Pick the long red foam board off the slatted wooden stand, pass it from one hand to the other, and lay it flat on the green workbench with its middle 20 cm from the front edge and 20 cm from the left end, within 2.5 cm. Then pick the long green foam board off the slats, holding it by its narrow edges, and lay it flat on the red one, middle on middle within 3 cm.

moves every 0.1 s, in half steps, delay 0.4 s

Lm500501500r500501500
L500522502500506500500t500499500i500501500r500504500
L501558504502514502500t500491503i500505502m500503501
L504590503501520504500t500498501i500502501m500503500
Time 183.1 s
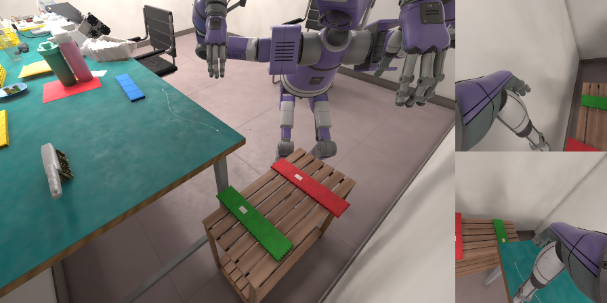C545 R490571422500600500492500400096t515488623i521606624m504606625r487607622e472577492 L579555349500600500509500600096t515512623i521394624m504394625r487393622e646542393

L503606505503524505500t500499501i500502501
L503612507503528505500e553572487
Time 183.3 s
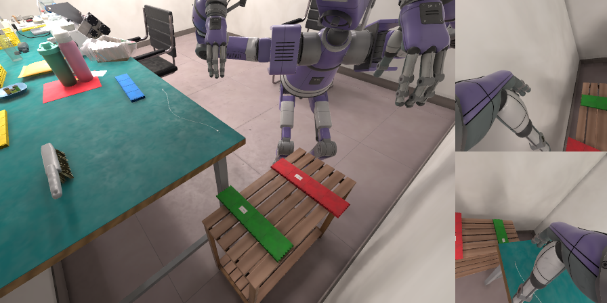C545 R490571422500600500492500400096t515488623i521606624m504606625r487607622e472577492 L579555349500600500509500600096t515512623i521394624m504394625r488394622e646542393

L503614507503528505500
L503612507503526505500
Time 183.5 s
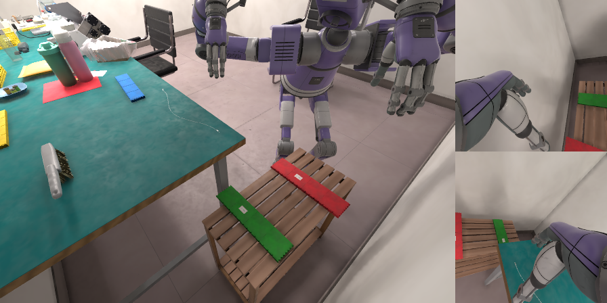C545 R490571422500600500492500400096t515488623i521606624m504606625r487607622e472577492 L580563350499600500515500599096t515507624i521397625m504396626r488397622e648546391

L501610506503526505500
L501612506503528505500e538572502
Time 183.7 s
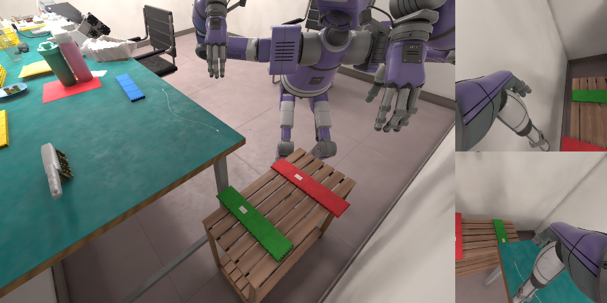C545 R490571422500600500492500400096t515488623i521606624m504606625r487607622e472577492 L580571350498600501522499598096t515508624i521398625m504397625r488397622e654554389

L503612507503526505500e539568509
L503610505501526504500e535566512
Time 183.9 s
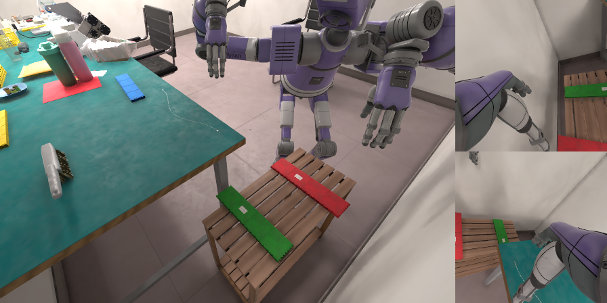C545 R490571422500600500492500400096t515488623i521606624m504606625r487607622e472577492 L580583351497600502532499595096t515508624i521398626m504397625r488397622e659561388

L503614507501526504500e528570513
L503616507503526505500e524568514
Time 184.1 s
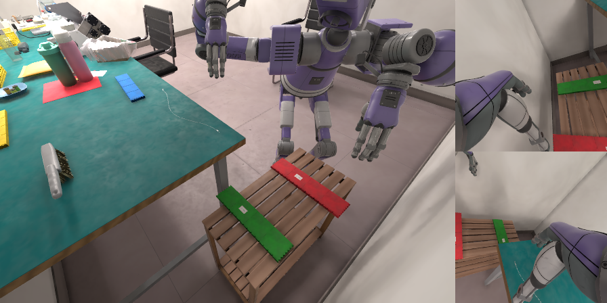C545 R490571422500600500492500400096t515488623i521606624m504606625r487607622e472577492 L580598352495600504543498590095t515508624i521398626m504397625r488397622e663570387

L503614507503524505500e520564515
L503608509501522504500e515558517
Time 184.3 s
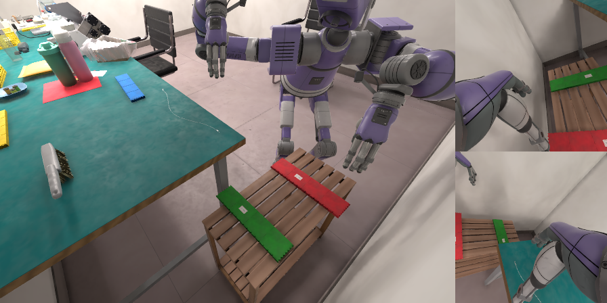C545 R490571422500600500492500400096t515488623i521606624m504606625r487607622e472577492 L580610352494600506552498586095t515508624i521398626m504397625r488397622e667577388

L502608512501520504500e511556518
L504610515501518504500e509554518
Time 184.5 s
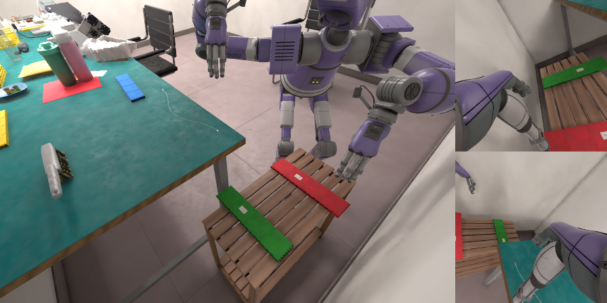C545 R490571422500600500492500400096t515488623i521606624m504606625r487607622e472577492 L581622353493600507560499580095t515508624i521398626m504397625r488397622e670584389

L504610515502514502500e505552519
L505604517500510502500e501550518
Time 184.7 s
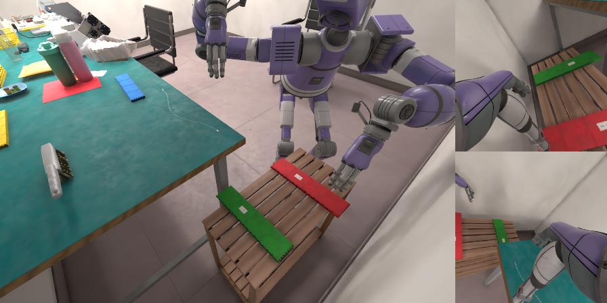C545 R490571422500600500492500400096t515488623i521606624m504606625r487607622e472577492 L581634354492599509567499574095t515508624i521398626m504397625r488397622e672591391

L503588517500506502500e501542518
L504562513
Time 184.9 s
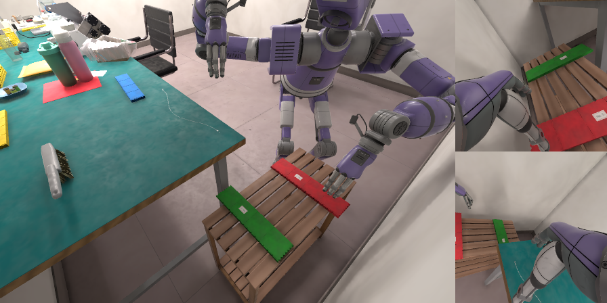C545 R490571422500600500492500400096t515488623i521606624m504606625r487607622e472577492 L581645355492599510572499569095t515508624i521398626m504397625r488397622e673597392

L501528506
hold
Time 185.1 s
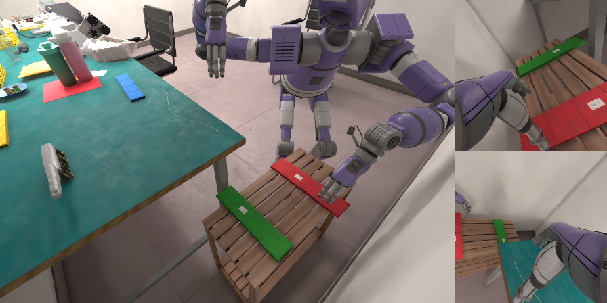C545 R490571422500600500492500400096t515488623i521606624m504606625r487607622e472577492 L581654357491599510575500566095t515508624i521398626m504397625r488397622e674602394

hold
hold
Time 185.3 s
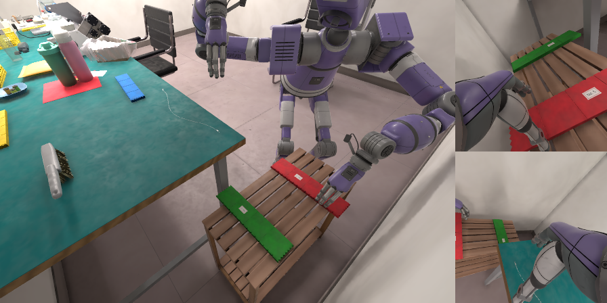C545 R490571422500600500492500400096t515488623i521606624m504606625r487607622e472577492 L582666359491599511577500564095t515508624i521398626m504397625r488397622e674607396

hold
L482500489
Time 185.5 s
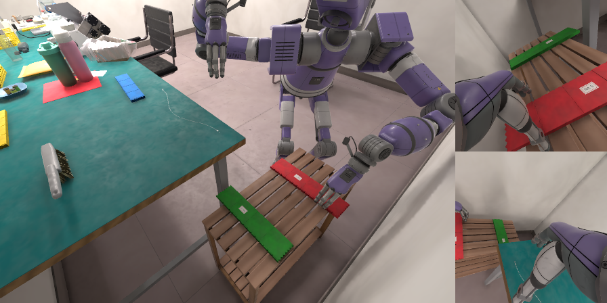C545 R490571422500600500492500400096t515488623i521606624m504606625r487607622e472577492 L582667359491599511577500564095t515508624i521398626m504397625r488397622e674609397

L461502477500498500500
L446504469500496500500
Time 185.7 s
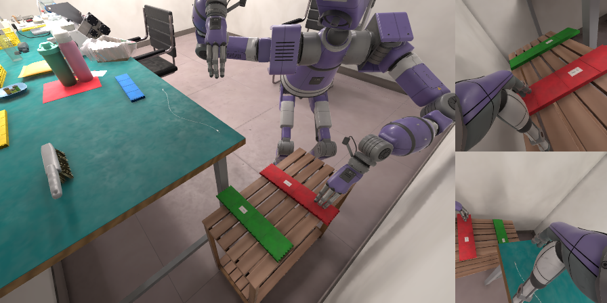C545 R490571422500600500492500400096t515488623i521606624m504606625r487607622e472577492 L582667359491599511577500564095t515508624i521398626m504397625r488397622e674609397

L445508466
L463520478
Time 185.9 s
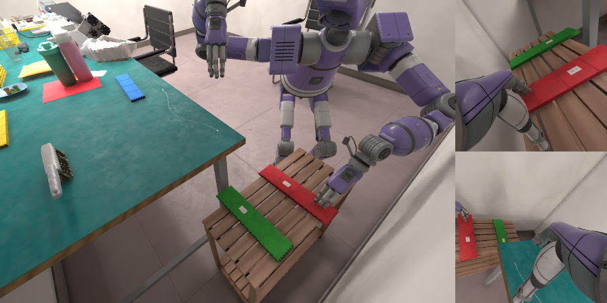C545 R490571422500600500492500400096t515488623i521606624m504606625r487607622e472577492 L582667359491599511577500564095t515508624i521398626m504397625r488397622e674609397

L485530491
L500524500
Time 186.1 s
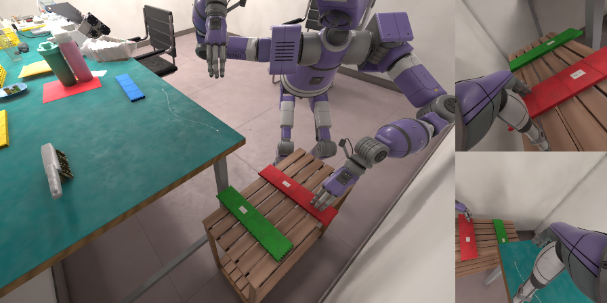C545 R490571422500600500492500400096t515488623i521606624m504606625r487607622e472577492 L577668356491599511576500565095t515508624i521398626m504397625r488397622e670609396

hold
hold
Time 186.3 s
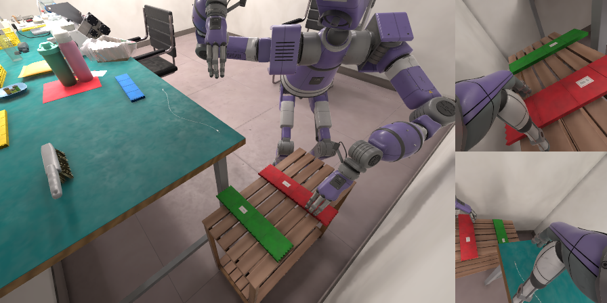C545 R490571422500600500492500400096t515488623i521606624m504606625r487607622e472577492 L571669353491599511575500566095t515508624i521398626m504397625r488397622e663610394

L500500500t500498500m500503500r500503500
Lt500492500i500506500m500508500r500508500
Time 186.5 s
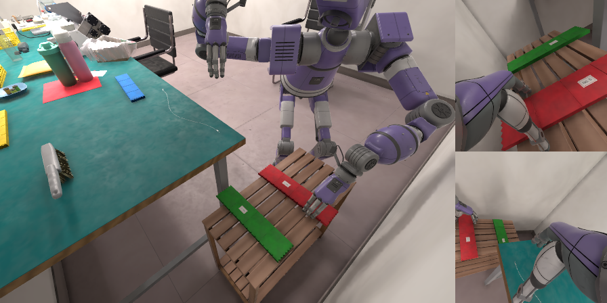C545 R490571422500600500492500400096t515488623i521606624m504606625r487607622e472577492 L570672353491599511575500566095t515508624i521398626m504397625r488397622e661611394

Lt500489500i500509500m500512500r500512500
Lt500492499i500510499m500512500r500512500
Lt500493499i500509499m500512500r500512500
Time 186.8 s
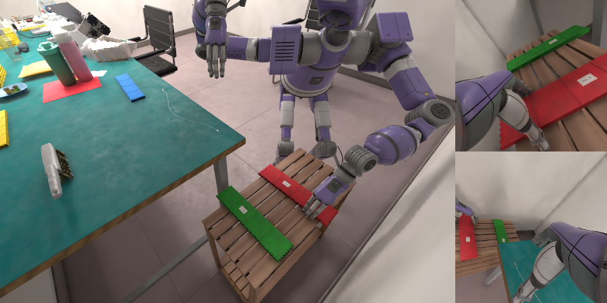C545 R490571422500600500492500400096t515488623i521606624m504606625r487607622e472577492 L570673353491599510575500566095t515508624i521398626m504398625r488397622e661612394

Lt500498500i500511500m500504500r500512500
Lt500495500i500501500m500499500r499500500
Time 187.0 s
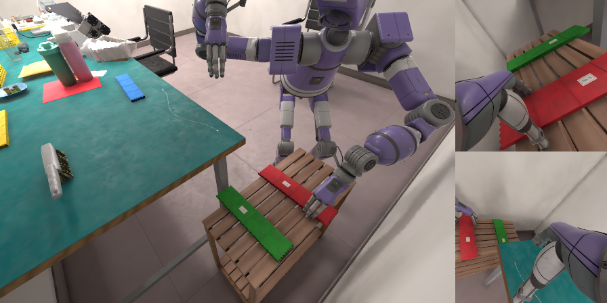C545 R490571422500600500492500400096t515488623i521606624m504606625r487607622e472577492 L570673353491599510575500566084t515502626i521403626m504403625r488403622e661612394

Lt499487501i500502501m500500499r500500499
Lt500479500i500504500m500503499r500501500
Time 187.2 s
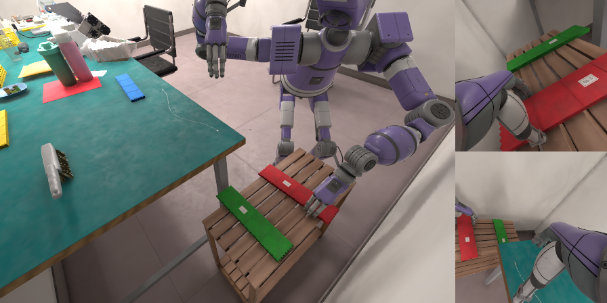C545 R490571422500600500492500400096t515488623i521606624m504606625r487607622e472577492 L570673353491599510575500566074t515497624i521408626m504409625r488410622e661612394

Lt500480500i500509500m500505500r501502500
Lt500482499i500510500m500506500r501503500
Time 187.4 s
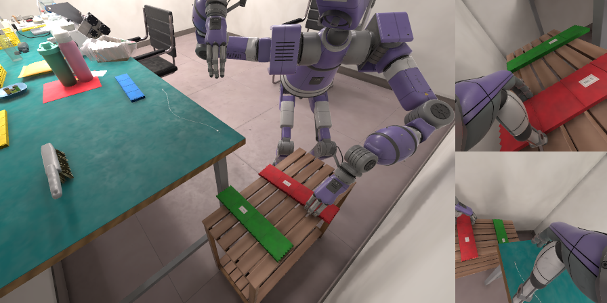C545 R490571422500600500492500400096t515488623i521606624m504606625r487607622e472577492 L570673353491599510575500566071t516500624i521414625m504413625r487416622e661612394

Li500511500m500507500
Lr500504500
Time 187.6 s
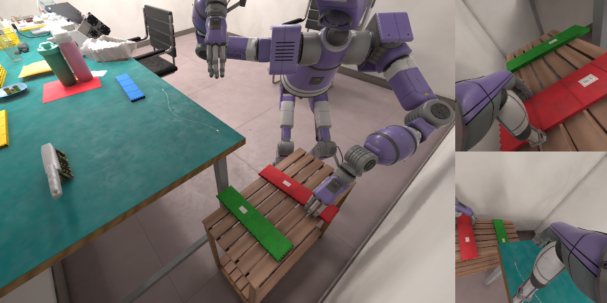C545 R490571422500600500492500400096t515488623i521606624m504606625r487607622e472577492 L570673353491599510575500566069t515496624i521411626m504412625r487413621e661612394

hold
hold
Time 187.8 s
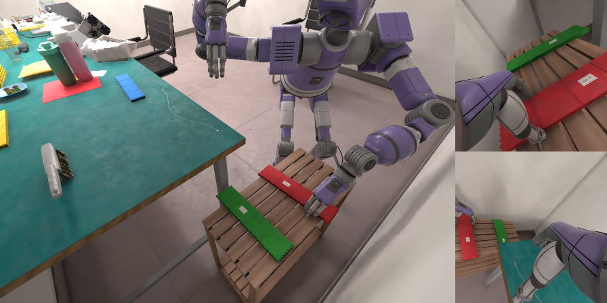C545 R490571422500600500492500400096t515488623i521606624m504606625r487607622e472577492 L570673353491599510575500566065t516492625i521412626m504413625r488413621e661612394

Lt500483498i500511499m500507499r500504500
R500502500 L500496500
Re503494509 L500490500t500483498i500511499m500507499e497502506
Re504488515 L500484498e496504513
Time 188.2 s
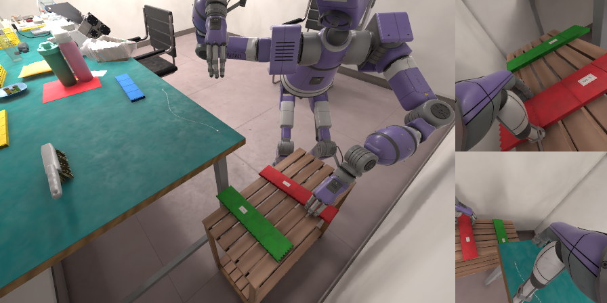C545 R490571422500600500492500400096t515488623i521606624m504606625r487607622e472577492 L570673353491599510575500566060t515490625i521415626m504415625r488416622e661612394

Re505484521 L500480500t501484498r500503500e493500517
Re506480525 L500478500e493494517
Re508476528 L500472500e491486515
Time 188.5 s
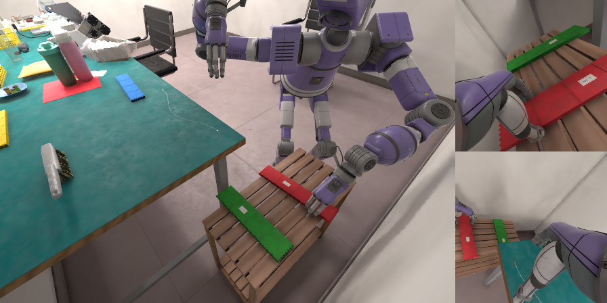C545 R490571422500600500492500400096t515488623i521606624m504606625r487607622e472577492 L570672353491599510575500566058t515489624i521416625m504417625r488417622e661612394

R500502500e507474532 L500468500r500503500e491480517
Re509470532 L498464500e491476517
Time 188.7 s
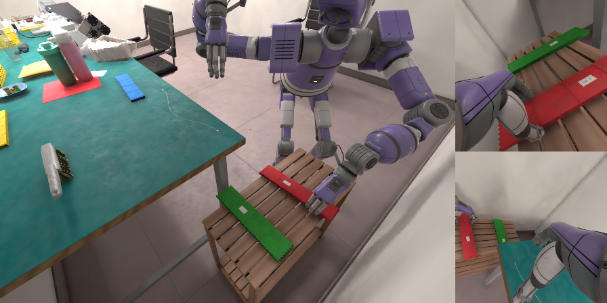C545 R490571422500600500492500400096t515488623i521606624m504606625r487607622e472576493 L570670352491599510575500566056t515488624i521417625m504418625r488418622e660612395

Re509468532 L500462502e491474517
R500502500e509468530 L500460500r500503500e491472517
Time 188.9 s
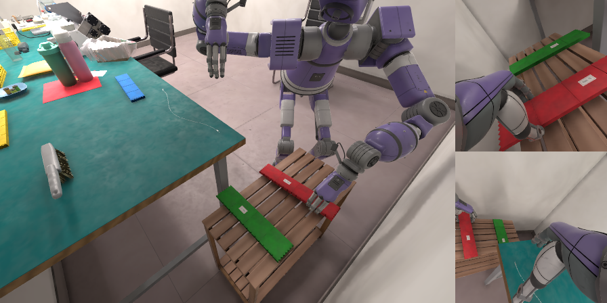C545 R490571422500600500492500400096t515488623i521606624m504606625r487607622e472574496 L570667352491599510575500566055t515487624i521418625m504418625r488419622e660612397

Re509468530 L500458500t501483498i500512499m500507499e489470516
Re510464528 L500456500e489468516
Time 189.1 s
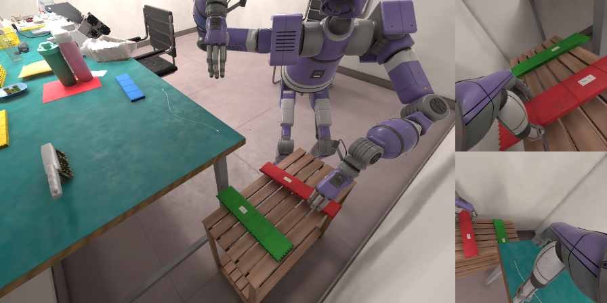C545 R490571422500600500492500400096t515488623i521606624m504606625r487607622e473571499 L570663352491599510575500566054t515487624i521418625m504419625r487419622e659610399

Re508464528 L500454500e491466515
Re508466524 L500456500t500482498r500503499e492468513
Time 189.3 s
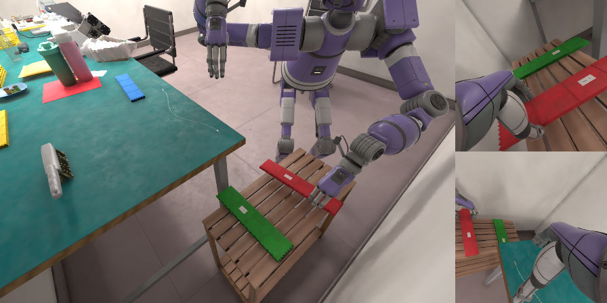C545 R490571422500600500492500400096t515488623i521606624m504606625r487607622e474568502 L570659352491599510575500566053t516487624i521418625m504419625r487420622e658607400

Re507468521 L500458500e492470513
Re507468519 L500458500e490470512
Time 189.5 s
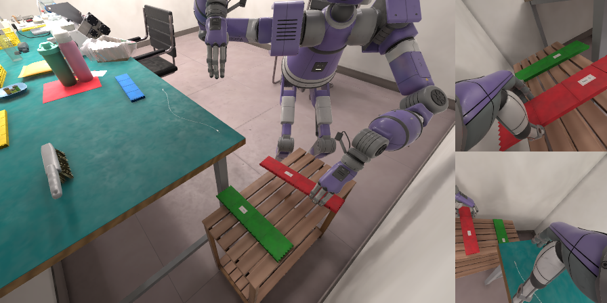C545 R490571422500600500492500400096t515488623i521606624m504606625r487607622e475565505 L570655352491599510575500566053t516487624i521419625m504420625r487421622e657604402

Re507466519 L500458500e490468512
R500500502e507466519 L500464500e490470512
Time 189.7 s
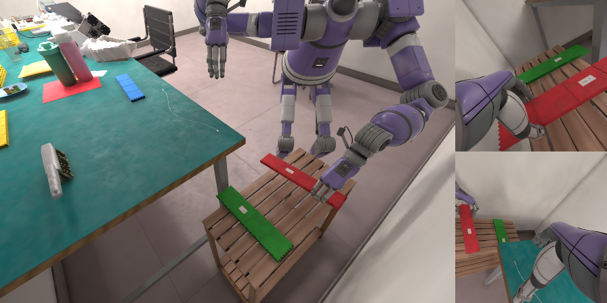C545 R490571422500600500492500400096t515488623i521606624m504606625r487607622e476561508 L570651352491599510575500566052t516487624i521420625m504420625r487421622e656600404

Re505466517 L500466500e490470512
Re504468515 L500474502e490474512
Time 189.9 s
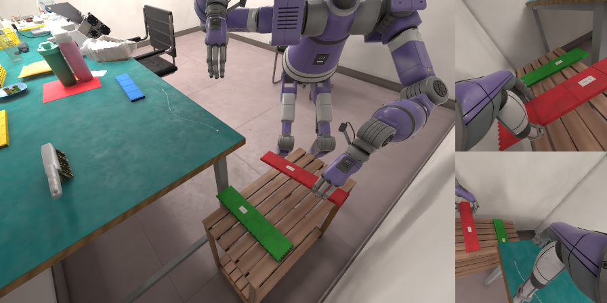C545 R490571422500600500492500400096t515488623i521606624m504606625r487607622e477557510 L570647352491599510575500566051t516486624i521420625m504421625r487422621e655597405

R500498500e502474511 L500476500e490480511
Re503482507 L500482500e492488509
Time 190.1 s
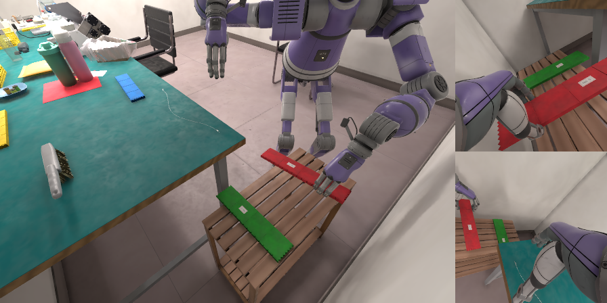C545 R490571422500600500492500400096t515488623i521606624m504606625r487607622e477554512 L570641352491599510575500566051t515486624i521420625m504421625r487422621e654594406

L500484500e493494507
L500490502e493500507
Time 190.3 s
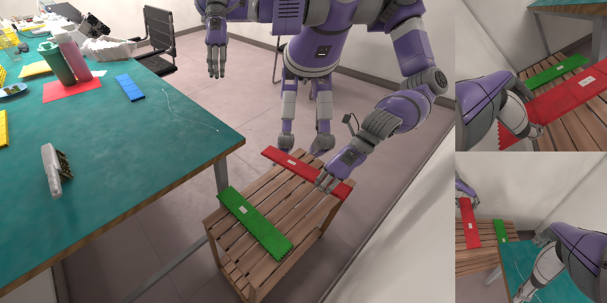C545 R490571422500600500492500400096t515488623i521606624m504606625r487607622e478550514 L570639352491599511575500566050t515486624i521420625m504421625r487422621e653591408

Le493504507
hold
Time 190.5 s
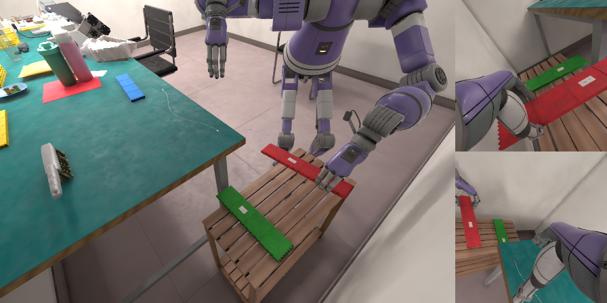C545 R490571422500600500492500400096t515488623i521606624m504606625r487607622e478547515 L570636352491599510575500566050t515486624i521420625m504421625r487422621e652588409

hold
hold
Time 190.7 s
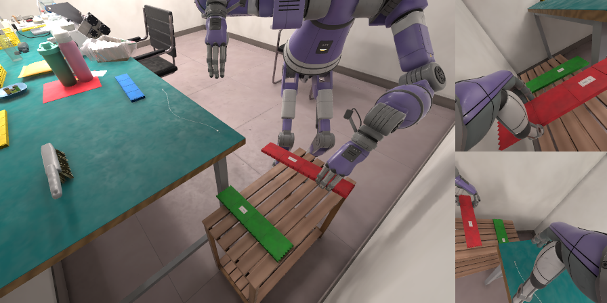C545 R490571422500600500492500400096t515488623i521606624m504606625r487607622e479546516 L570634353491599511575500566050t515486624i521420625m504421625r487422621e651588410

hold
R500500498
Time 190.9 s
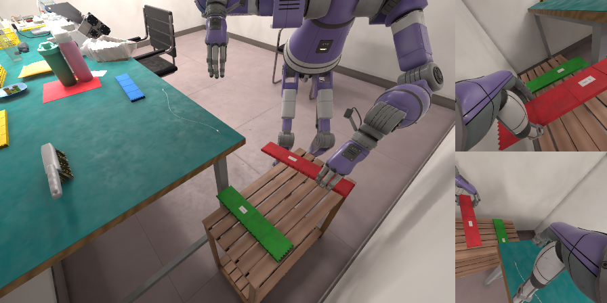C545 R490571422500600500492500400096t515488623i521606624m504606625r487607622e479545516 L570634353491599510575500566050t515486624i521420625m504421625r487422621e650588410

R501504496500502498500
R503508496499504496500e501514496
R503510494499504494500e499522494
R506512491499506492500e498524489
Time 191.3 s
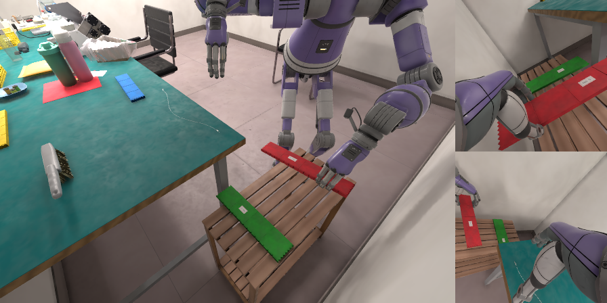C545 R490571422500600500492500400096t515488623i521606624m504606625r487607622e479545516 L570634353491599510575500566050t515486624i521420625m504421625r487422621e650588411

R506516487500508490500e496524485
R509516483500508490500e495528481
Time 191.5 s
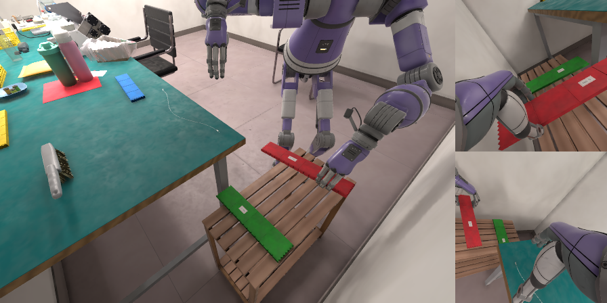C545 R491572421501600500491500400096t515488623i521606624m504606625r487607622e478545516 L570634353491599510575500566050t515486624i521420625m504421625r487422621e650588411

R511520482500508488500e496532477
R514520476500510486500e495532471
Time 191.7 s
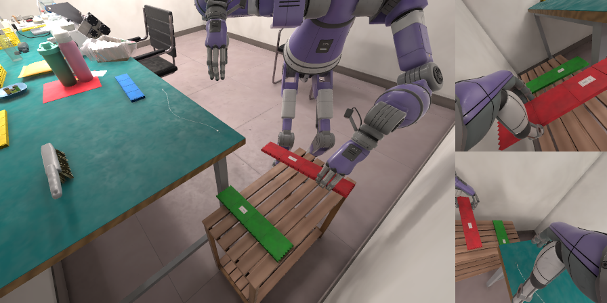C545 R491573421503600499489500401096t515488623i521606624m504606625r487607622e478548515 L570634353491599510575500566050t515486624i521420625m504421625r487422621e650588411

R518522475500510486500e495530469
R521522471500510488500e495534467
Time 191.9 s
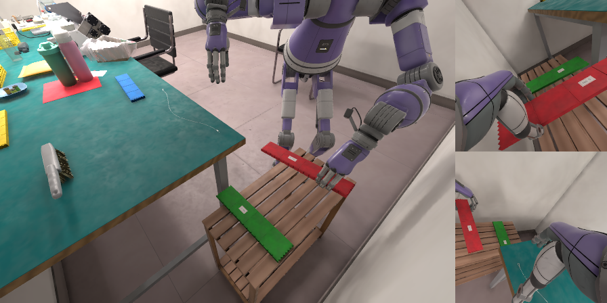C545 R492575419507600499486500401096t515488623i521606624m504606625r487607622e478550514 L570634353491599510575500566050t515486624i521420625m504421625r487422621e650588411

R524520467500508488500e496534461
R526518464500508488500e495530457
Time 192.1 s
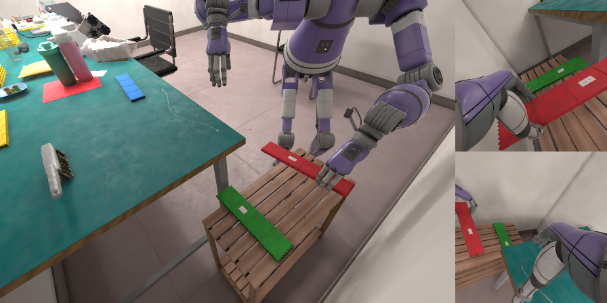C545 R493576417510599499484501401096t515488623i521606624m504606625r487607622e478553511 L570634353491599510575500566050t515486624i521420625m504421625r487422621e650588411

R526518464502510488500e495526455
R529516462502510490500e496526451
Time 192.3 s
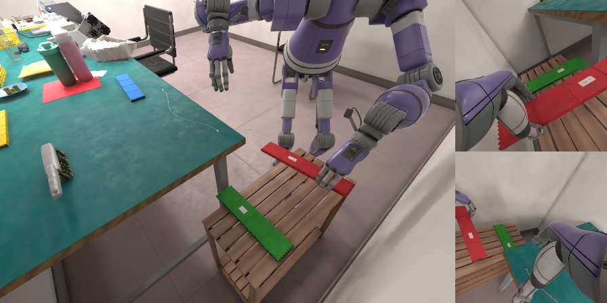C545 R496579414517599499480502402096t515488623i521606624m504606625r487607622e477557508 L570634353491599510575500566050t515486624i521420625m504421625r487422621e650588411

R529512462501510492500e496520451
R531512461503510494500e494514448
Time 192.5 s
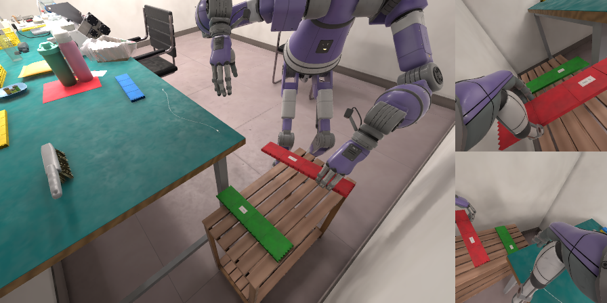C545 R498581410521598498477503403096t515488623i521606624m504606625r487607622e476560504 L570634352491599510575500566050t515486624i521420625m504421625r487422621e650588411

R529508462503508496500e496510449
R527506462500508498500e498506449
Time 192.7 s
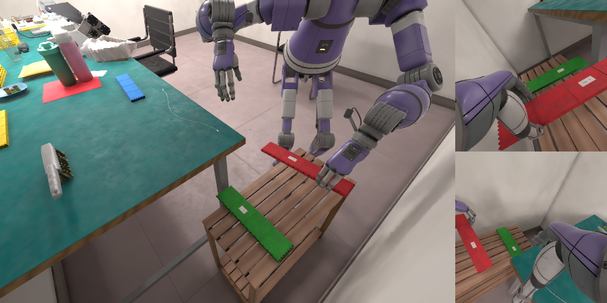C545 R501583406525597498473505404096t515488623i521606624m504606625r487607622e476563499 L570634353491599510575500566050t515486624i521420625m504421625r487422621e650588411

R524504464500510500500e498504451
R520502467500512500500e500498451
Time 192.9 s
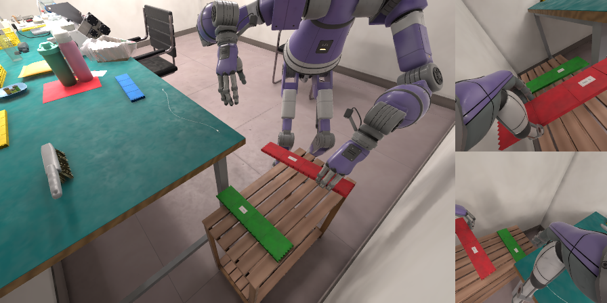C545 R504584402527596498470507405096t515488623i521606624m504606625r487607622e475565494 L570634353491599510575500566050t515486624i521420625m504421625r487422621e650588411

R517500468500512502500e499494455
R513498470499512504500e496488461
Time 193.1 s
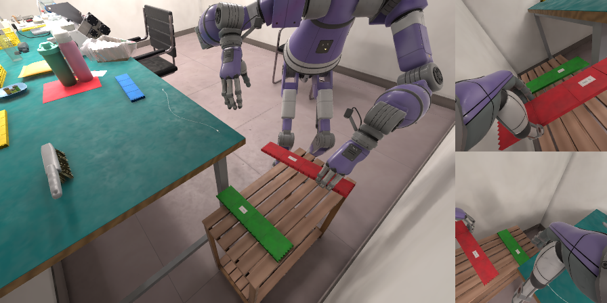C545 R507585398528596499467508406096t515488623i521606624m504606625r487607622e475566488 L570634352491599510575500566050t515486624i521420625m504421625r487422621e650588411

R511496471499512506500e496486463
R506496475499512506500e498484465
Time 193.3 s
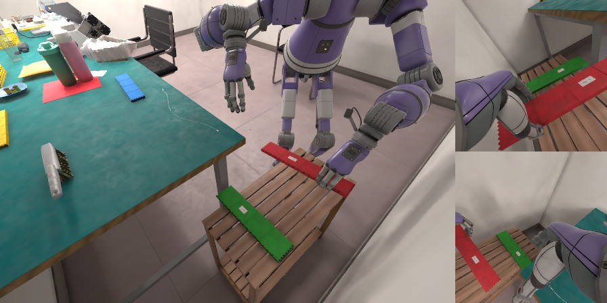C545 R510585394528596498464508407096t515488623i521606624m504606625r487607622e474566483 L570634353491599510575500566050t515486624i521420625m504421625r487422621e650588411

R504494476497510506500e499484471
R499494480497510506500e498482477
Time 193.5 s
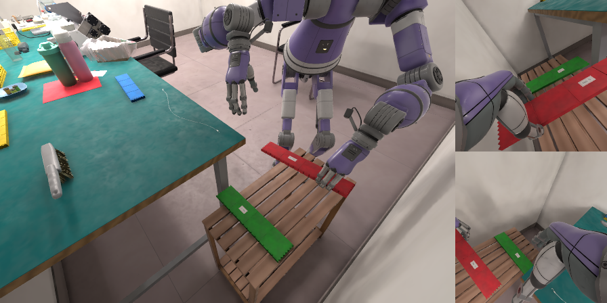C545 R511585391527596497460508409096t515488623i521606624m504606625r487607622e474565478 L570634353491599510575500566050t515486624i521420625m504421625r487422621e650588411

R497494483497512506500e497480481
R496494485497512506500e499484482
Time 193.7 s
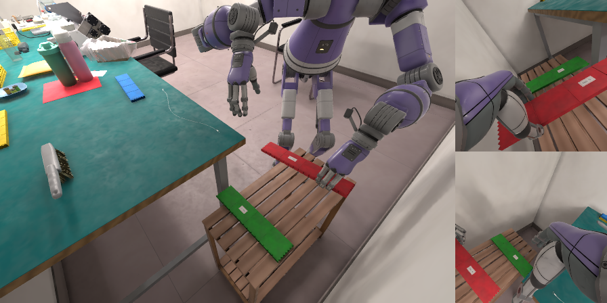C545 R512585389525597496456508410096t515488623i521606624m504606625r487607622e474563474 L570634353491599510575500566050t515486624i521420625m504421625r487422621e650588411

R496494487497508506500e498484486
R496494489497506506500e498486489
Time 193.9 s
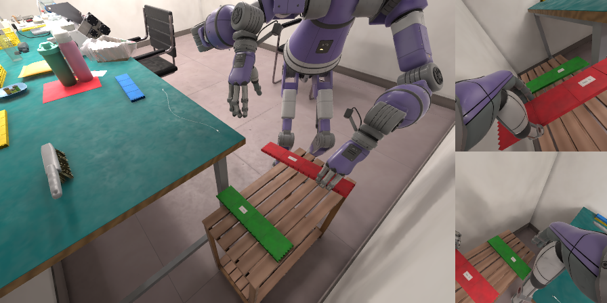C545 R512584386522597494452505412096t515488623i521606624m504606625r487607622e473562471 L570634353491599510575500566050t515486624i521420625m504421625r487422621e650588411

R495496493499506504500e500490490
R497496495500506502500e499494494
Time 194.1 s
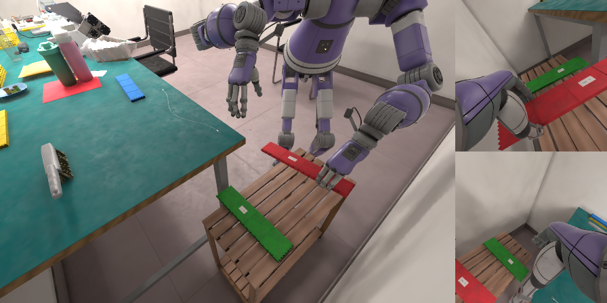C545 R512584384520598492448504415096t515488623i521606624m504606625r487607622e473560469 L570634353491599510575500566050t515486624i521420625m504421625r487422621e650588411

R499498496e501498494
R498500498500502502500e501500496
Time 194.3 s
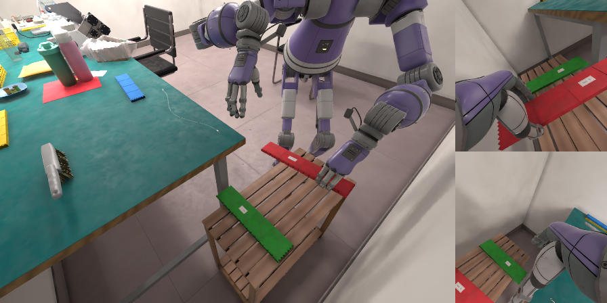C545 R511583382518598491445502416096t515488623i521606624m504606625r487607622e473558467 L570634353491599510575500566050t515486624i521420625m504421625r487422621e650588411

hold
hold
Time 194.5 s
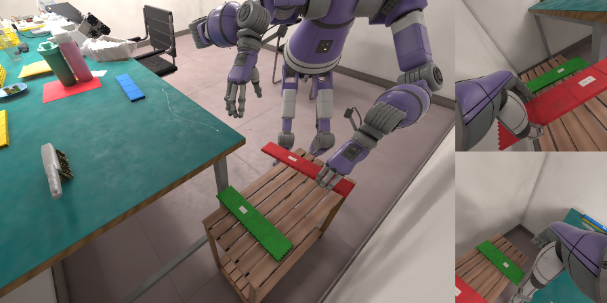C545 R511583382516598490443501418096t515488623i521606624m504606625r487607622e473557466 L570634353491599510575500566050t515486624i521420625m504421625r487422621e650588411

hold
R500508500
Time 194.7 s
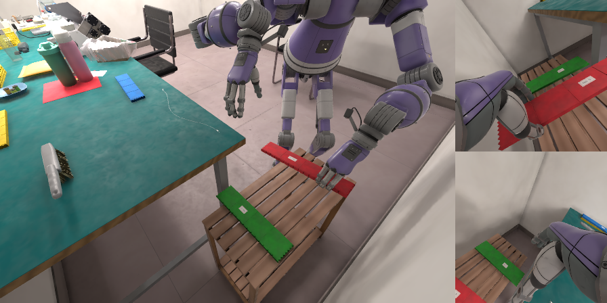C545 R510583381516598490443501418096t515488623i521606624m504606625r487607622e473557465 L570634353491599510575500566050t515486624i521420625m504421625r487422621e650588411

R500520500
R500524500
R500516500 Lt501483497i499510498m500504500r501502500
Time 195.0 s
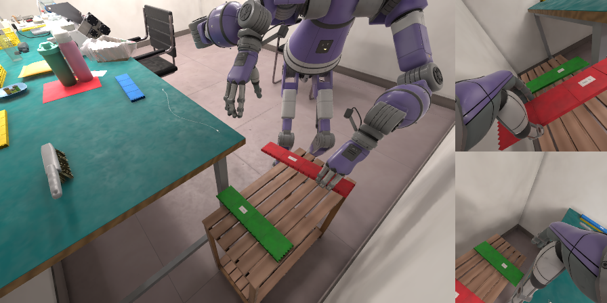C545 R510583381515598489442500418096t515488623i521606624m504606625r487607622e473557465 L570634353491599510575500566050t515486624i521420625m504421625r487422621e650588411

hold
hold
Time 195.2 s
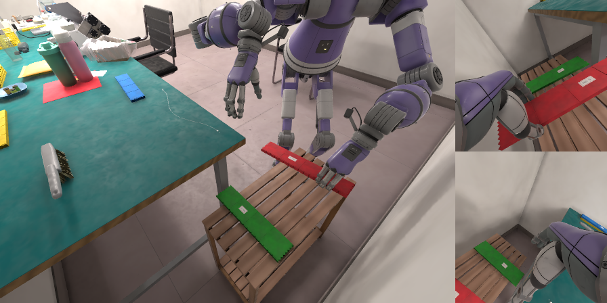C545 R510583381515598489442500418096t515488623i521606624m504606625r487607622e473557465 L570634353491599510575500566050t515486624i521420625m504421625r487422621e650588411

R500504500t500502501i500498501m500498500r500498500 L500468500
R500508500t500505501i500495501m500495500r500495500 L500436500
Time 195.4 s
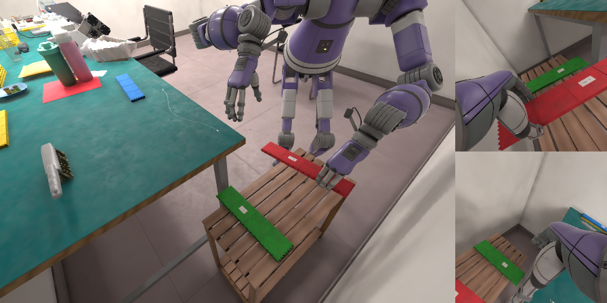C545 R510586381515598489442500418096t515488623i521606624m504606625r487607622e473557466 L570634353491599510575500566050t515486624i521420625m504421625r487422621e650588411

R500510500502500502500t500504501m500495500r500495500 L494408499500498500500
R500510500503500505500t500506501i500494500m500495500r500495500 L486402502502496500500
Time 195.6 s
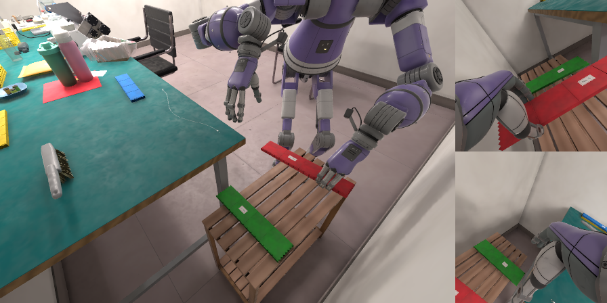C545 R510587381515598490442500418096t515488623i521606624m504606625r487607622e473558466 L570634353491599510575500566050t516485624i520420625m504421625r488422621e650588411

R500510500m500495500r500495500 L464400506502494500500
R500510500502500502500t500508501i500497501m500498500r500497500 L445416511502490502500
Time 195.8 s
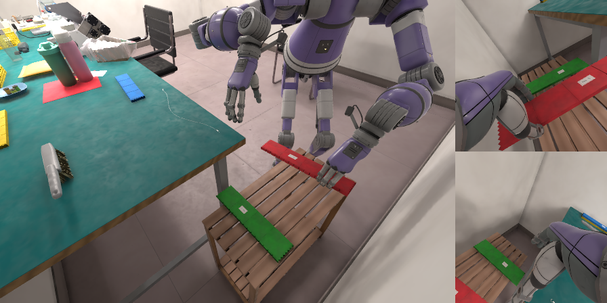C545 R510587381515598490442500418096t515489623i521604625m504605625r487605622e473558466 L570629352491599510575501566050t516485624i520420625m504421625r488422621e651588410

R500508500502500502500t500501500i500499500m500498500 L424438516504486503500
R502508500502500502500t500503500i500497500 L410456517503484505500
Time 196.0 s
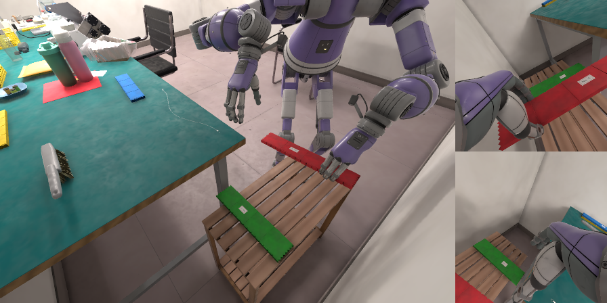C545 R510588381514599490442500418094t515492624i521600625m504601625r488601622e473558466 L570620353490599510575500566050t516485624i520420625m504421625r488422621e651585408

R500506500502500502500t500509501i500493500m500496500 L412478518502484502500e432482495
Rt500498499i500502500m500499500 L422488515502486502500
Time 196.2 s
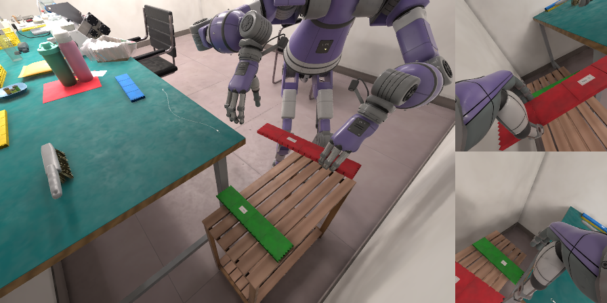C545 R510589381513599491442500418086t515496625i521597625m504598625r488598622e473559465 L565610353490599511573500568050t516485624i520420625m504421625r488422621e649581405

Rt500495499m500501500 L456494509
L485500504500498502500
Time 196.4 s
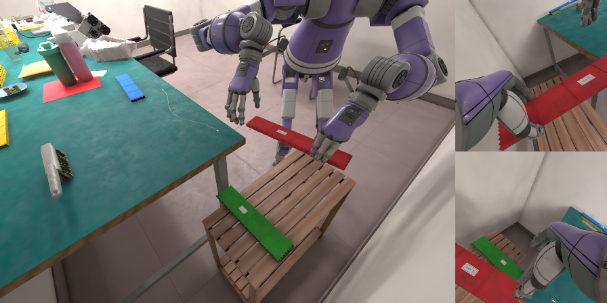C545 R510590381512599492442500418084t515498625i521596626m504598625r488598622e474559465 L557604355488599511569500572050t516485624i520420625m504421625r488422621e643579404

Rm500501500
hold
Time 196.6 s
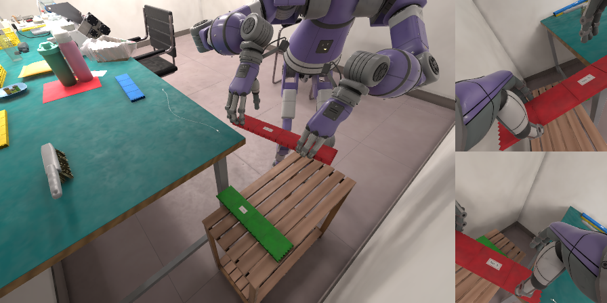C545 R510591381511599492442500418076t515503625i521592626m504596625r488598622e474560465 L547602357487598511565500576050t516485624i520420625m504421625r488422621e635577403

R500504500t500503500i500498500m500497500r500497500
R500522500t500505500i500496500m500495500r500495500
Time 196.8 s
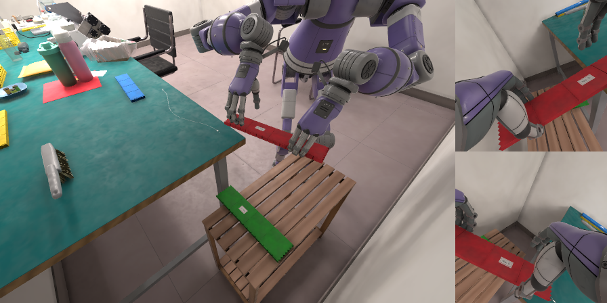C545 R510591381511599492442500418082t515499625i521596626m504596625r488598622e474560465 L544601358486598512563500577050t516485624i520420625m504421625r488422621e631575403

R500544498502498502500t500505500i500496500m500495500r500495500
R500552498503498505500i500496500r500496500
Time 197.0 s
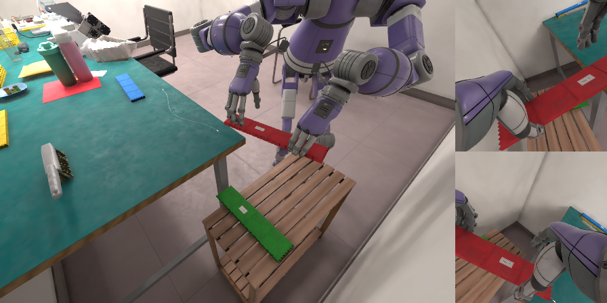C545 R510591381511599492442500418085t515497624i521597626m504597625r488598622e474560465 L544602358486598511563501578050t516485624i520420625m504421625r488422621e631576403

R500546500t500505500i500499500r500498500
R500526500t500501500i500499500m500499500
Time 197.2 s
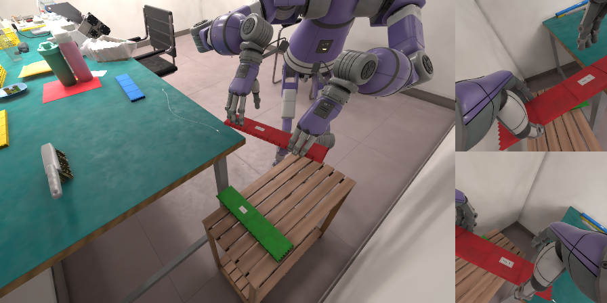C545 R510591381511599492442500418082t515499624i521595626m504595625r488596622e474560465 L544602358486598511563501578050t516485624i520420625m504421625r488422621e631576403

L500498500
hold
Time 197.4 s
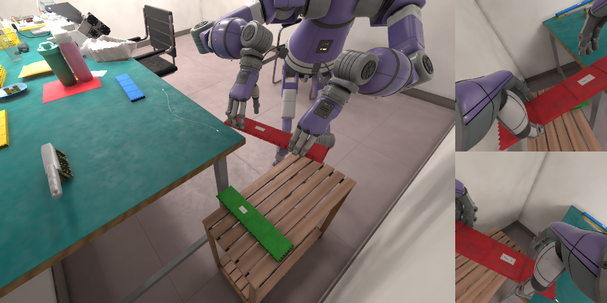C545 R510595381511599493443500418077t515501624i521593626m504593625r488593622e474561465 L544602358485598511563501578050t516485624i520420625m504421625r488422621e631576403

Rt500503500i500499500m500497500r500497500
Rt500509500i500493500m500492500r500492500
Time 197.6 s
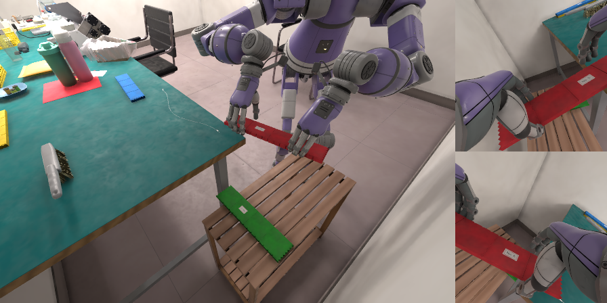C545 R510601381509599494443500418073t515504624i521592626m504592625r488591622e475563465 L544602358485598511563501578050t516485624i520420625m504421625r488422621e631576403

Rt500512500i500489500m500488500r500488500
Rt500511500i500489500m500488500r500488500
Rt500510500i500489500m500488500r500488500
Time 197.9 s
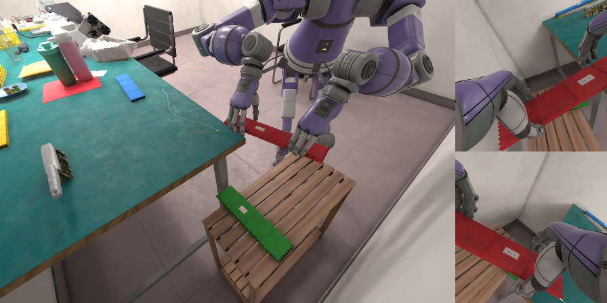C545 R510601381509599494443500418073t515504624i521591626m504591625r488591622e475563466 L544601358485598511563501578050t516485624i520420625m504421625r488422621e631576403

Rt500501500i500500499m500500499r499500500
Rt500509499i500499499m500501499r500499500
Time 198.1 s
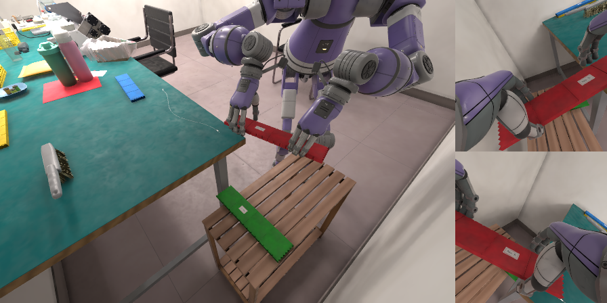C545 R510601381509599494443500418066t515507624i521589626m504588625r488588622e475563466 L544601358486598511563501578050t516485624i520420625m504421625r488422621e631576403

Rt500517497i500497499m500499499r500499499
Rt501517497i500493499m500496499
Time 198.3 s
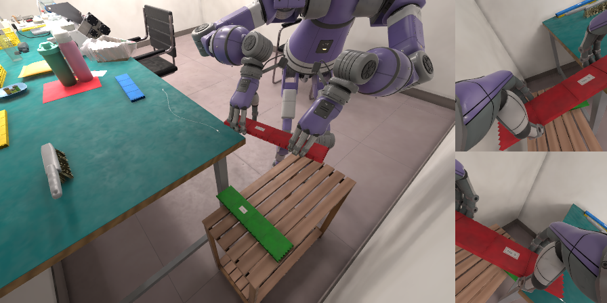C545 R510601381509599494443500418054t515513624i521582626m504581625r488581622e475563466 L544601358485598511563501578050t516485624i520420625m504421625r488422621e631576403

Rt501518497i500490499m500492499
Lt500486498i500510500m501505500r499502500
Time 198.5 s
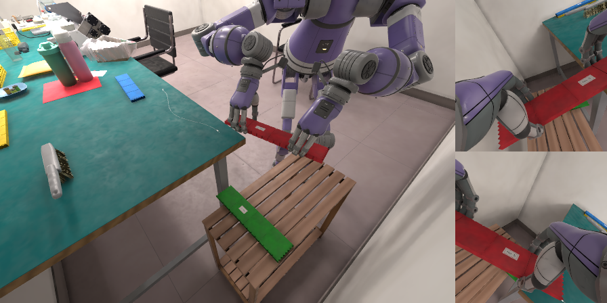C545 R510601381509599494443500418050t515512625i521578626m504577626r487577622e475563466 L544601358486598511563501577049t515485624i520421625m504421625r488422621e631576403

Lt500484497i500512499m501507499
hold
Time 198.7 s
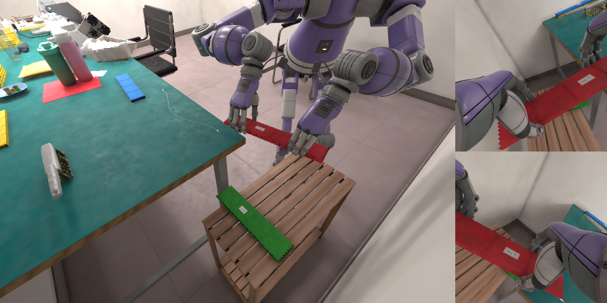C545 R510601381509599494443500418050t515514624i521579625m504580625r487579622e475563466 L544601358485598511563501577049t515484624i520421625m504421625r488422621e631576403

Lt500487498i500509499m500505499r500502500
Lt500496500i500502500m500501500r501500500
Lt500501500i500499500m500499500r500499500
Lt500501500i500498500m500498500r500498500
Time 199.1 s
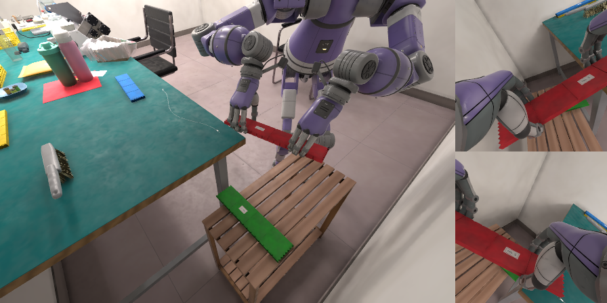C545 R510601381509599494443500418046t515516624i521578625m504578625r487578621e475563466 L544601358485598511563501578047t515483624i521421625m504422625r488423621e631576403

Lt500501500i500498500m500497500r500497500
Lt500502500i500498500m500497500r500497500
Lt500506500i500494500m500495500r500494500
Lt500511500i500489500m500490500r500489500
Lt500515500i500486500m500486500r500485500
Lt500514500i500488500m500487500r500487500
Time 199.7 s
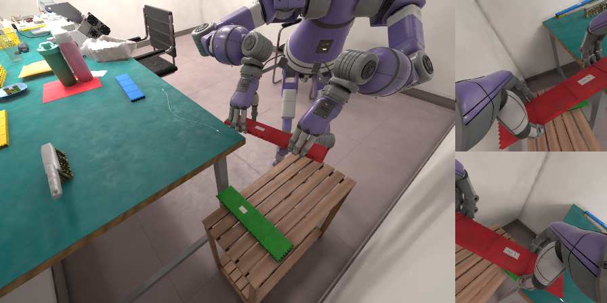C545 R510601381509599494443500418047t515516624i521577625m504578625r487578621e475563466 L544601358485598511563501578050t515485624i521420625m504421625r488422621e631576403

Li500494500r500492500
hold
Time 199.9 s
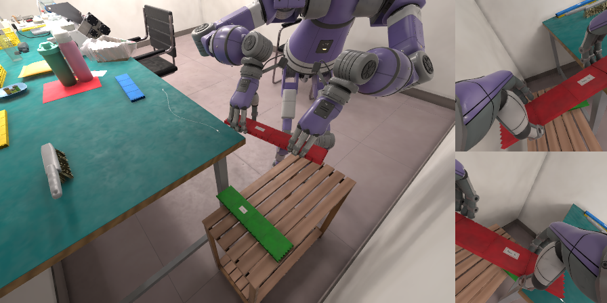C545 R510601381509599494443500418048t516515624i521578625m504578625r487578621e475563466 L544601358485598511563501578055t515488624i521417625m504418625r488419621e631576403

R496500501 L502496500
R474502510500502500500 L514476502
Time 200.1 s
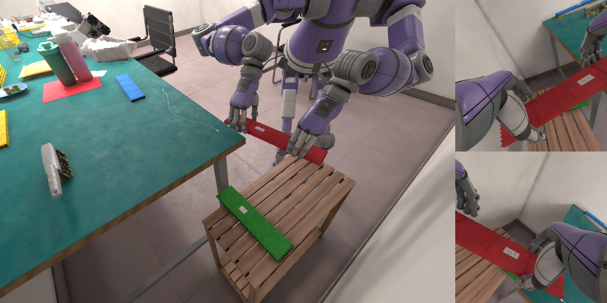C545 R510601381509599494443500418048t516515624i521578625m504578625r487578621e475563466 L544601358485598511563501578073t515496624i521408626m504409626r488409622e631576403

R444502519500506500500 L530456503
R418502529500508500500 L557454501
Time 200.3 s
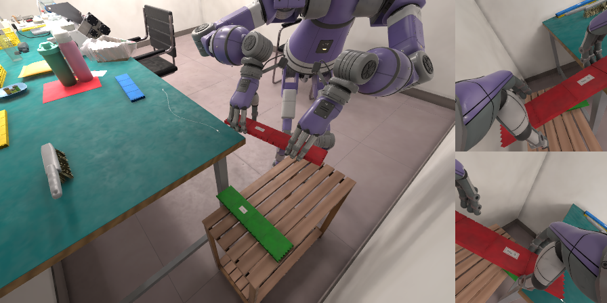C545 R510601381509599494443500418048t516515624i521578625m504578625r487578621e475563466 L544601358485598511563501578086t515503624i521402626m504403626r487403622e631576403

R403504535500508500500t499518497r501498500 L582466497
R401504534498508500500 L594484495
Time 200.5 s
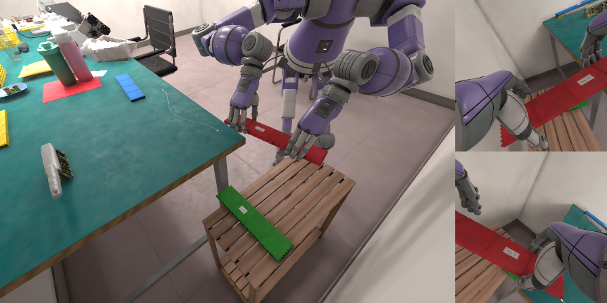C545 R510601381509599494443500418048t516515624i521578625m504578625r487578621e475563466 L544601358485598511563501577089t515505624i521401626m504402626r487401622e631576403

R399504534498510498500 L599494492
R394504537500510498500e509390532 L601498490
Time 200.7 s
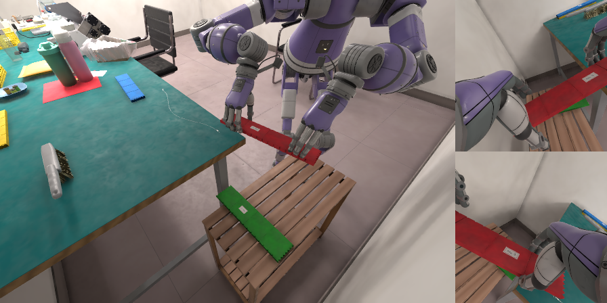C545 R505602383509599494442500419048t516515624i521578625m504578625r487578621e473559470 L547597358485598511563501578089t515505624i521401626m504402626r487401622e633575402

R395504535498510498500e512420528 L599496492e581500512
R394504537498510500500 L599498492
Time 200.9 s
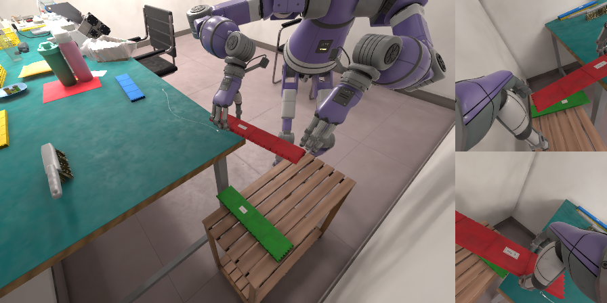C545 R494602387509599493439500420048t516515624i521578625m504578625r487578621e470547477 L555593358485598511563501578089t515505624i521401626m504402626r487401622e640575402

R397504536500510500500 L595496491
R394506537500510500500 L588498492
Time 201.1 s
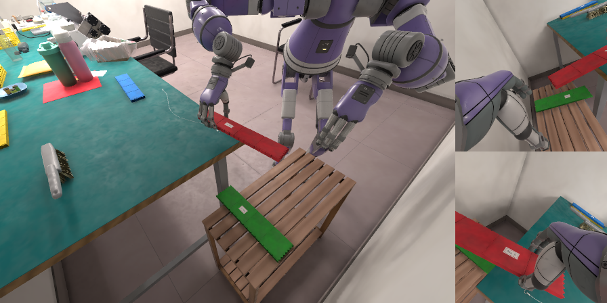C545 R484603390509599493437500423048t516515624i521578625m504578625r488579621e470533482 L565592357485598511563501578089t515505624i521401626m504402626r487401622e649576403

R395506535500510500500 L574498492
R399506536498510500500 L539500496
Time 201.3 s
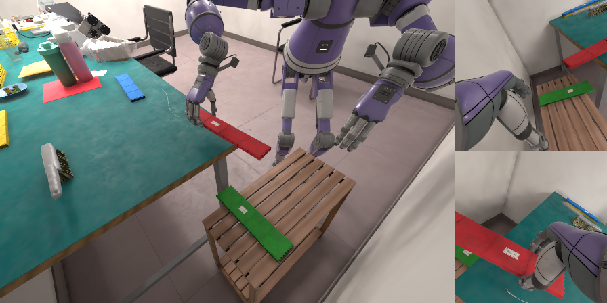C545 R473603394510599492434501425048t516515624i521578625m504578625r488579621e471524485 L576592356485598511563501578089t515505624i521401626m504402626r487401622e657577404

R397508536498510500500 L514500498
R399518534500508500500
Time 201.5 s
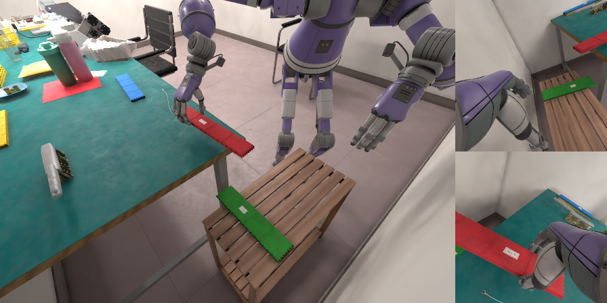C545 R462604398510599491431500427048t516515624i521578625m504578625r488579621e472519486 L586591355485598511563501578089t515505624i521401626m504402626r487401622e665577406

R408532531500508500500
R433546523500506500500
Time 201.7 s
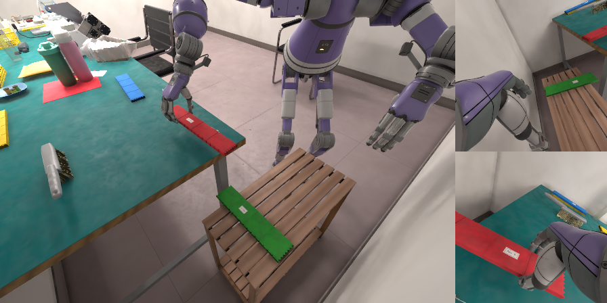C545 R451604402510599491429501430048t516515624i521578625m504578625r488579621e473517487 L594591354485598511563501578089t515505624i521401626m504402626r487401622e671577408

R461552514500504500500
R485542506
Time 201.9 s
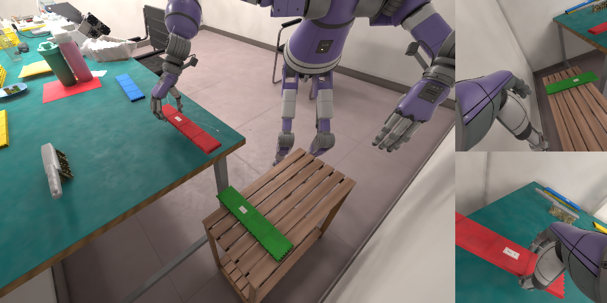C545 R443605405510599490427500432048t516515624i521578625m504578625r488579621e473515486 L596591354485598511563501577089t515505624i521401626m504402626r487401622e672577409

R496528501
R500514500
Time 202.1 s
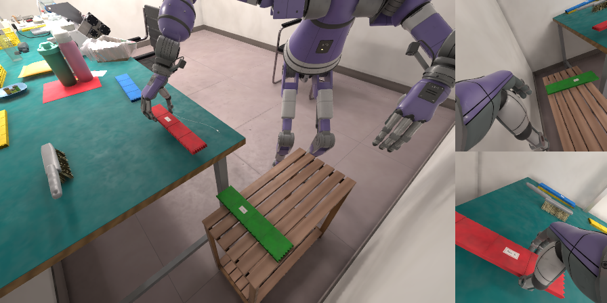C545 R430608409510599489424500435048t516515624i521578625m504578625r488579621e473518485 L596591354485598511563501577089t515505624i521401626m504402626r487401622e672576409

R500510500t499513498i500493499m501495499r500498500
Rt500505500i500498500m500498500r500499500
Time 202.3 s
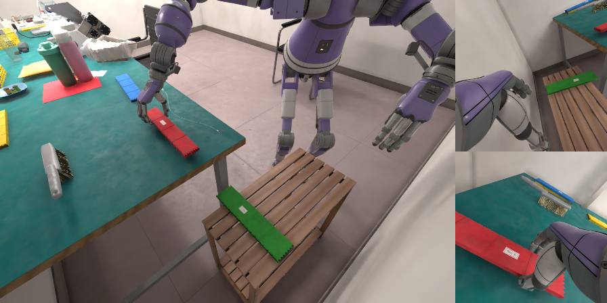C545 R426614411510599489424501436048t516515624i521578625m504578625r488579621e471523484 L596591354485598511563501577089t515505624i521401626m504402626r487401622e672576408

Rt500499500i500501500m500501500r500501500
Ri500501500m500501500r500502500
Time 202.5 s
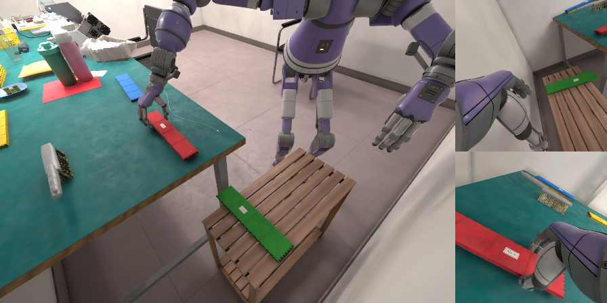C545 R425617411510599489423501436048t516515624i521578625m504578625r488579621e471525484 L596591354485598511563501578089t515505624i521401626m504402626r487401622e672576408

Rt500499500i500502500m500502500r500502500
Ri500502500m500502500r500503500
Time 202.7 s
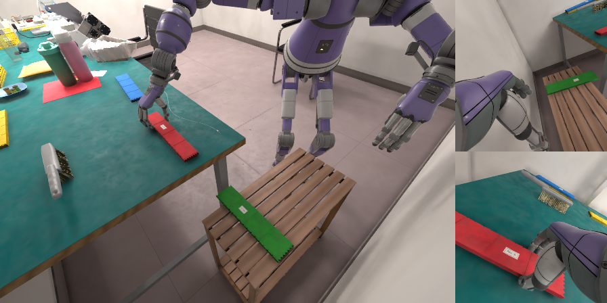C545 R425618411510599489423500436048t515515624i521578625m504578625r488579621e471526483 L596591354485598511563501578089t515505624i521401626m504402626r487401622e672576408

Rt500496500i500505500m500505500r500505500
Rt500490500i500512500m500511500r500510500
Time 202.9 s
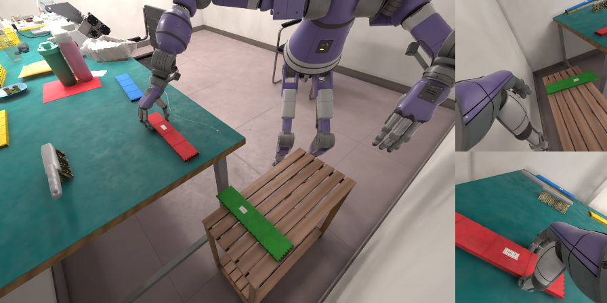C545 R425618411510599489423500436051t515513624i521579625m504579626r488579622e471527483 L596591354485598511563501578089t515505624i521401626m504402626r487401622e672576408

Rt500485499i500515500m500515499r500514500
Rt500485500i500516500m500516500r500513500
Rt500490500i500509500m500510500r500510500
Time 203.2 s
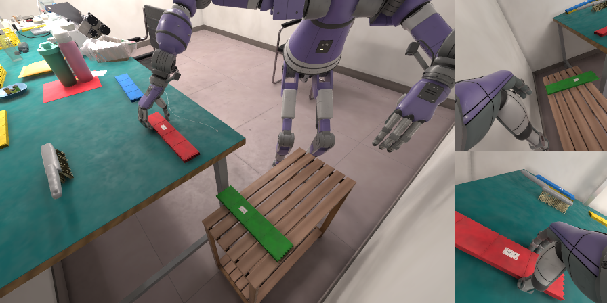C545 R425618411510599489423500436056t515511625i521581625m504581626r488581622e471526483 L596591354485598511563501578089t515505624i521401626m504402626r487401622e672576408

Rr500506500
hold
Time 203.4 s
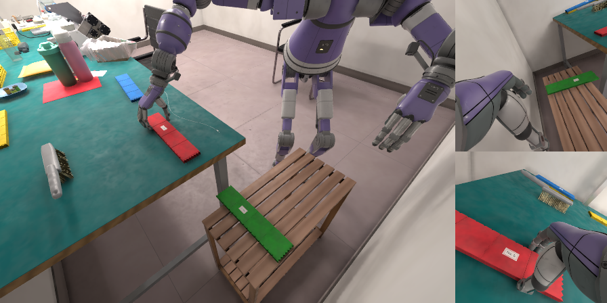C545 R425618411510599489423500436061t515509625i521584625m504584626r488585622e471526483 L596591354485598511563501578089t515505624i521401626m504402626r487401622e672576408

hold
R502470498
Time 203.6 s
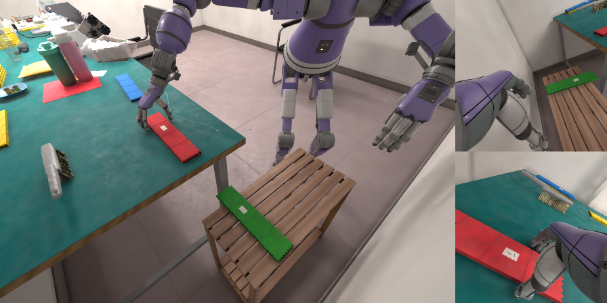C545 R425618411510599489423500436088t515496624i521599626m504598625r488596622e471526483 L596591354485598511563501578089t515505624i521401626m504402626r487401622e672576408

R509442493
R535440471
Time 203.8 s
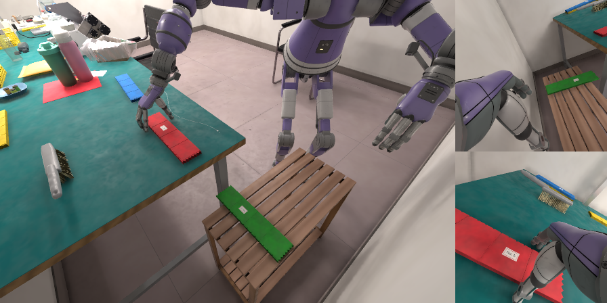C545 R425618411510599489423500436095t515492624i521602625m504602625r488602622e471526483 L596591354485598511563501578089t515505624i521401626m504402626r487401622e672576408

R563460450
R580484436502500500500
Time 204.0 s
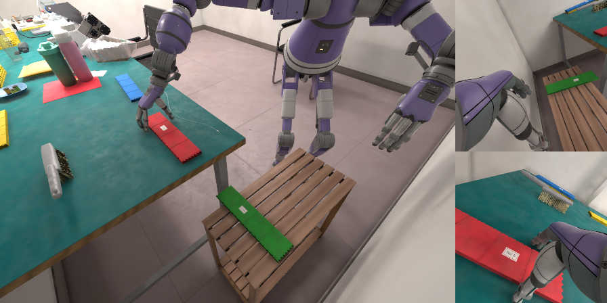C545 R425618411510599489423501436095t515492624i521602625m504602625r488602622e471526483 L596591354485598511563501578089t515505624i521401626m504402626r487401622e672576408

R584496431
R587502427
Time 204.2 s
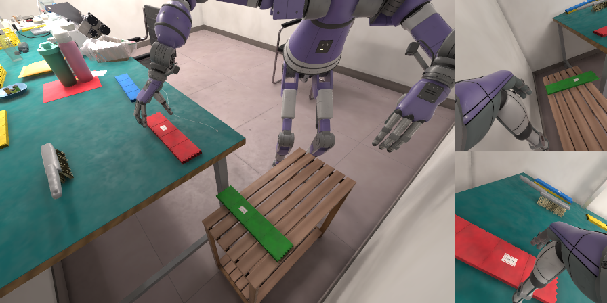C545 R426612411509599489423500436096t515492624i521602625m504602625r488602622e471522484 L596591354485598511563501578089t515505624i521401626m504402626r487401622e672576408

R585502429500500500500
R587502429
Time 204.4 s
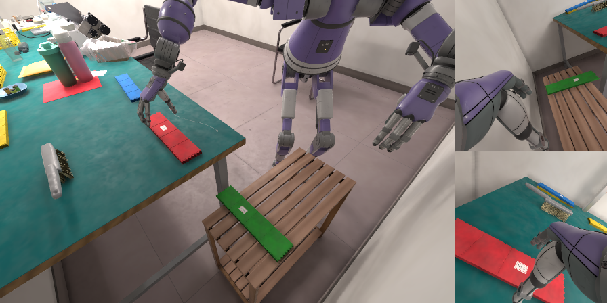C545 R434607404509599490423500436096t515492624i521602625m504602625r488602622e472519483 L596591354485598511563501578089t515505624i521401626m504402626r487401622e672576408

R586500431500500502500e502648476
R586500431e517652456
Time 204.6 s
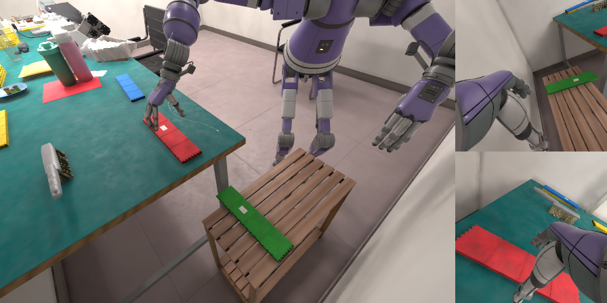C545 R443607396509599490423501436096t515492624i521602625m504602625r488602622e471522482 L596591354485598511563501578089t515505624i521401626m504402626r487401622e672576408

R586502431502500502500e530624432
R589504428e538600417
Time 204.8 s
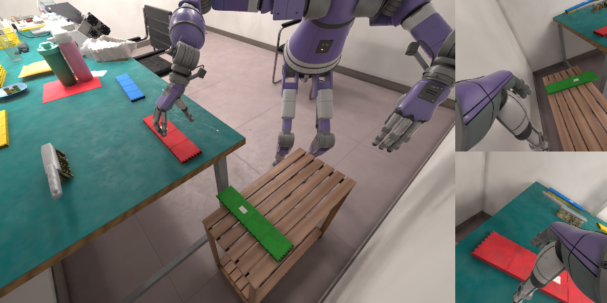C545 R452607389509599490423501436096t515492624i521602625m504602625r488602622e470531481 L596591354485598511563501578089t515505624i521401626m504402626r487401622e672576408

R589508428e543574414 L500500500
R584516431e548560417
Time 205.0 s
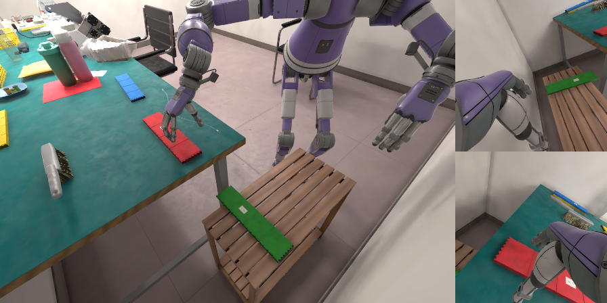C545 R459607383509599490423500436096t515492624i521602625m504602625r488602622e470546479 L596591354485598511563501578089t515505624i521401626m504402626r487401622e672576408

R584526431
R582540433502500500500
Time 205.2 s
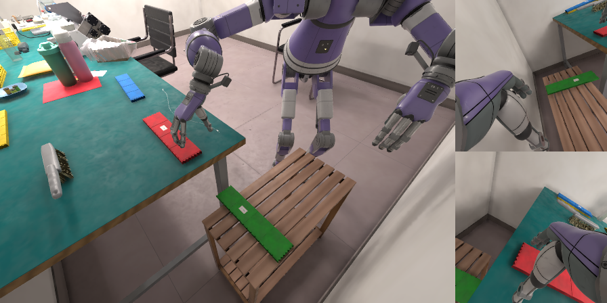C545 R470607374508599491423500436096t515492624i521602625m504602625r488602622e473560472 L596591354486598511563501578089t515505624i521401626m504402626r487401622e672576408

R576554436
R566568442500500502500
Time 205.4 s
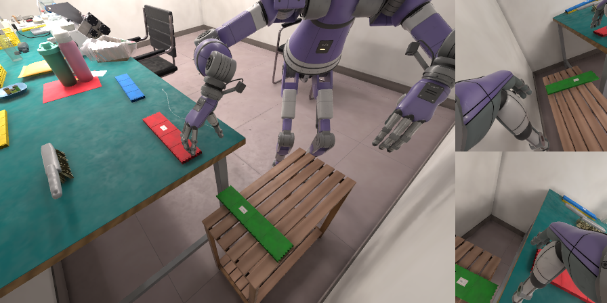C545 R477608368507599491423500436096t515492624i521602625m504602625r488602622e477568463 L596591354486598511563501578089t515505624i521401626m504402626r487401622e672576408

R557580449
R546590457
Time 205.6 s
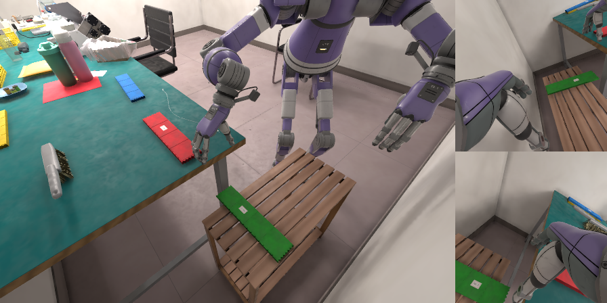C545 R488611359508599491423500436096t515492624i521602625m504602625r488602622e483574454 L596591354485598511563501578089t515505624i521401626m504402626r487401622e672576408

R539600462
R530602468e549526474
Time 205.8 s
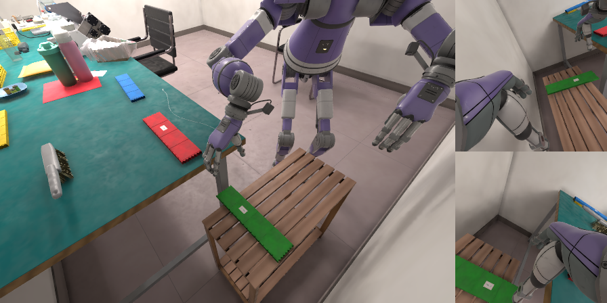C545 R495617352507599492423501436096t515492624i521602625m504602625r488602622e489579446 L596591354485598511563501578089t515505624i521401626m504402626r487401622e672576408

R525606474e551522474
R520606475e558520471
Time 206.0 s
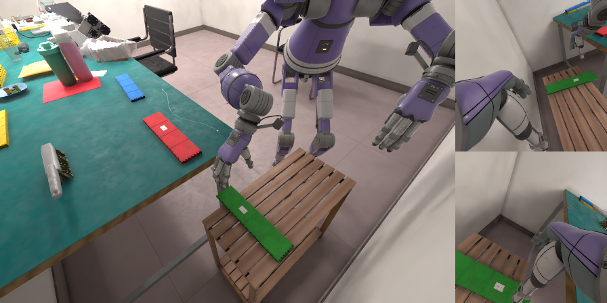C545 R500623348507599492423500436096t515492624i521602625m504602625r488602622e496583441 L596591354486598511563501578089t515505624i521401626m504402626r487401622e672576408

R522606475
R518594477
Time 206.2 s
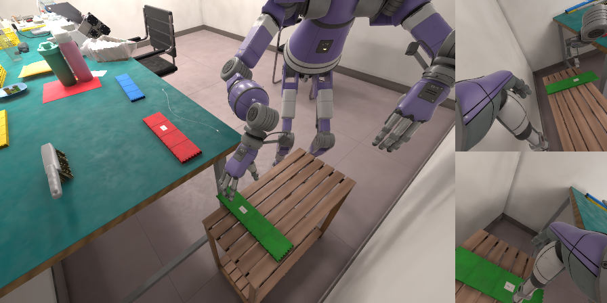C545 R504633344507599492423500436096t515492624i521602625m504602625r488602622e502586438 L596591354485598511563501578089t515505624i521401626m504402626r487401622e672576408

R513574482
R506542491
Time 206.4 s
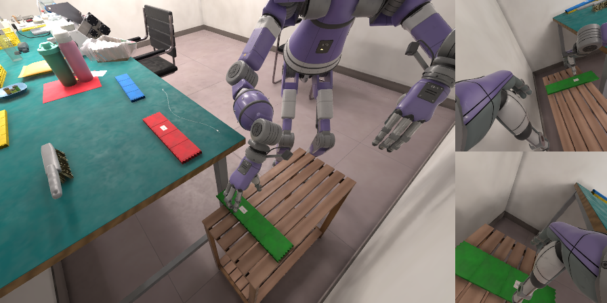C545 R508647340507599492423500436096t515492624i521602625m504602625r488602622e507588435 L596591354485598511563501578089t515505624i521401626m504402626r487401622e672576408

R500516500500500500500
hold
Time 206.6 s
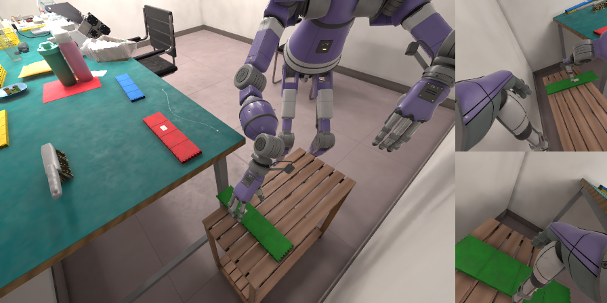C545 R510658337507599492423500436096t515492624i521602625m504602625r488602622e514590431 L596591354485598511563501578089t515505624i521401626m504402626r487401622e672576408

hold
hold
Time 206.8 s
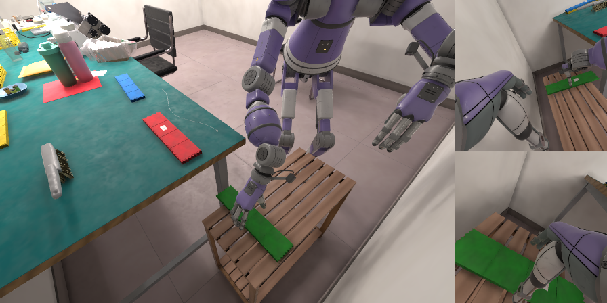C545 R512665335507599492423500436096t515492624i521602625m504602625r488602622e521590427 L596591354485598511563501578089t515505624i521401626m504402626r487401622e672576408

hold
hold
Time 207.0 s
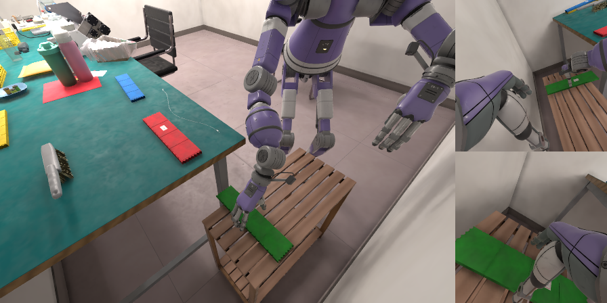C545 R511665335507599492423500436096t515492624i521602625m504602625r488602622e523590426 L596591354485598511563501578089t515505624i521401626m504402626r487401622e672576408

R498500500
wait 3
R502516502
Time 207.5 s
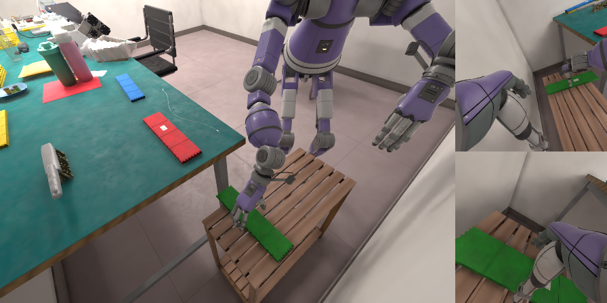C545 R511665335507599492423500436096t515492624i521602625m504602625r488602622e523590426 L596591354485598511563501578089t515505624i521401626m504402626r487401622e672576408

R505534505
R505538505
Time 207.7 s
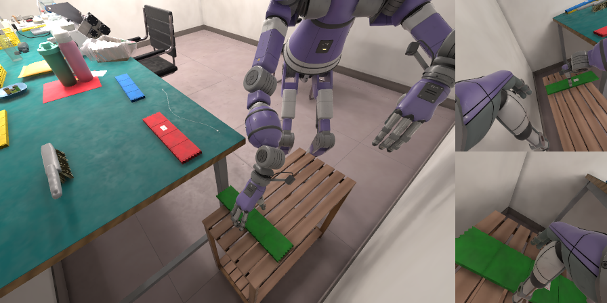C545 R511665335507599492423500436096t515492624i521602625m504602625r488602622e523590426 L596591354485598511563501578089t515505624i521401626m504402626r487401622e672576408

R504530503
R504518503
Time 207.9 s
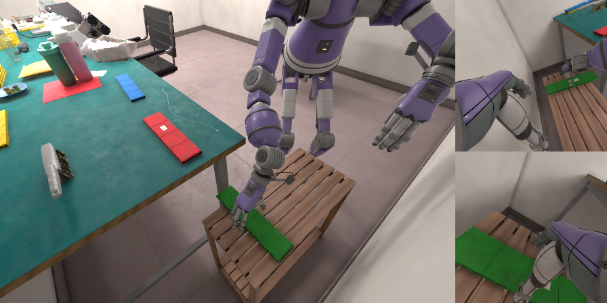C545 R511665335507599492423500436096t515492624i521602625m504602625r488602622e523590426 L596591354485598511563501578089t515505624i521401626m504402626r487401622e672576408

hold
hold
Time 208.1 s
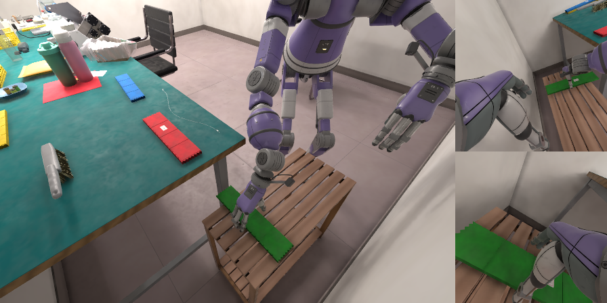C545 R512670336507599492423500436096t515492624i521602625m504602625r488602622e525590425 L596591354485598511563501578089t515505624i521401626m504402626r487401622e672576408

R498500500t500503500i500499500m500498500r500498500
Rt500509500i500494500m500492500r500492500
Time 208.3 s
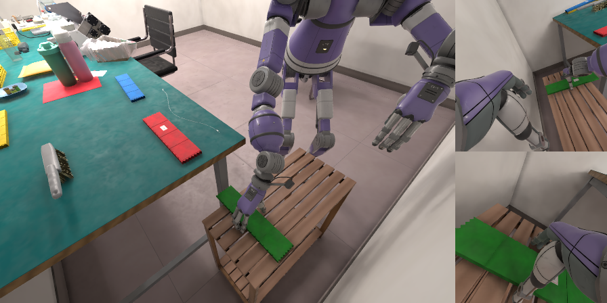C545 R512673336507599492423500436096t515492624i521602625m504602625r488602622e528590423 L596591354485598511563501578089t515505624i521401626m504402626r487401622e672576408

Rt500512500i500489500m500488500r500489500
Rt499511500i500490500m500488500r500489500
Rt499512500i500490500m500488500r500489500
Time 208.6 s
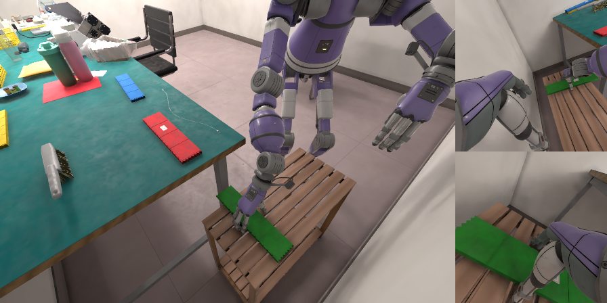C545 R512673336507599492423500436096t515492624i521602625m504602625r488602622e529590423 L596591354485598511563501578089t515505624i521401626m504402626r487401622e672576408

Rt499500500i500496500m500501500r500488500
Rt500507500i500501500m500501500r500501500
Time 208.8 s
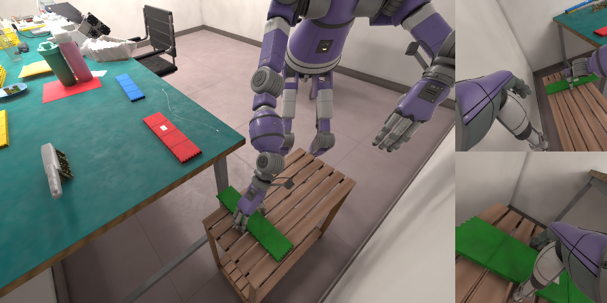C545 R512673336507599492423500436092t516494624i521601626m504601625r488601622e529589423 L596591354485598511563501578089t515505624i521401626m504402626r487401622e672576408

Rt500514500i500499500m500499500r500501500
Rt500518500i500495501m500496500r500498500
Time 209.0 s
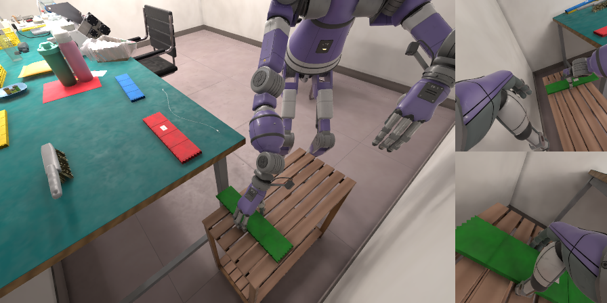C545 R512673336507599492423500436075t516502624i521592626m504592625r488593622e529589423 L596591354485598511563501578089t515505624i521401626m504402626r487401622e672576408

Rt500513500i500492501r500497500
Rt500513499i500490500m500494499r500496500
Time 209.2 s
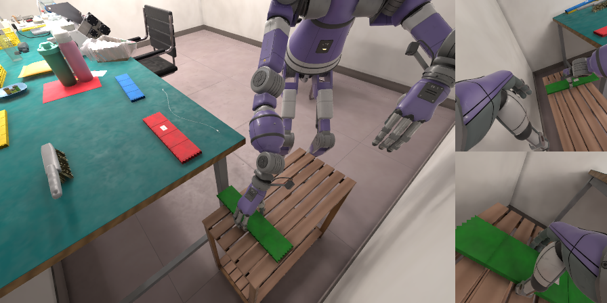C545 R512673336507599492423500436071t515503624i521589626m504589626r488588622e529589423 L596591354485598511563501578089t515505624i521401626m504402626r487401622e672576408

hold
Rt499513499r501496500
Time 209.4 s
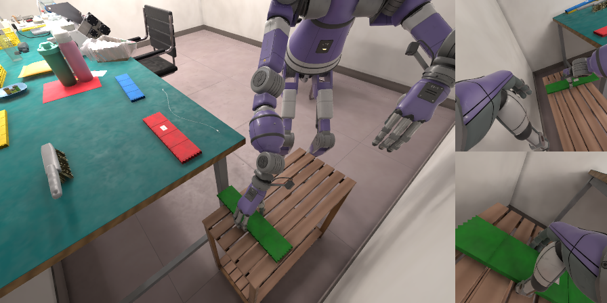C545 R512673336507599492423500436070t516506624i521590626m504590625r487589622e529589423 L596591354485598511563501578089t515505624i521401626m504402626r487401622e672576408

Ri499494500m500496500
Rt500514499i499492500m500494500r500496500
R502500498
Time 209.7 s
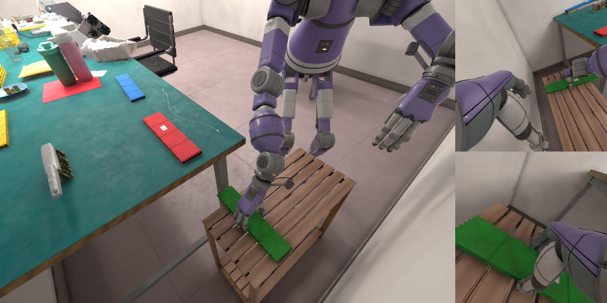C545 R512673336507599492423500436065t516508625i521588626m504588625r487588622e529589423 L596591354485598511563501578089t515505624i521401626m504402626r487401622e672576408

Rt500514499i500491500m500494500
hold
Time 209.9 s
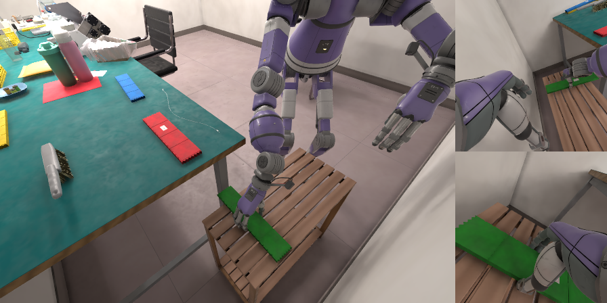C545 R512673336507599492423500436064t516509624i521587626m504587625r487587622e529590423 L596591354485598511563501578089t515505624i521401626m504402626r487401622e672576408

R500500500r500496499
hold
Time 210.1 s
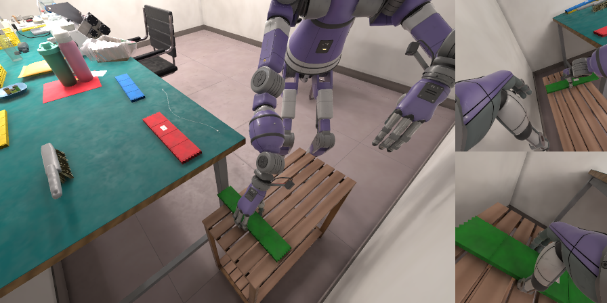C545 R512673336507599492423500436062t515510624i521586626m504587625r488586622e529589423 L596591354485598511563501578089t515505624i521401626m504402626r487401622e672576408

hold
R508476499
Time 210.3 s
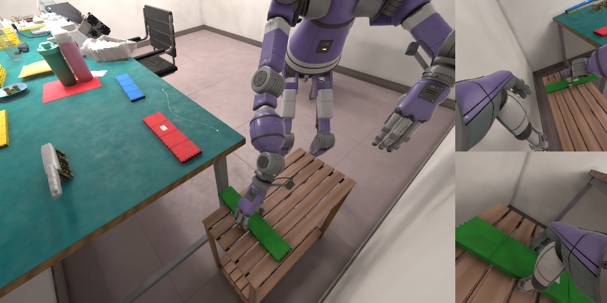C545 R512673336507599492423500436059t515511624i521585626m504585625r487585622e530589423 L596591354485598511563501578089t515505624i521401626m504402626r487401622e672576408

R516448501t500515499i500492499m500495499r500496500
R516418499
R515402496e446494519
R512392492
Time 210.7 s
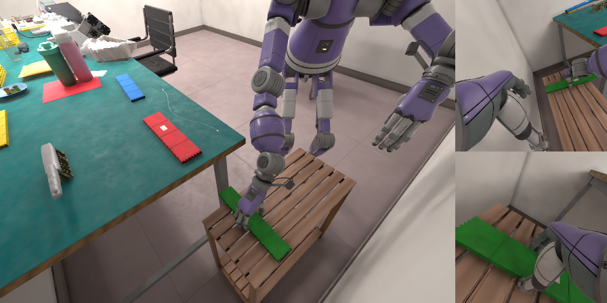C545 R512673336507599492423500436058t515512624i521584626m504584625r487583621e530589423 L596591354485598511563501578089t515505624i521401626m504402626r487401622e672576408

R508390487
R505388485
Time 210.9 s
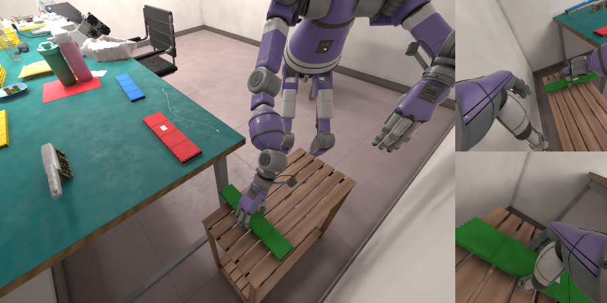C545 R514668336507599492423500436057t515512624i521583626m504583625r487583621e525591426 L596591354485598511563501578089t515505624i521401626m504402626r487401622e672576408

R503388484
R502388486e481464481
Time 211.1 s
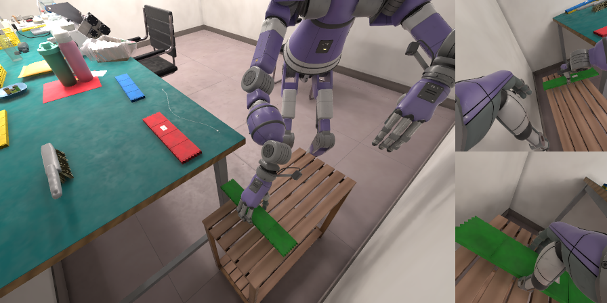C545 R515661336507599492423500436056t516512625i521583625m504583625r487582621e520591429 L596591354485598511563501577089t515505624i521401626m504402626r487401622e672576408

R504388487e484460477
R502392490r501496500e488460478
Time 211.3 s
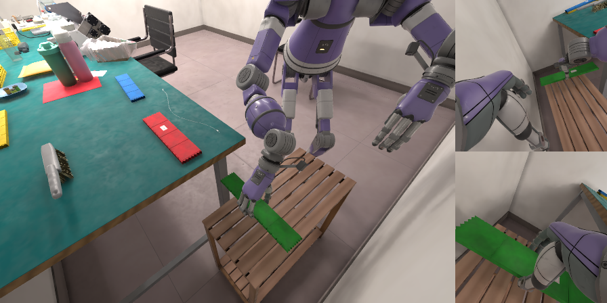C545 R516649335506599492423500436055t516513625i521583625m504583625r487582621e516589429 L596591354485598511563501578089t515505624i521401626m504402626r487401622e672576408

R493392495e487460482
R467408515e467470503
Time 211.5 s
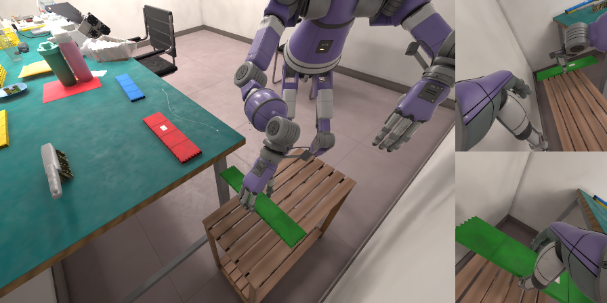C545 R517635333507599492423500436054t516513625i521583625m504583625r487582621e514586427 L596591354485598511563501578089t515505624i521401626m504402626r487401622e672576408

R441434537500500500500e447482528
R424464556e433494550
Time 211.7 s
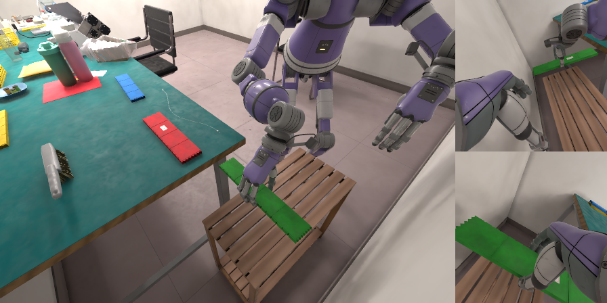C545 R517623332507599492423500436054t516514625i521582625m504583625r487582621e512582425 L596591354485598511563501578089t515505624i521401626m504402626r487401622e672577408

R416484563
R412494568500498500500
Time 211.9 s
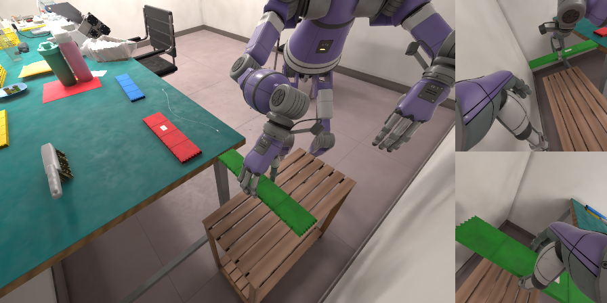C545 R517614331507599492423500436054t516514625i521582625m504582625r487581622e510578423 L596591354485598511563501578089t515505624i521401626m504402626r487401622e672576408

R412496568
R414496567
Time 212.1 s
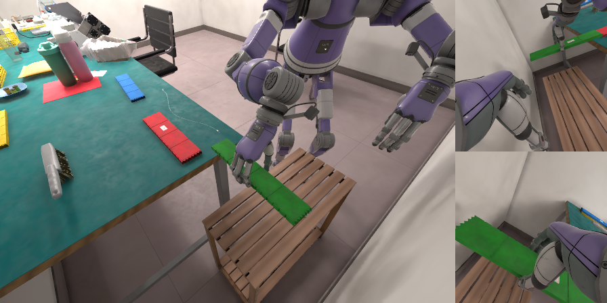C545 R511604335507599492423500436054t516514625i521582625m504582625r488581622e505576426 L596591354485598511563501577089t515505624i521401626m504402626r487401622e672576408

R410496568
R412496566e444470580
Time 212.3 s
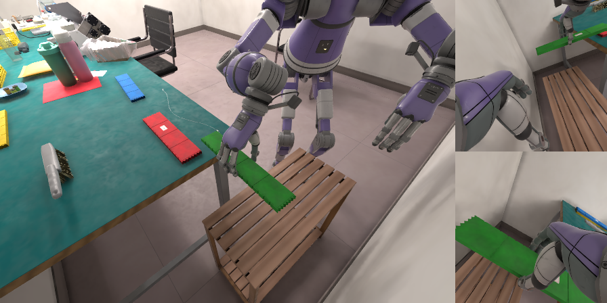C545 R502602342506599492423500436054t516514625i521582625m504582625r488581622e498576432 L596591354485598511563501578089t515505624i521401626m504402626r487401622e672576408

R409496570e445460584
R412496568e454454584
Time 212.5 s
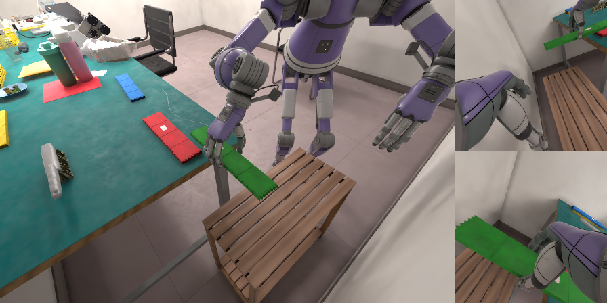C545 R495602347506599491424499435054t516514625i521582625m504582625r488581622e491575440 L596591354485598511563501578089t515505624i521401626m504402626r487401622e672576408

R412496568500498500500
R414498569
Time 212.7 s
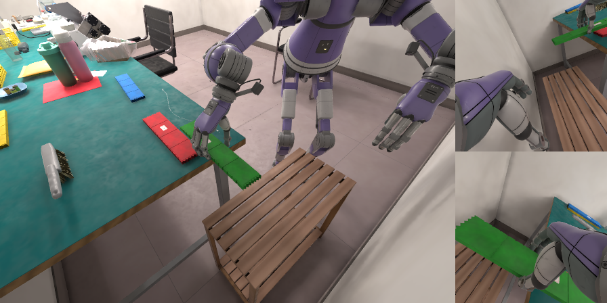C545 R484601356507599491424499435054t516514625i521582625m504582625r488581622e485574449 L596591354485598511563501577089t515505624i521401626m504402626r487401622e672576408

R413500571
R417506569502500502500e473366566
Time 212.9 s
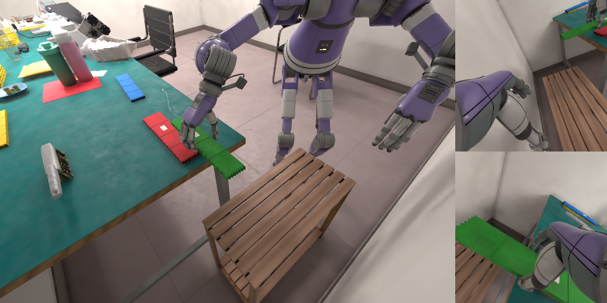C545 R477601362507599491424499435054t516514625i521582625m504582625r488581622e479570457 L596591354485598511563501578089t515505624i521401626m504402626r487401622e672577408

R422514568
R435522560500500500500
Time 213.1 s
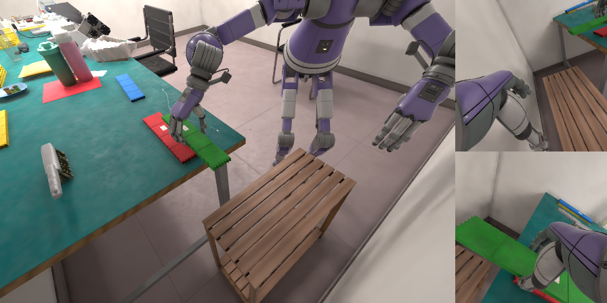C545 R465601371507599491424499435054t516514625i521582625m504582625r488581622e475564466 L596591354485598511563501578089t515505624i521401626m504402626r487401622e672576408

R449524550
R471516530
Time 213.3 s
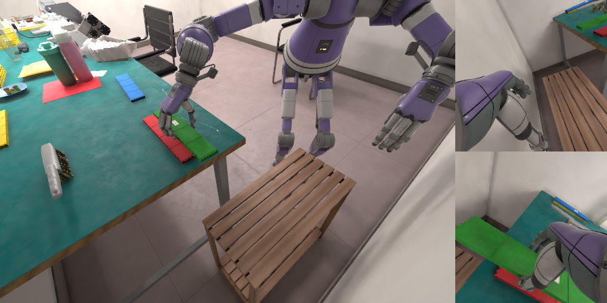C545 R456601378507599491425499434054t516514625i521582625m504582625r488581622e471556475 L596591354485598511563501577089t515505624i521401626m504402626r487401622e672576408

hold
hold
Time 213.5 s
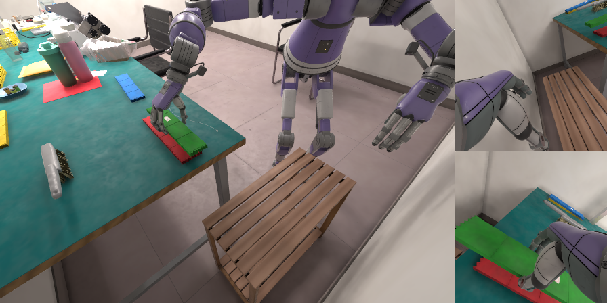C545 R448602386506600492425499434054t516514625i521582625m504582625r488581622e470539480 L596591354485598511563501578089t515505624i521401626m504402626r487401622e672576408

hold
R498520502
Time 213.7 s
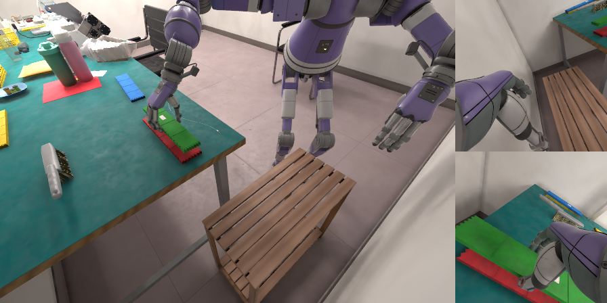C545 R444604390506599492425499434054t516514625i521582625m504582625r488581622e470529480 L596591354485598511563501578089t515505624i521401626m504402626r487401622e672576408

R496538501502500502500
R496544501504498503500
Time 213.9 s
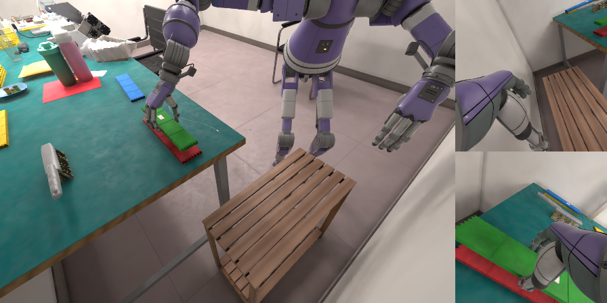C545 R441606393506599491425499434054t516514625i521582625m504582625r488581622e470527481 L596591354485598511563501578089t515505624i521401626m504402626r487401622e672576408

R496534501
R498526502
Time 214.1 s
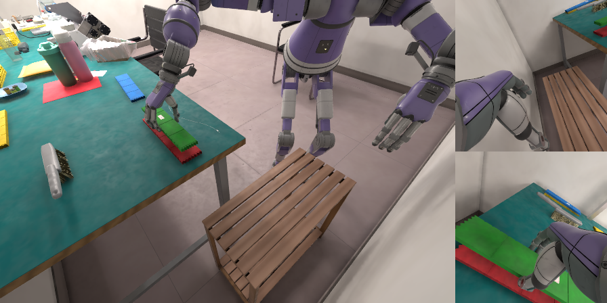C545 R441606393506599491425499434054t516514625i521582625m504582625r488581622e470528481 L596591354485598511563501578089t515505624i521401626m504402626r487401622e672576408

R498514500
hold
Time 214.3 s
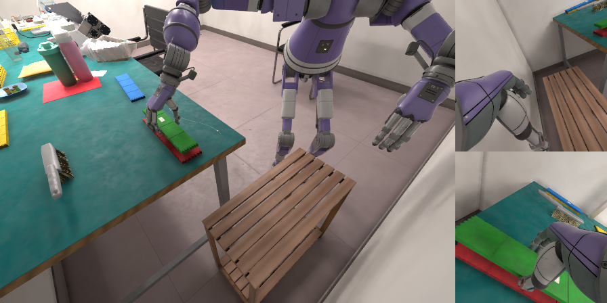C545 R441610393506600492425499434054t516514625i521582625m504582625r488581622e470531480 L596591354485598511563501578089t515505624i521401626m504402626r487401622e672576408

hold
hold
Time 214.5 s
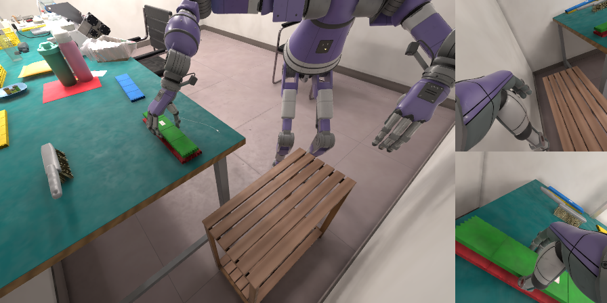C545 R441613393505600493425499433054t516514625i521582625m504582625r488581622e470535480 L596591354485598511563501578089t515505624i521401626m504402626r487401622e672576408

Rt500506499i500497500m500498500r500498500
Rt500499500i500499500m500499500r500499500
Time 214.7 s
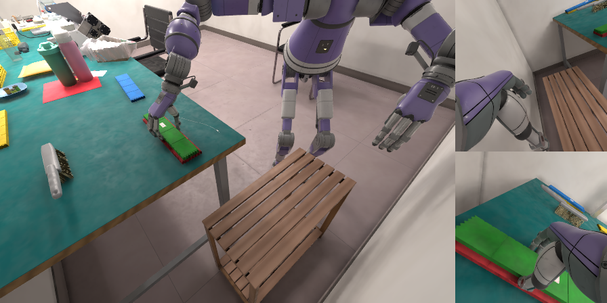C545 R440615393505600493425499433054t516514625i521582625m504582625r488581622e470537480 L596591354485598511563501578089t515505624i521401626m504402626r487401622e672576408

Ri500501500m500501500r500501500
Rt500499500i500502500m500502500r500502500
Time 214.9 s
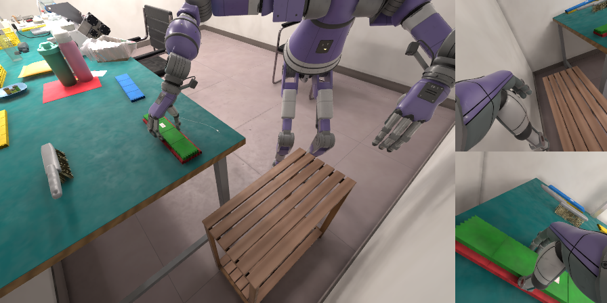C545 R440615393505600493425499433054t516514625i521582625m504582625r488581622e470537480 L596591354485598511563501578089t515505624i521401626m504402626r487401622e672576408

Rt500499500i500503500m500503500r500503500
Rt500498500i500503500m500503500r500503500
Rt500491500i500508500m500508500r500508500
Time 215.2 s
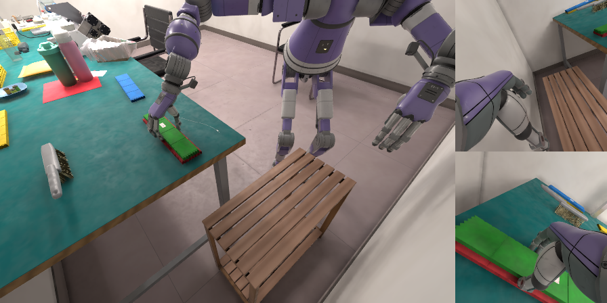C545 R440615393505600493426499433055t516512625i521582625m504582625r488581622e470537480 L596591354485598511563501578089t515505624i521401626m504402626r487401622e672576408

Rt499485499i500512500m500513500r500513500
Rt499484499i500514500m500516500r500513500
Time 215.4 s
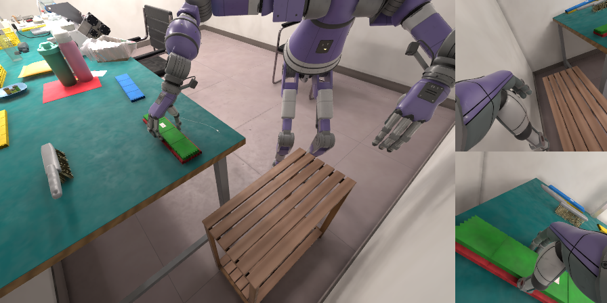C545 R440615393505600493426499433058t516511625i521584625m504583625r487583622e470537480 L596591354485598511563501578089t515505624i521401626m504402626r487401622e672576408

Rm500510500r500510500
Rr500506500
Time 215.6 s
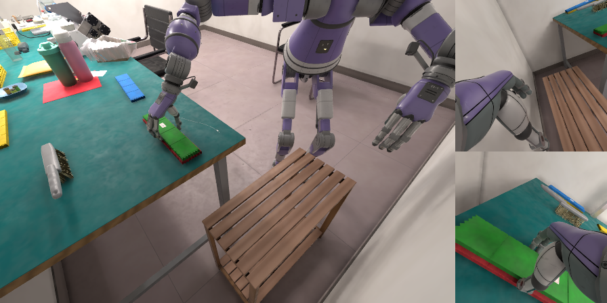C545 R440615393505600493426499433061t516510625i521586625m504585625r487584622e470537480 L596591354485598511563501578089t515505624i521401626m504402626r487401622e672576408

hold
R502490500
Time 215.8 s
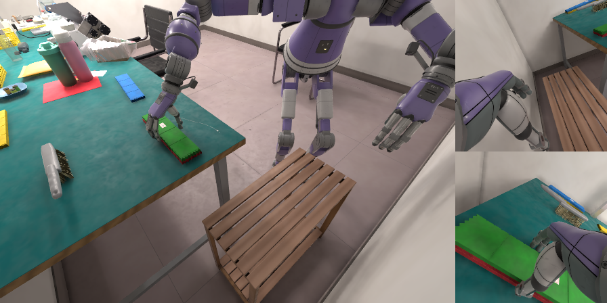C545 R440615393505600493426499433082t515499624i521596626m504595625r487595622e470537480 L596591354485598511563501578089t515505624i521401626m504402626r487401622e672576408

R502472500
R503448505
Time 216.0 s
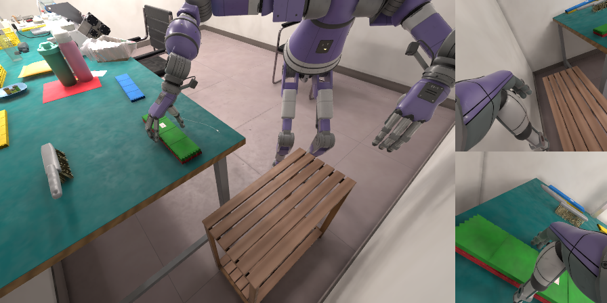C545 R440615393505600493426499433095t515492624i521602625m504602625r487600622e470537480 L596591354485598511563501578089t515505624i521401626m504402626r487401622e672576408

R511432510
R521422518
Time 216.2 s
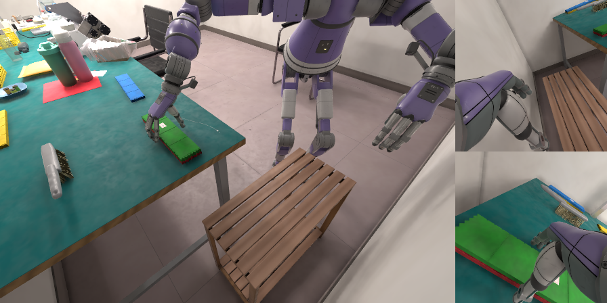C545 R440615393505600493425499433096t515491624i521602625m504602625r487602622e470537480 L596591354485598511563501578089t515505624i521401626m504402626r487401622e672576408

R532424526
R537434533
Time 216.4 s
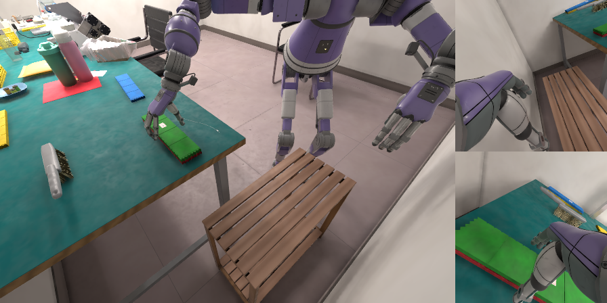C545 R440611393505600493426499433096t515491624i521602625m504602625r487602622e470534480 L596591354485598511563501578089t515505624i521401626m504402626r487401622e672576408

R536442530
R527460523
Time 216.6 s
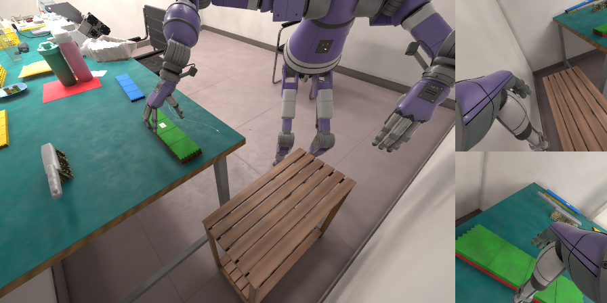C545 R442604394505600493426499433096t515491624i521602625m504602625r487602622e471526481 L596591354485598511563501578089t515505624i521401626m504402626r487401622e672576408

R512482510
hold
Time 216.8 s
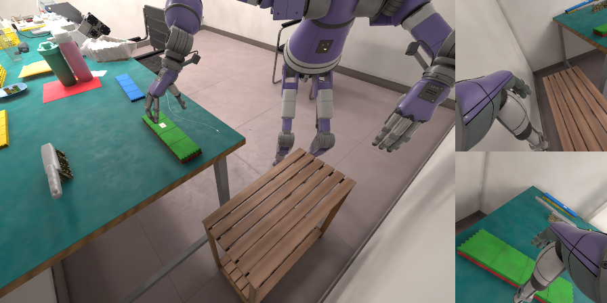C545 R445596397505600493425499433096t515491624i521602625m504602625r487602622e473516482 L596591354485598511563501578089t515505624i521401626m504402626r487401622e672576408

hold
hold
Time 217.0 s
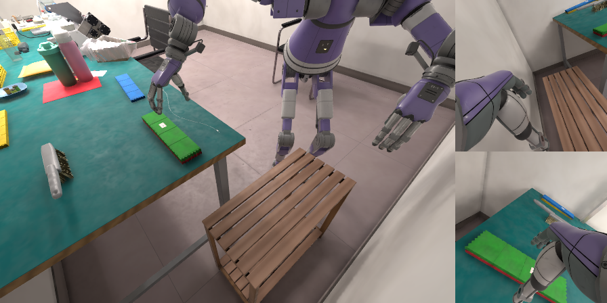C545 R449590400505600493425498433096t515491624i521602625m504602625r487602622e476508485 L596591354485598511563501578089t515505624i521401626m504402626r487401622e672576408

hold
hold
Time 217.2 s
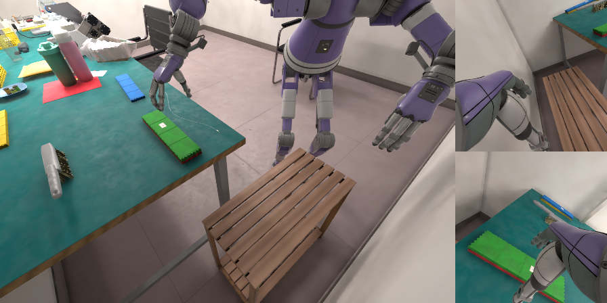C545 R450589401505600493425499433096t515491624i521602625m504602625r487602622e477506487 L596591354485598511563501578089t515505624i521401626m504402626r487401622e672576408

hold
hold
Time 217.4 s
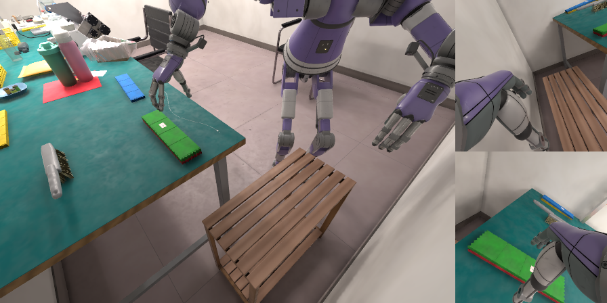C545 R450589401505600493425499433096t515491624i521602625m504602625r487602622e477506486 L596591354485598511563501578089t515505624i521401626m504402626r487401622e672576408

hold
hold
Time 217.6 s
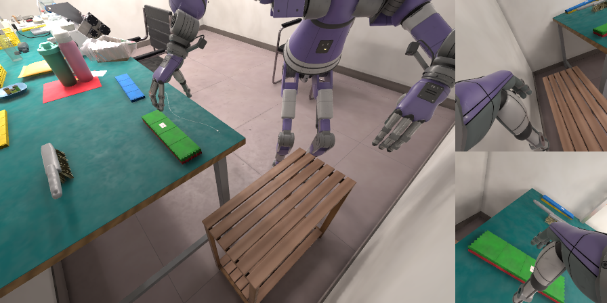C545 R450589401505600493425499433096t515491624i521602625m504602625r487602622e477506486 L596591354485598511563501578089t515505624i521401626m504402626r487401622e672576408

hold
hold
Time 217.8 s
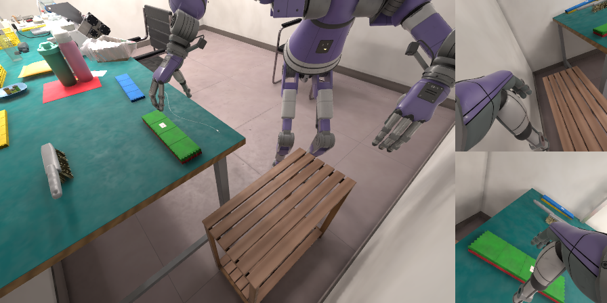C545 R450589401505600493425499433096t515491624i521602625m504602625r487602622e477506486 L596591354485598511563501578089t515505624i521401626m504402626r487401622e672576408

hold
hold
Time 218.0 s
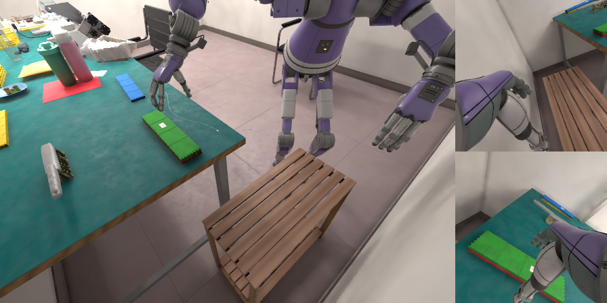C545 R450589401505600493425499433096t515491624i521602625m504602625r487602622e477506486 L596591354485598511563501578089t515505624i521401626m504402626r487401622e672576408

done
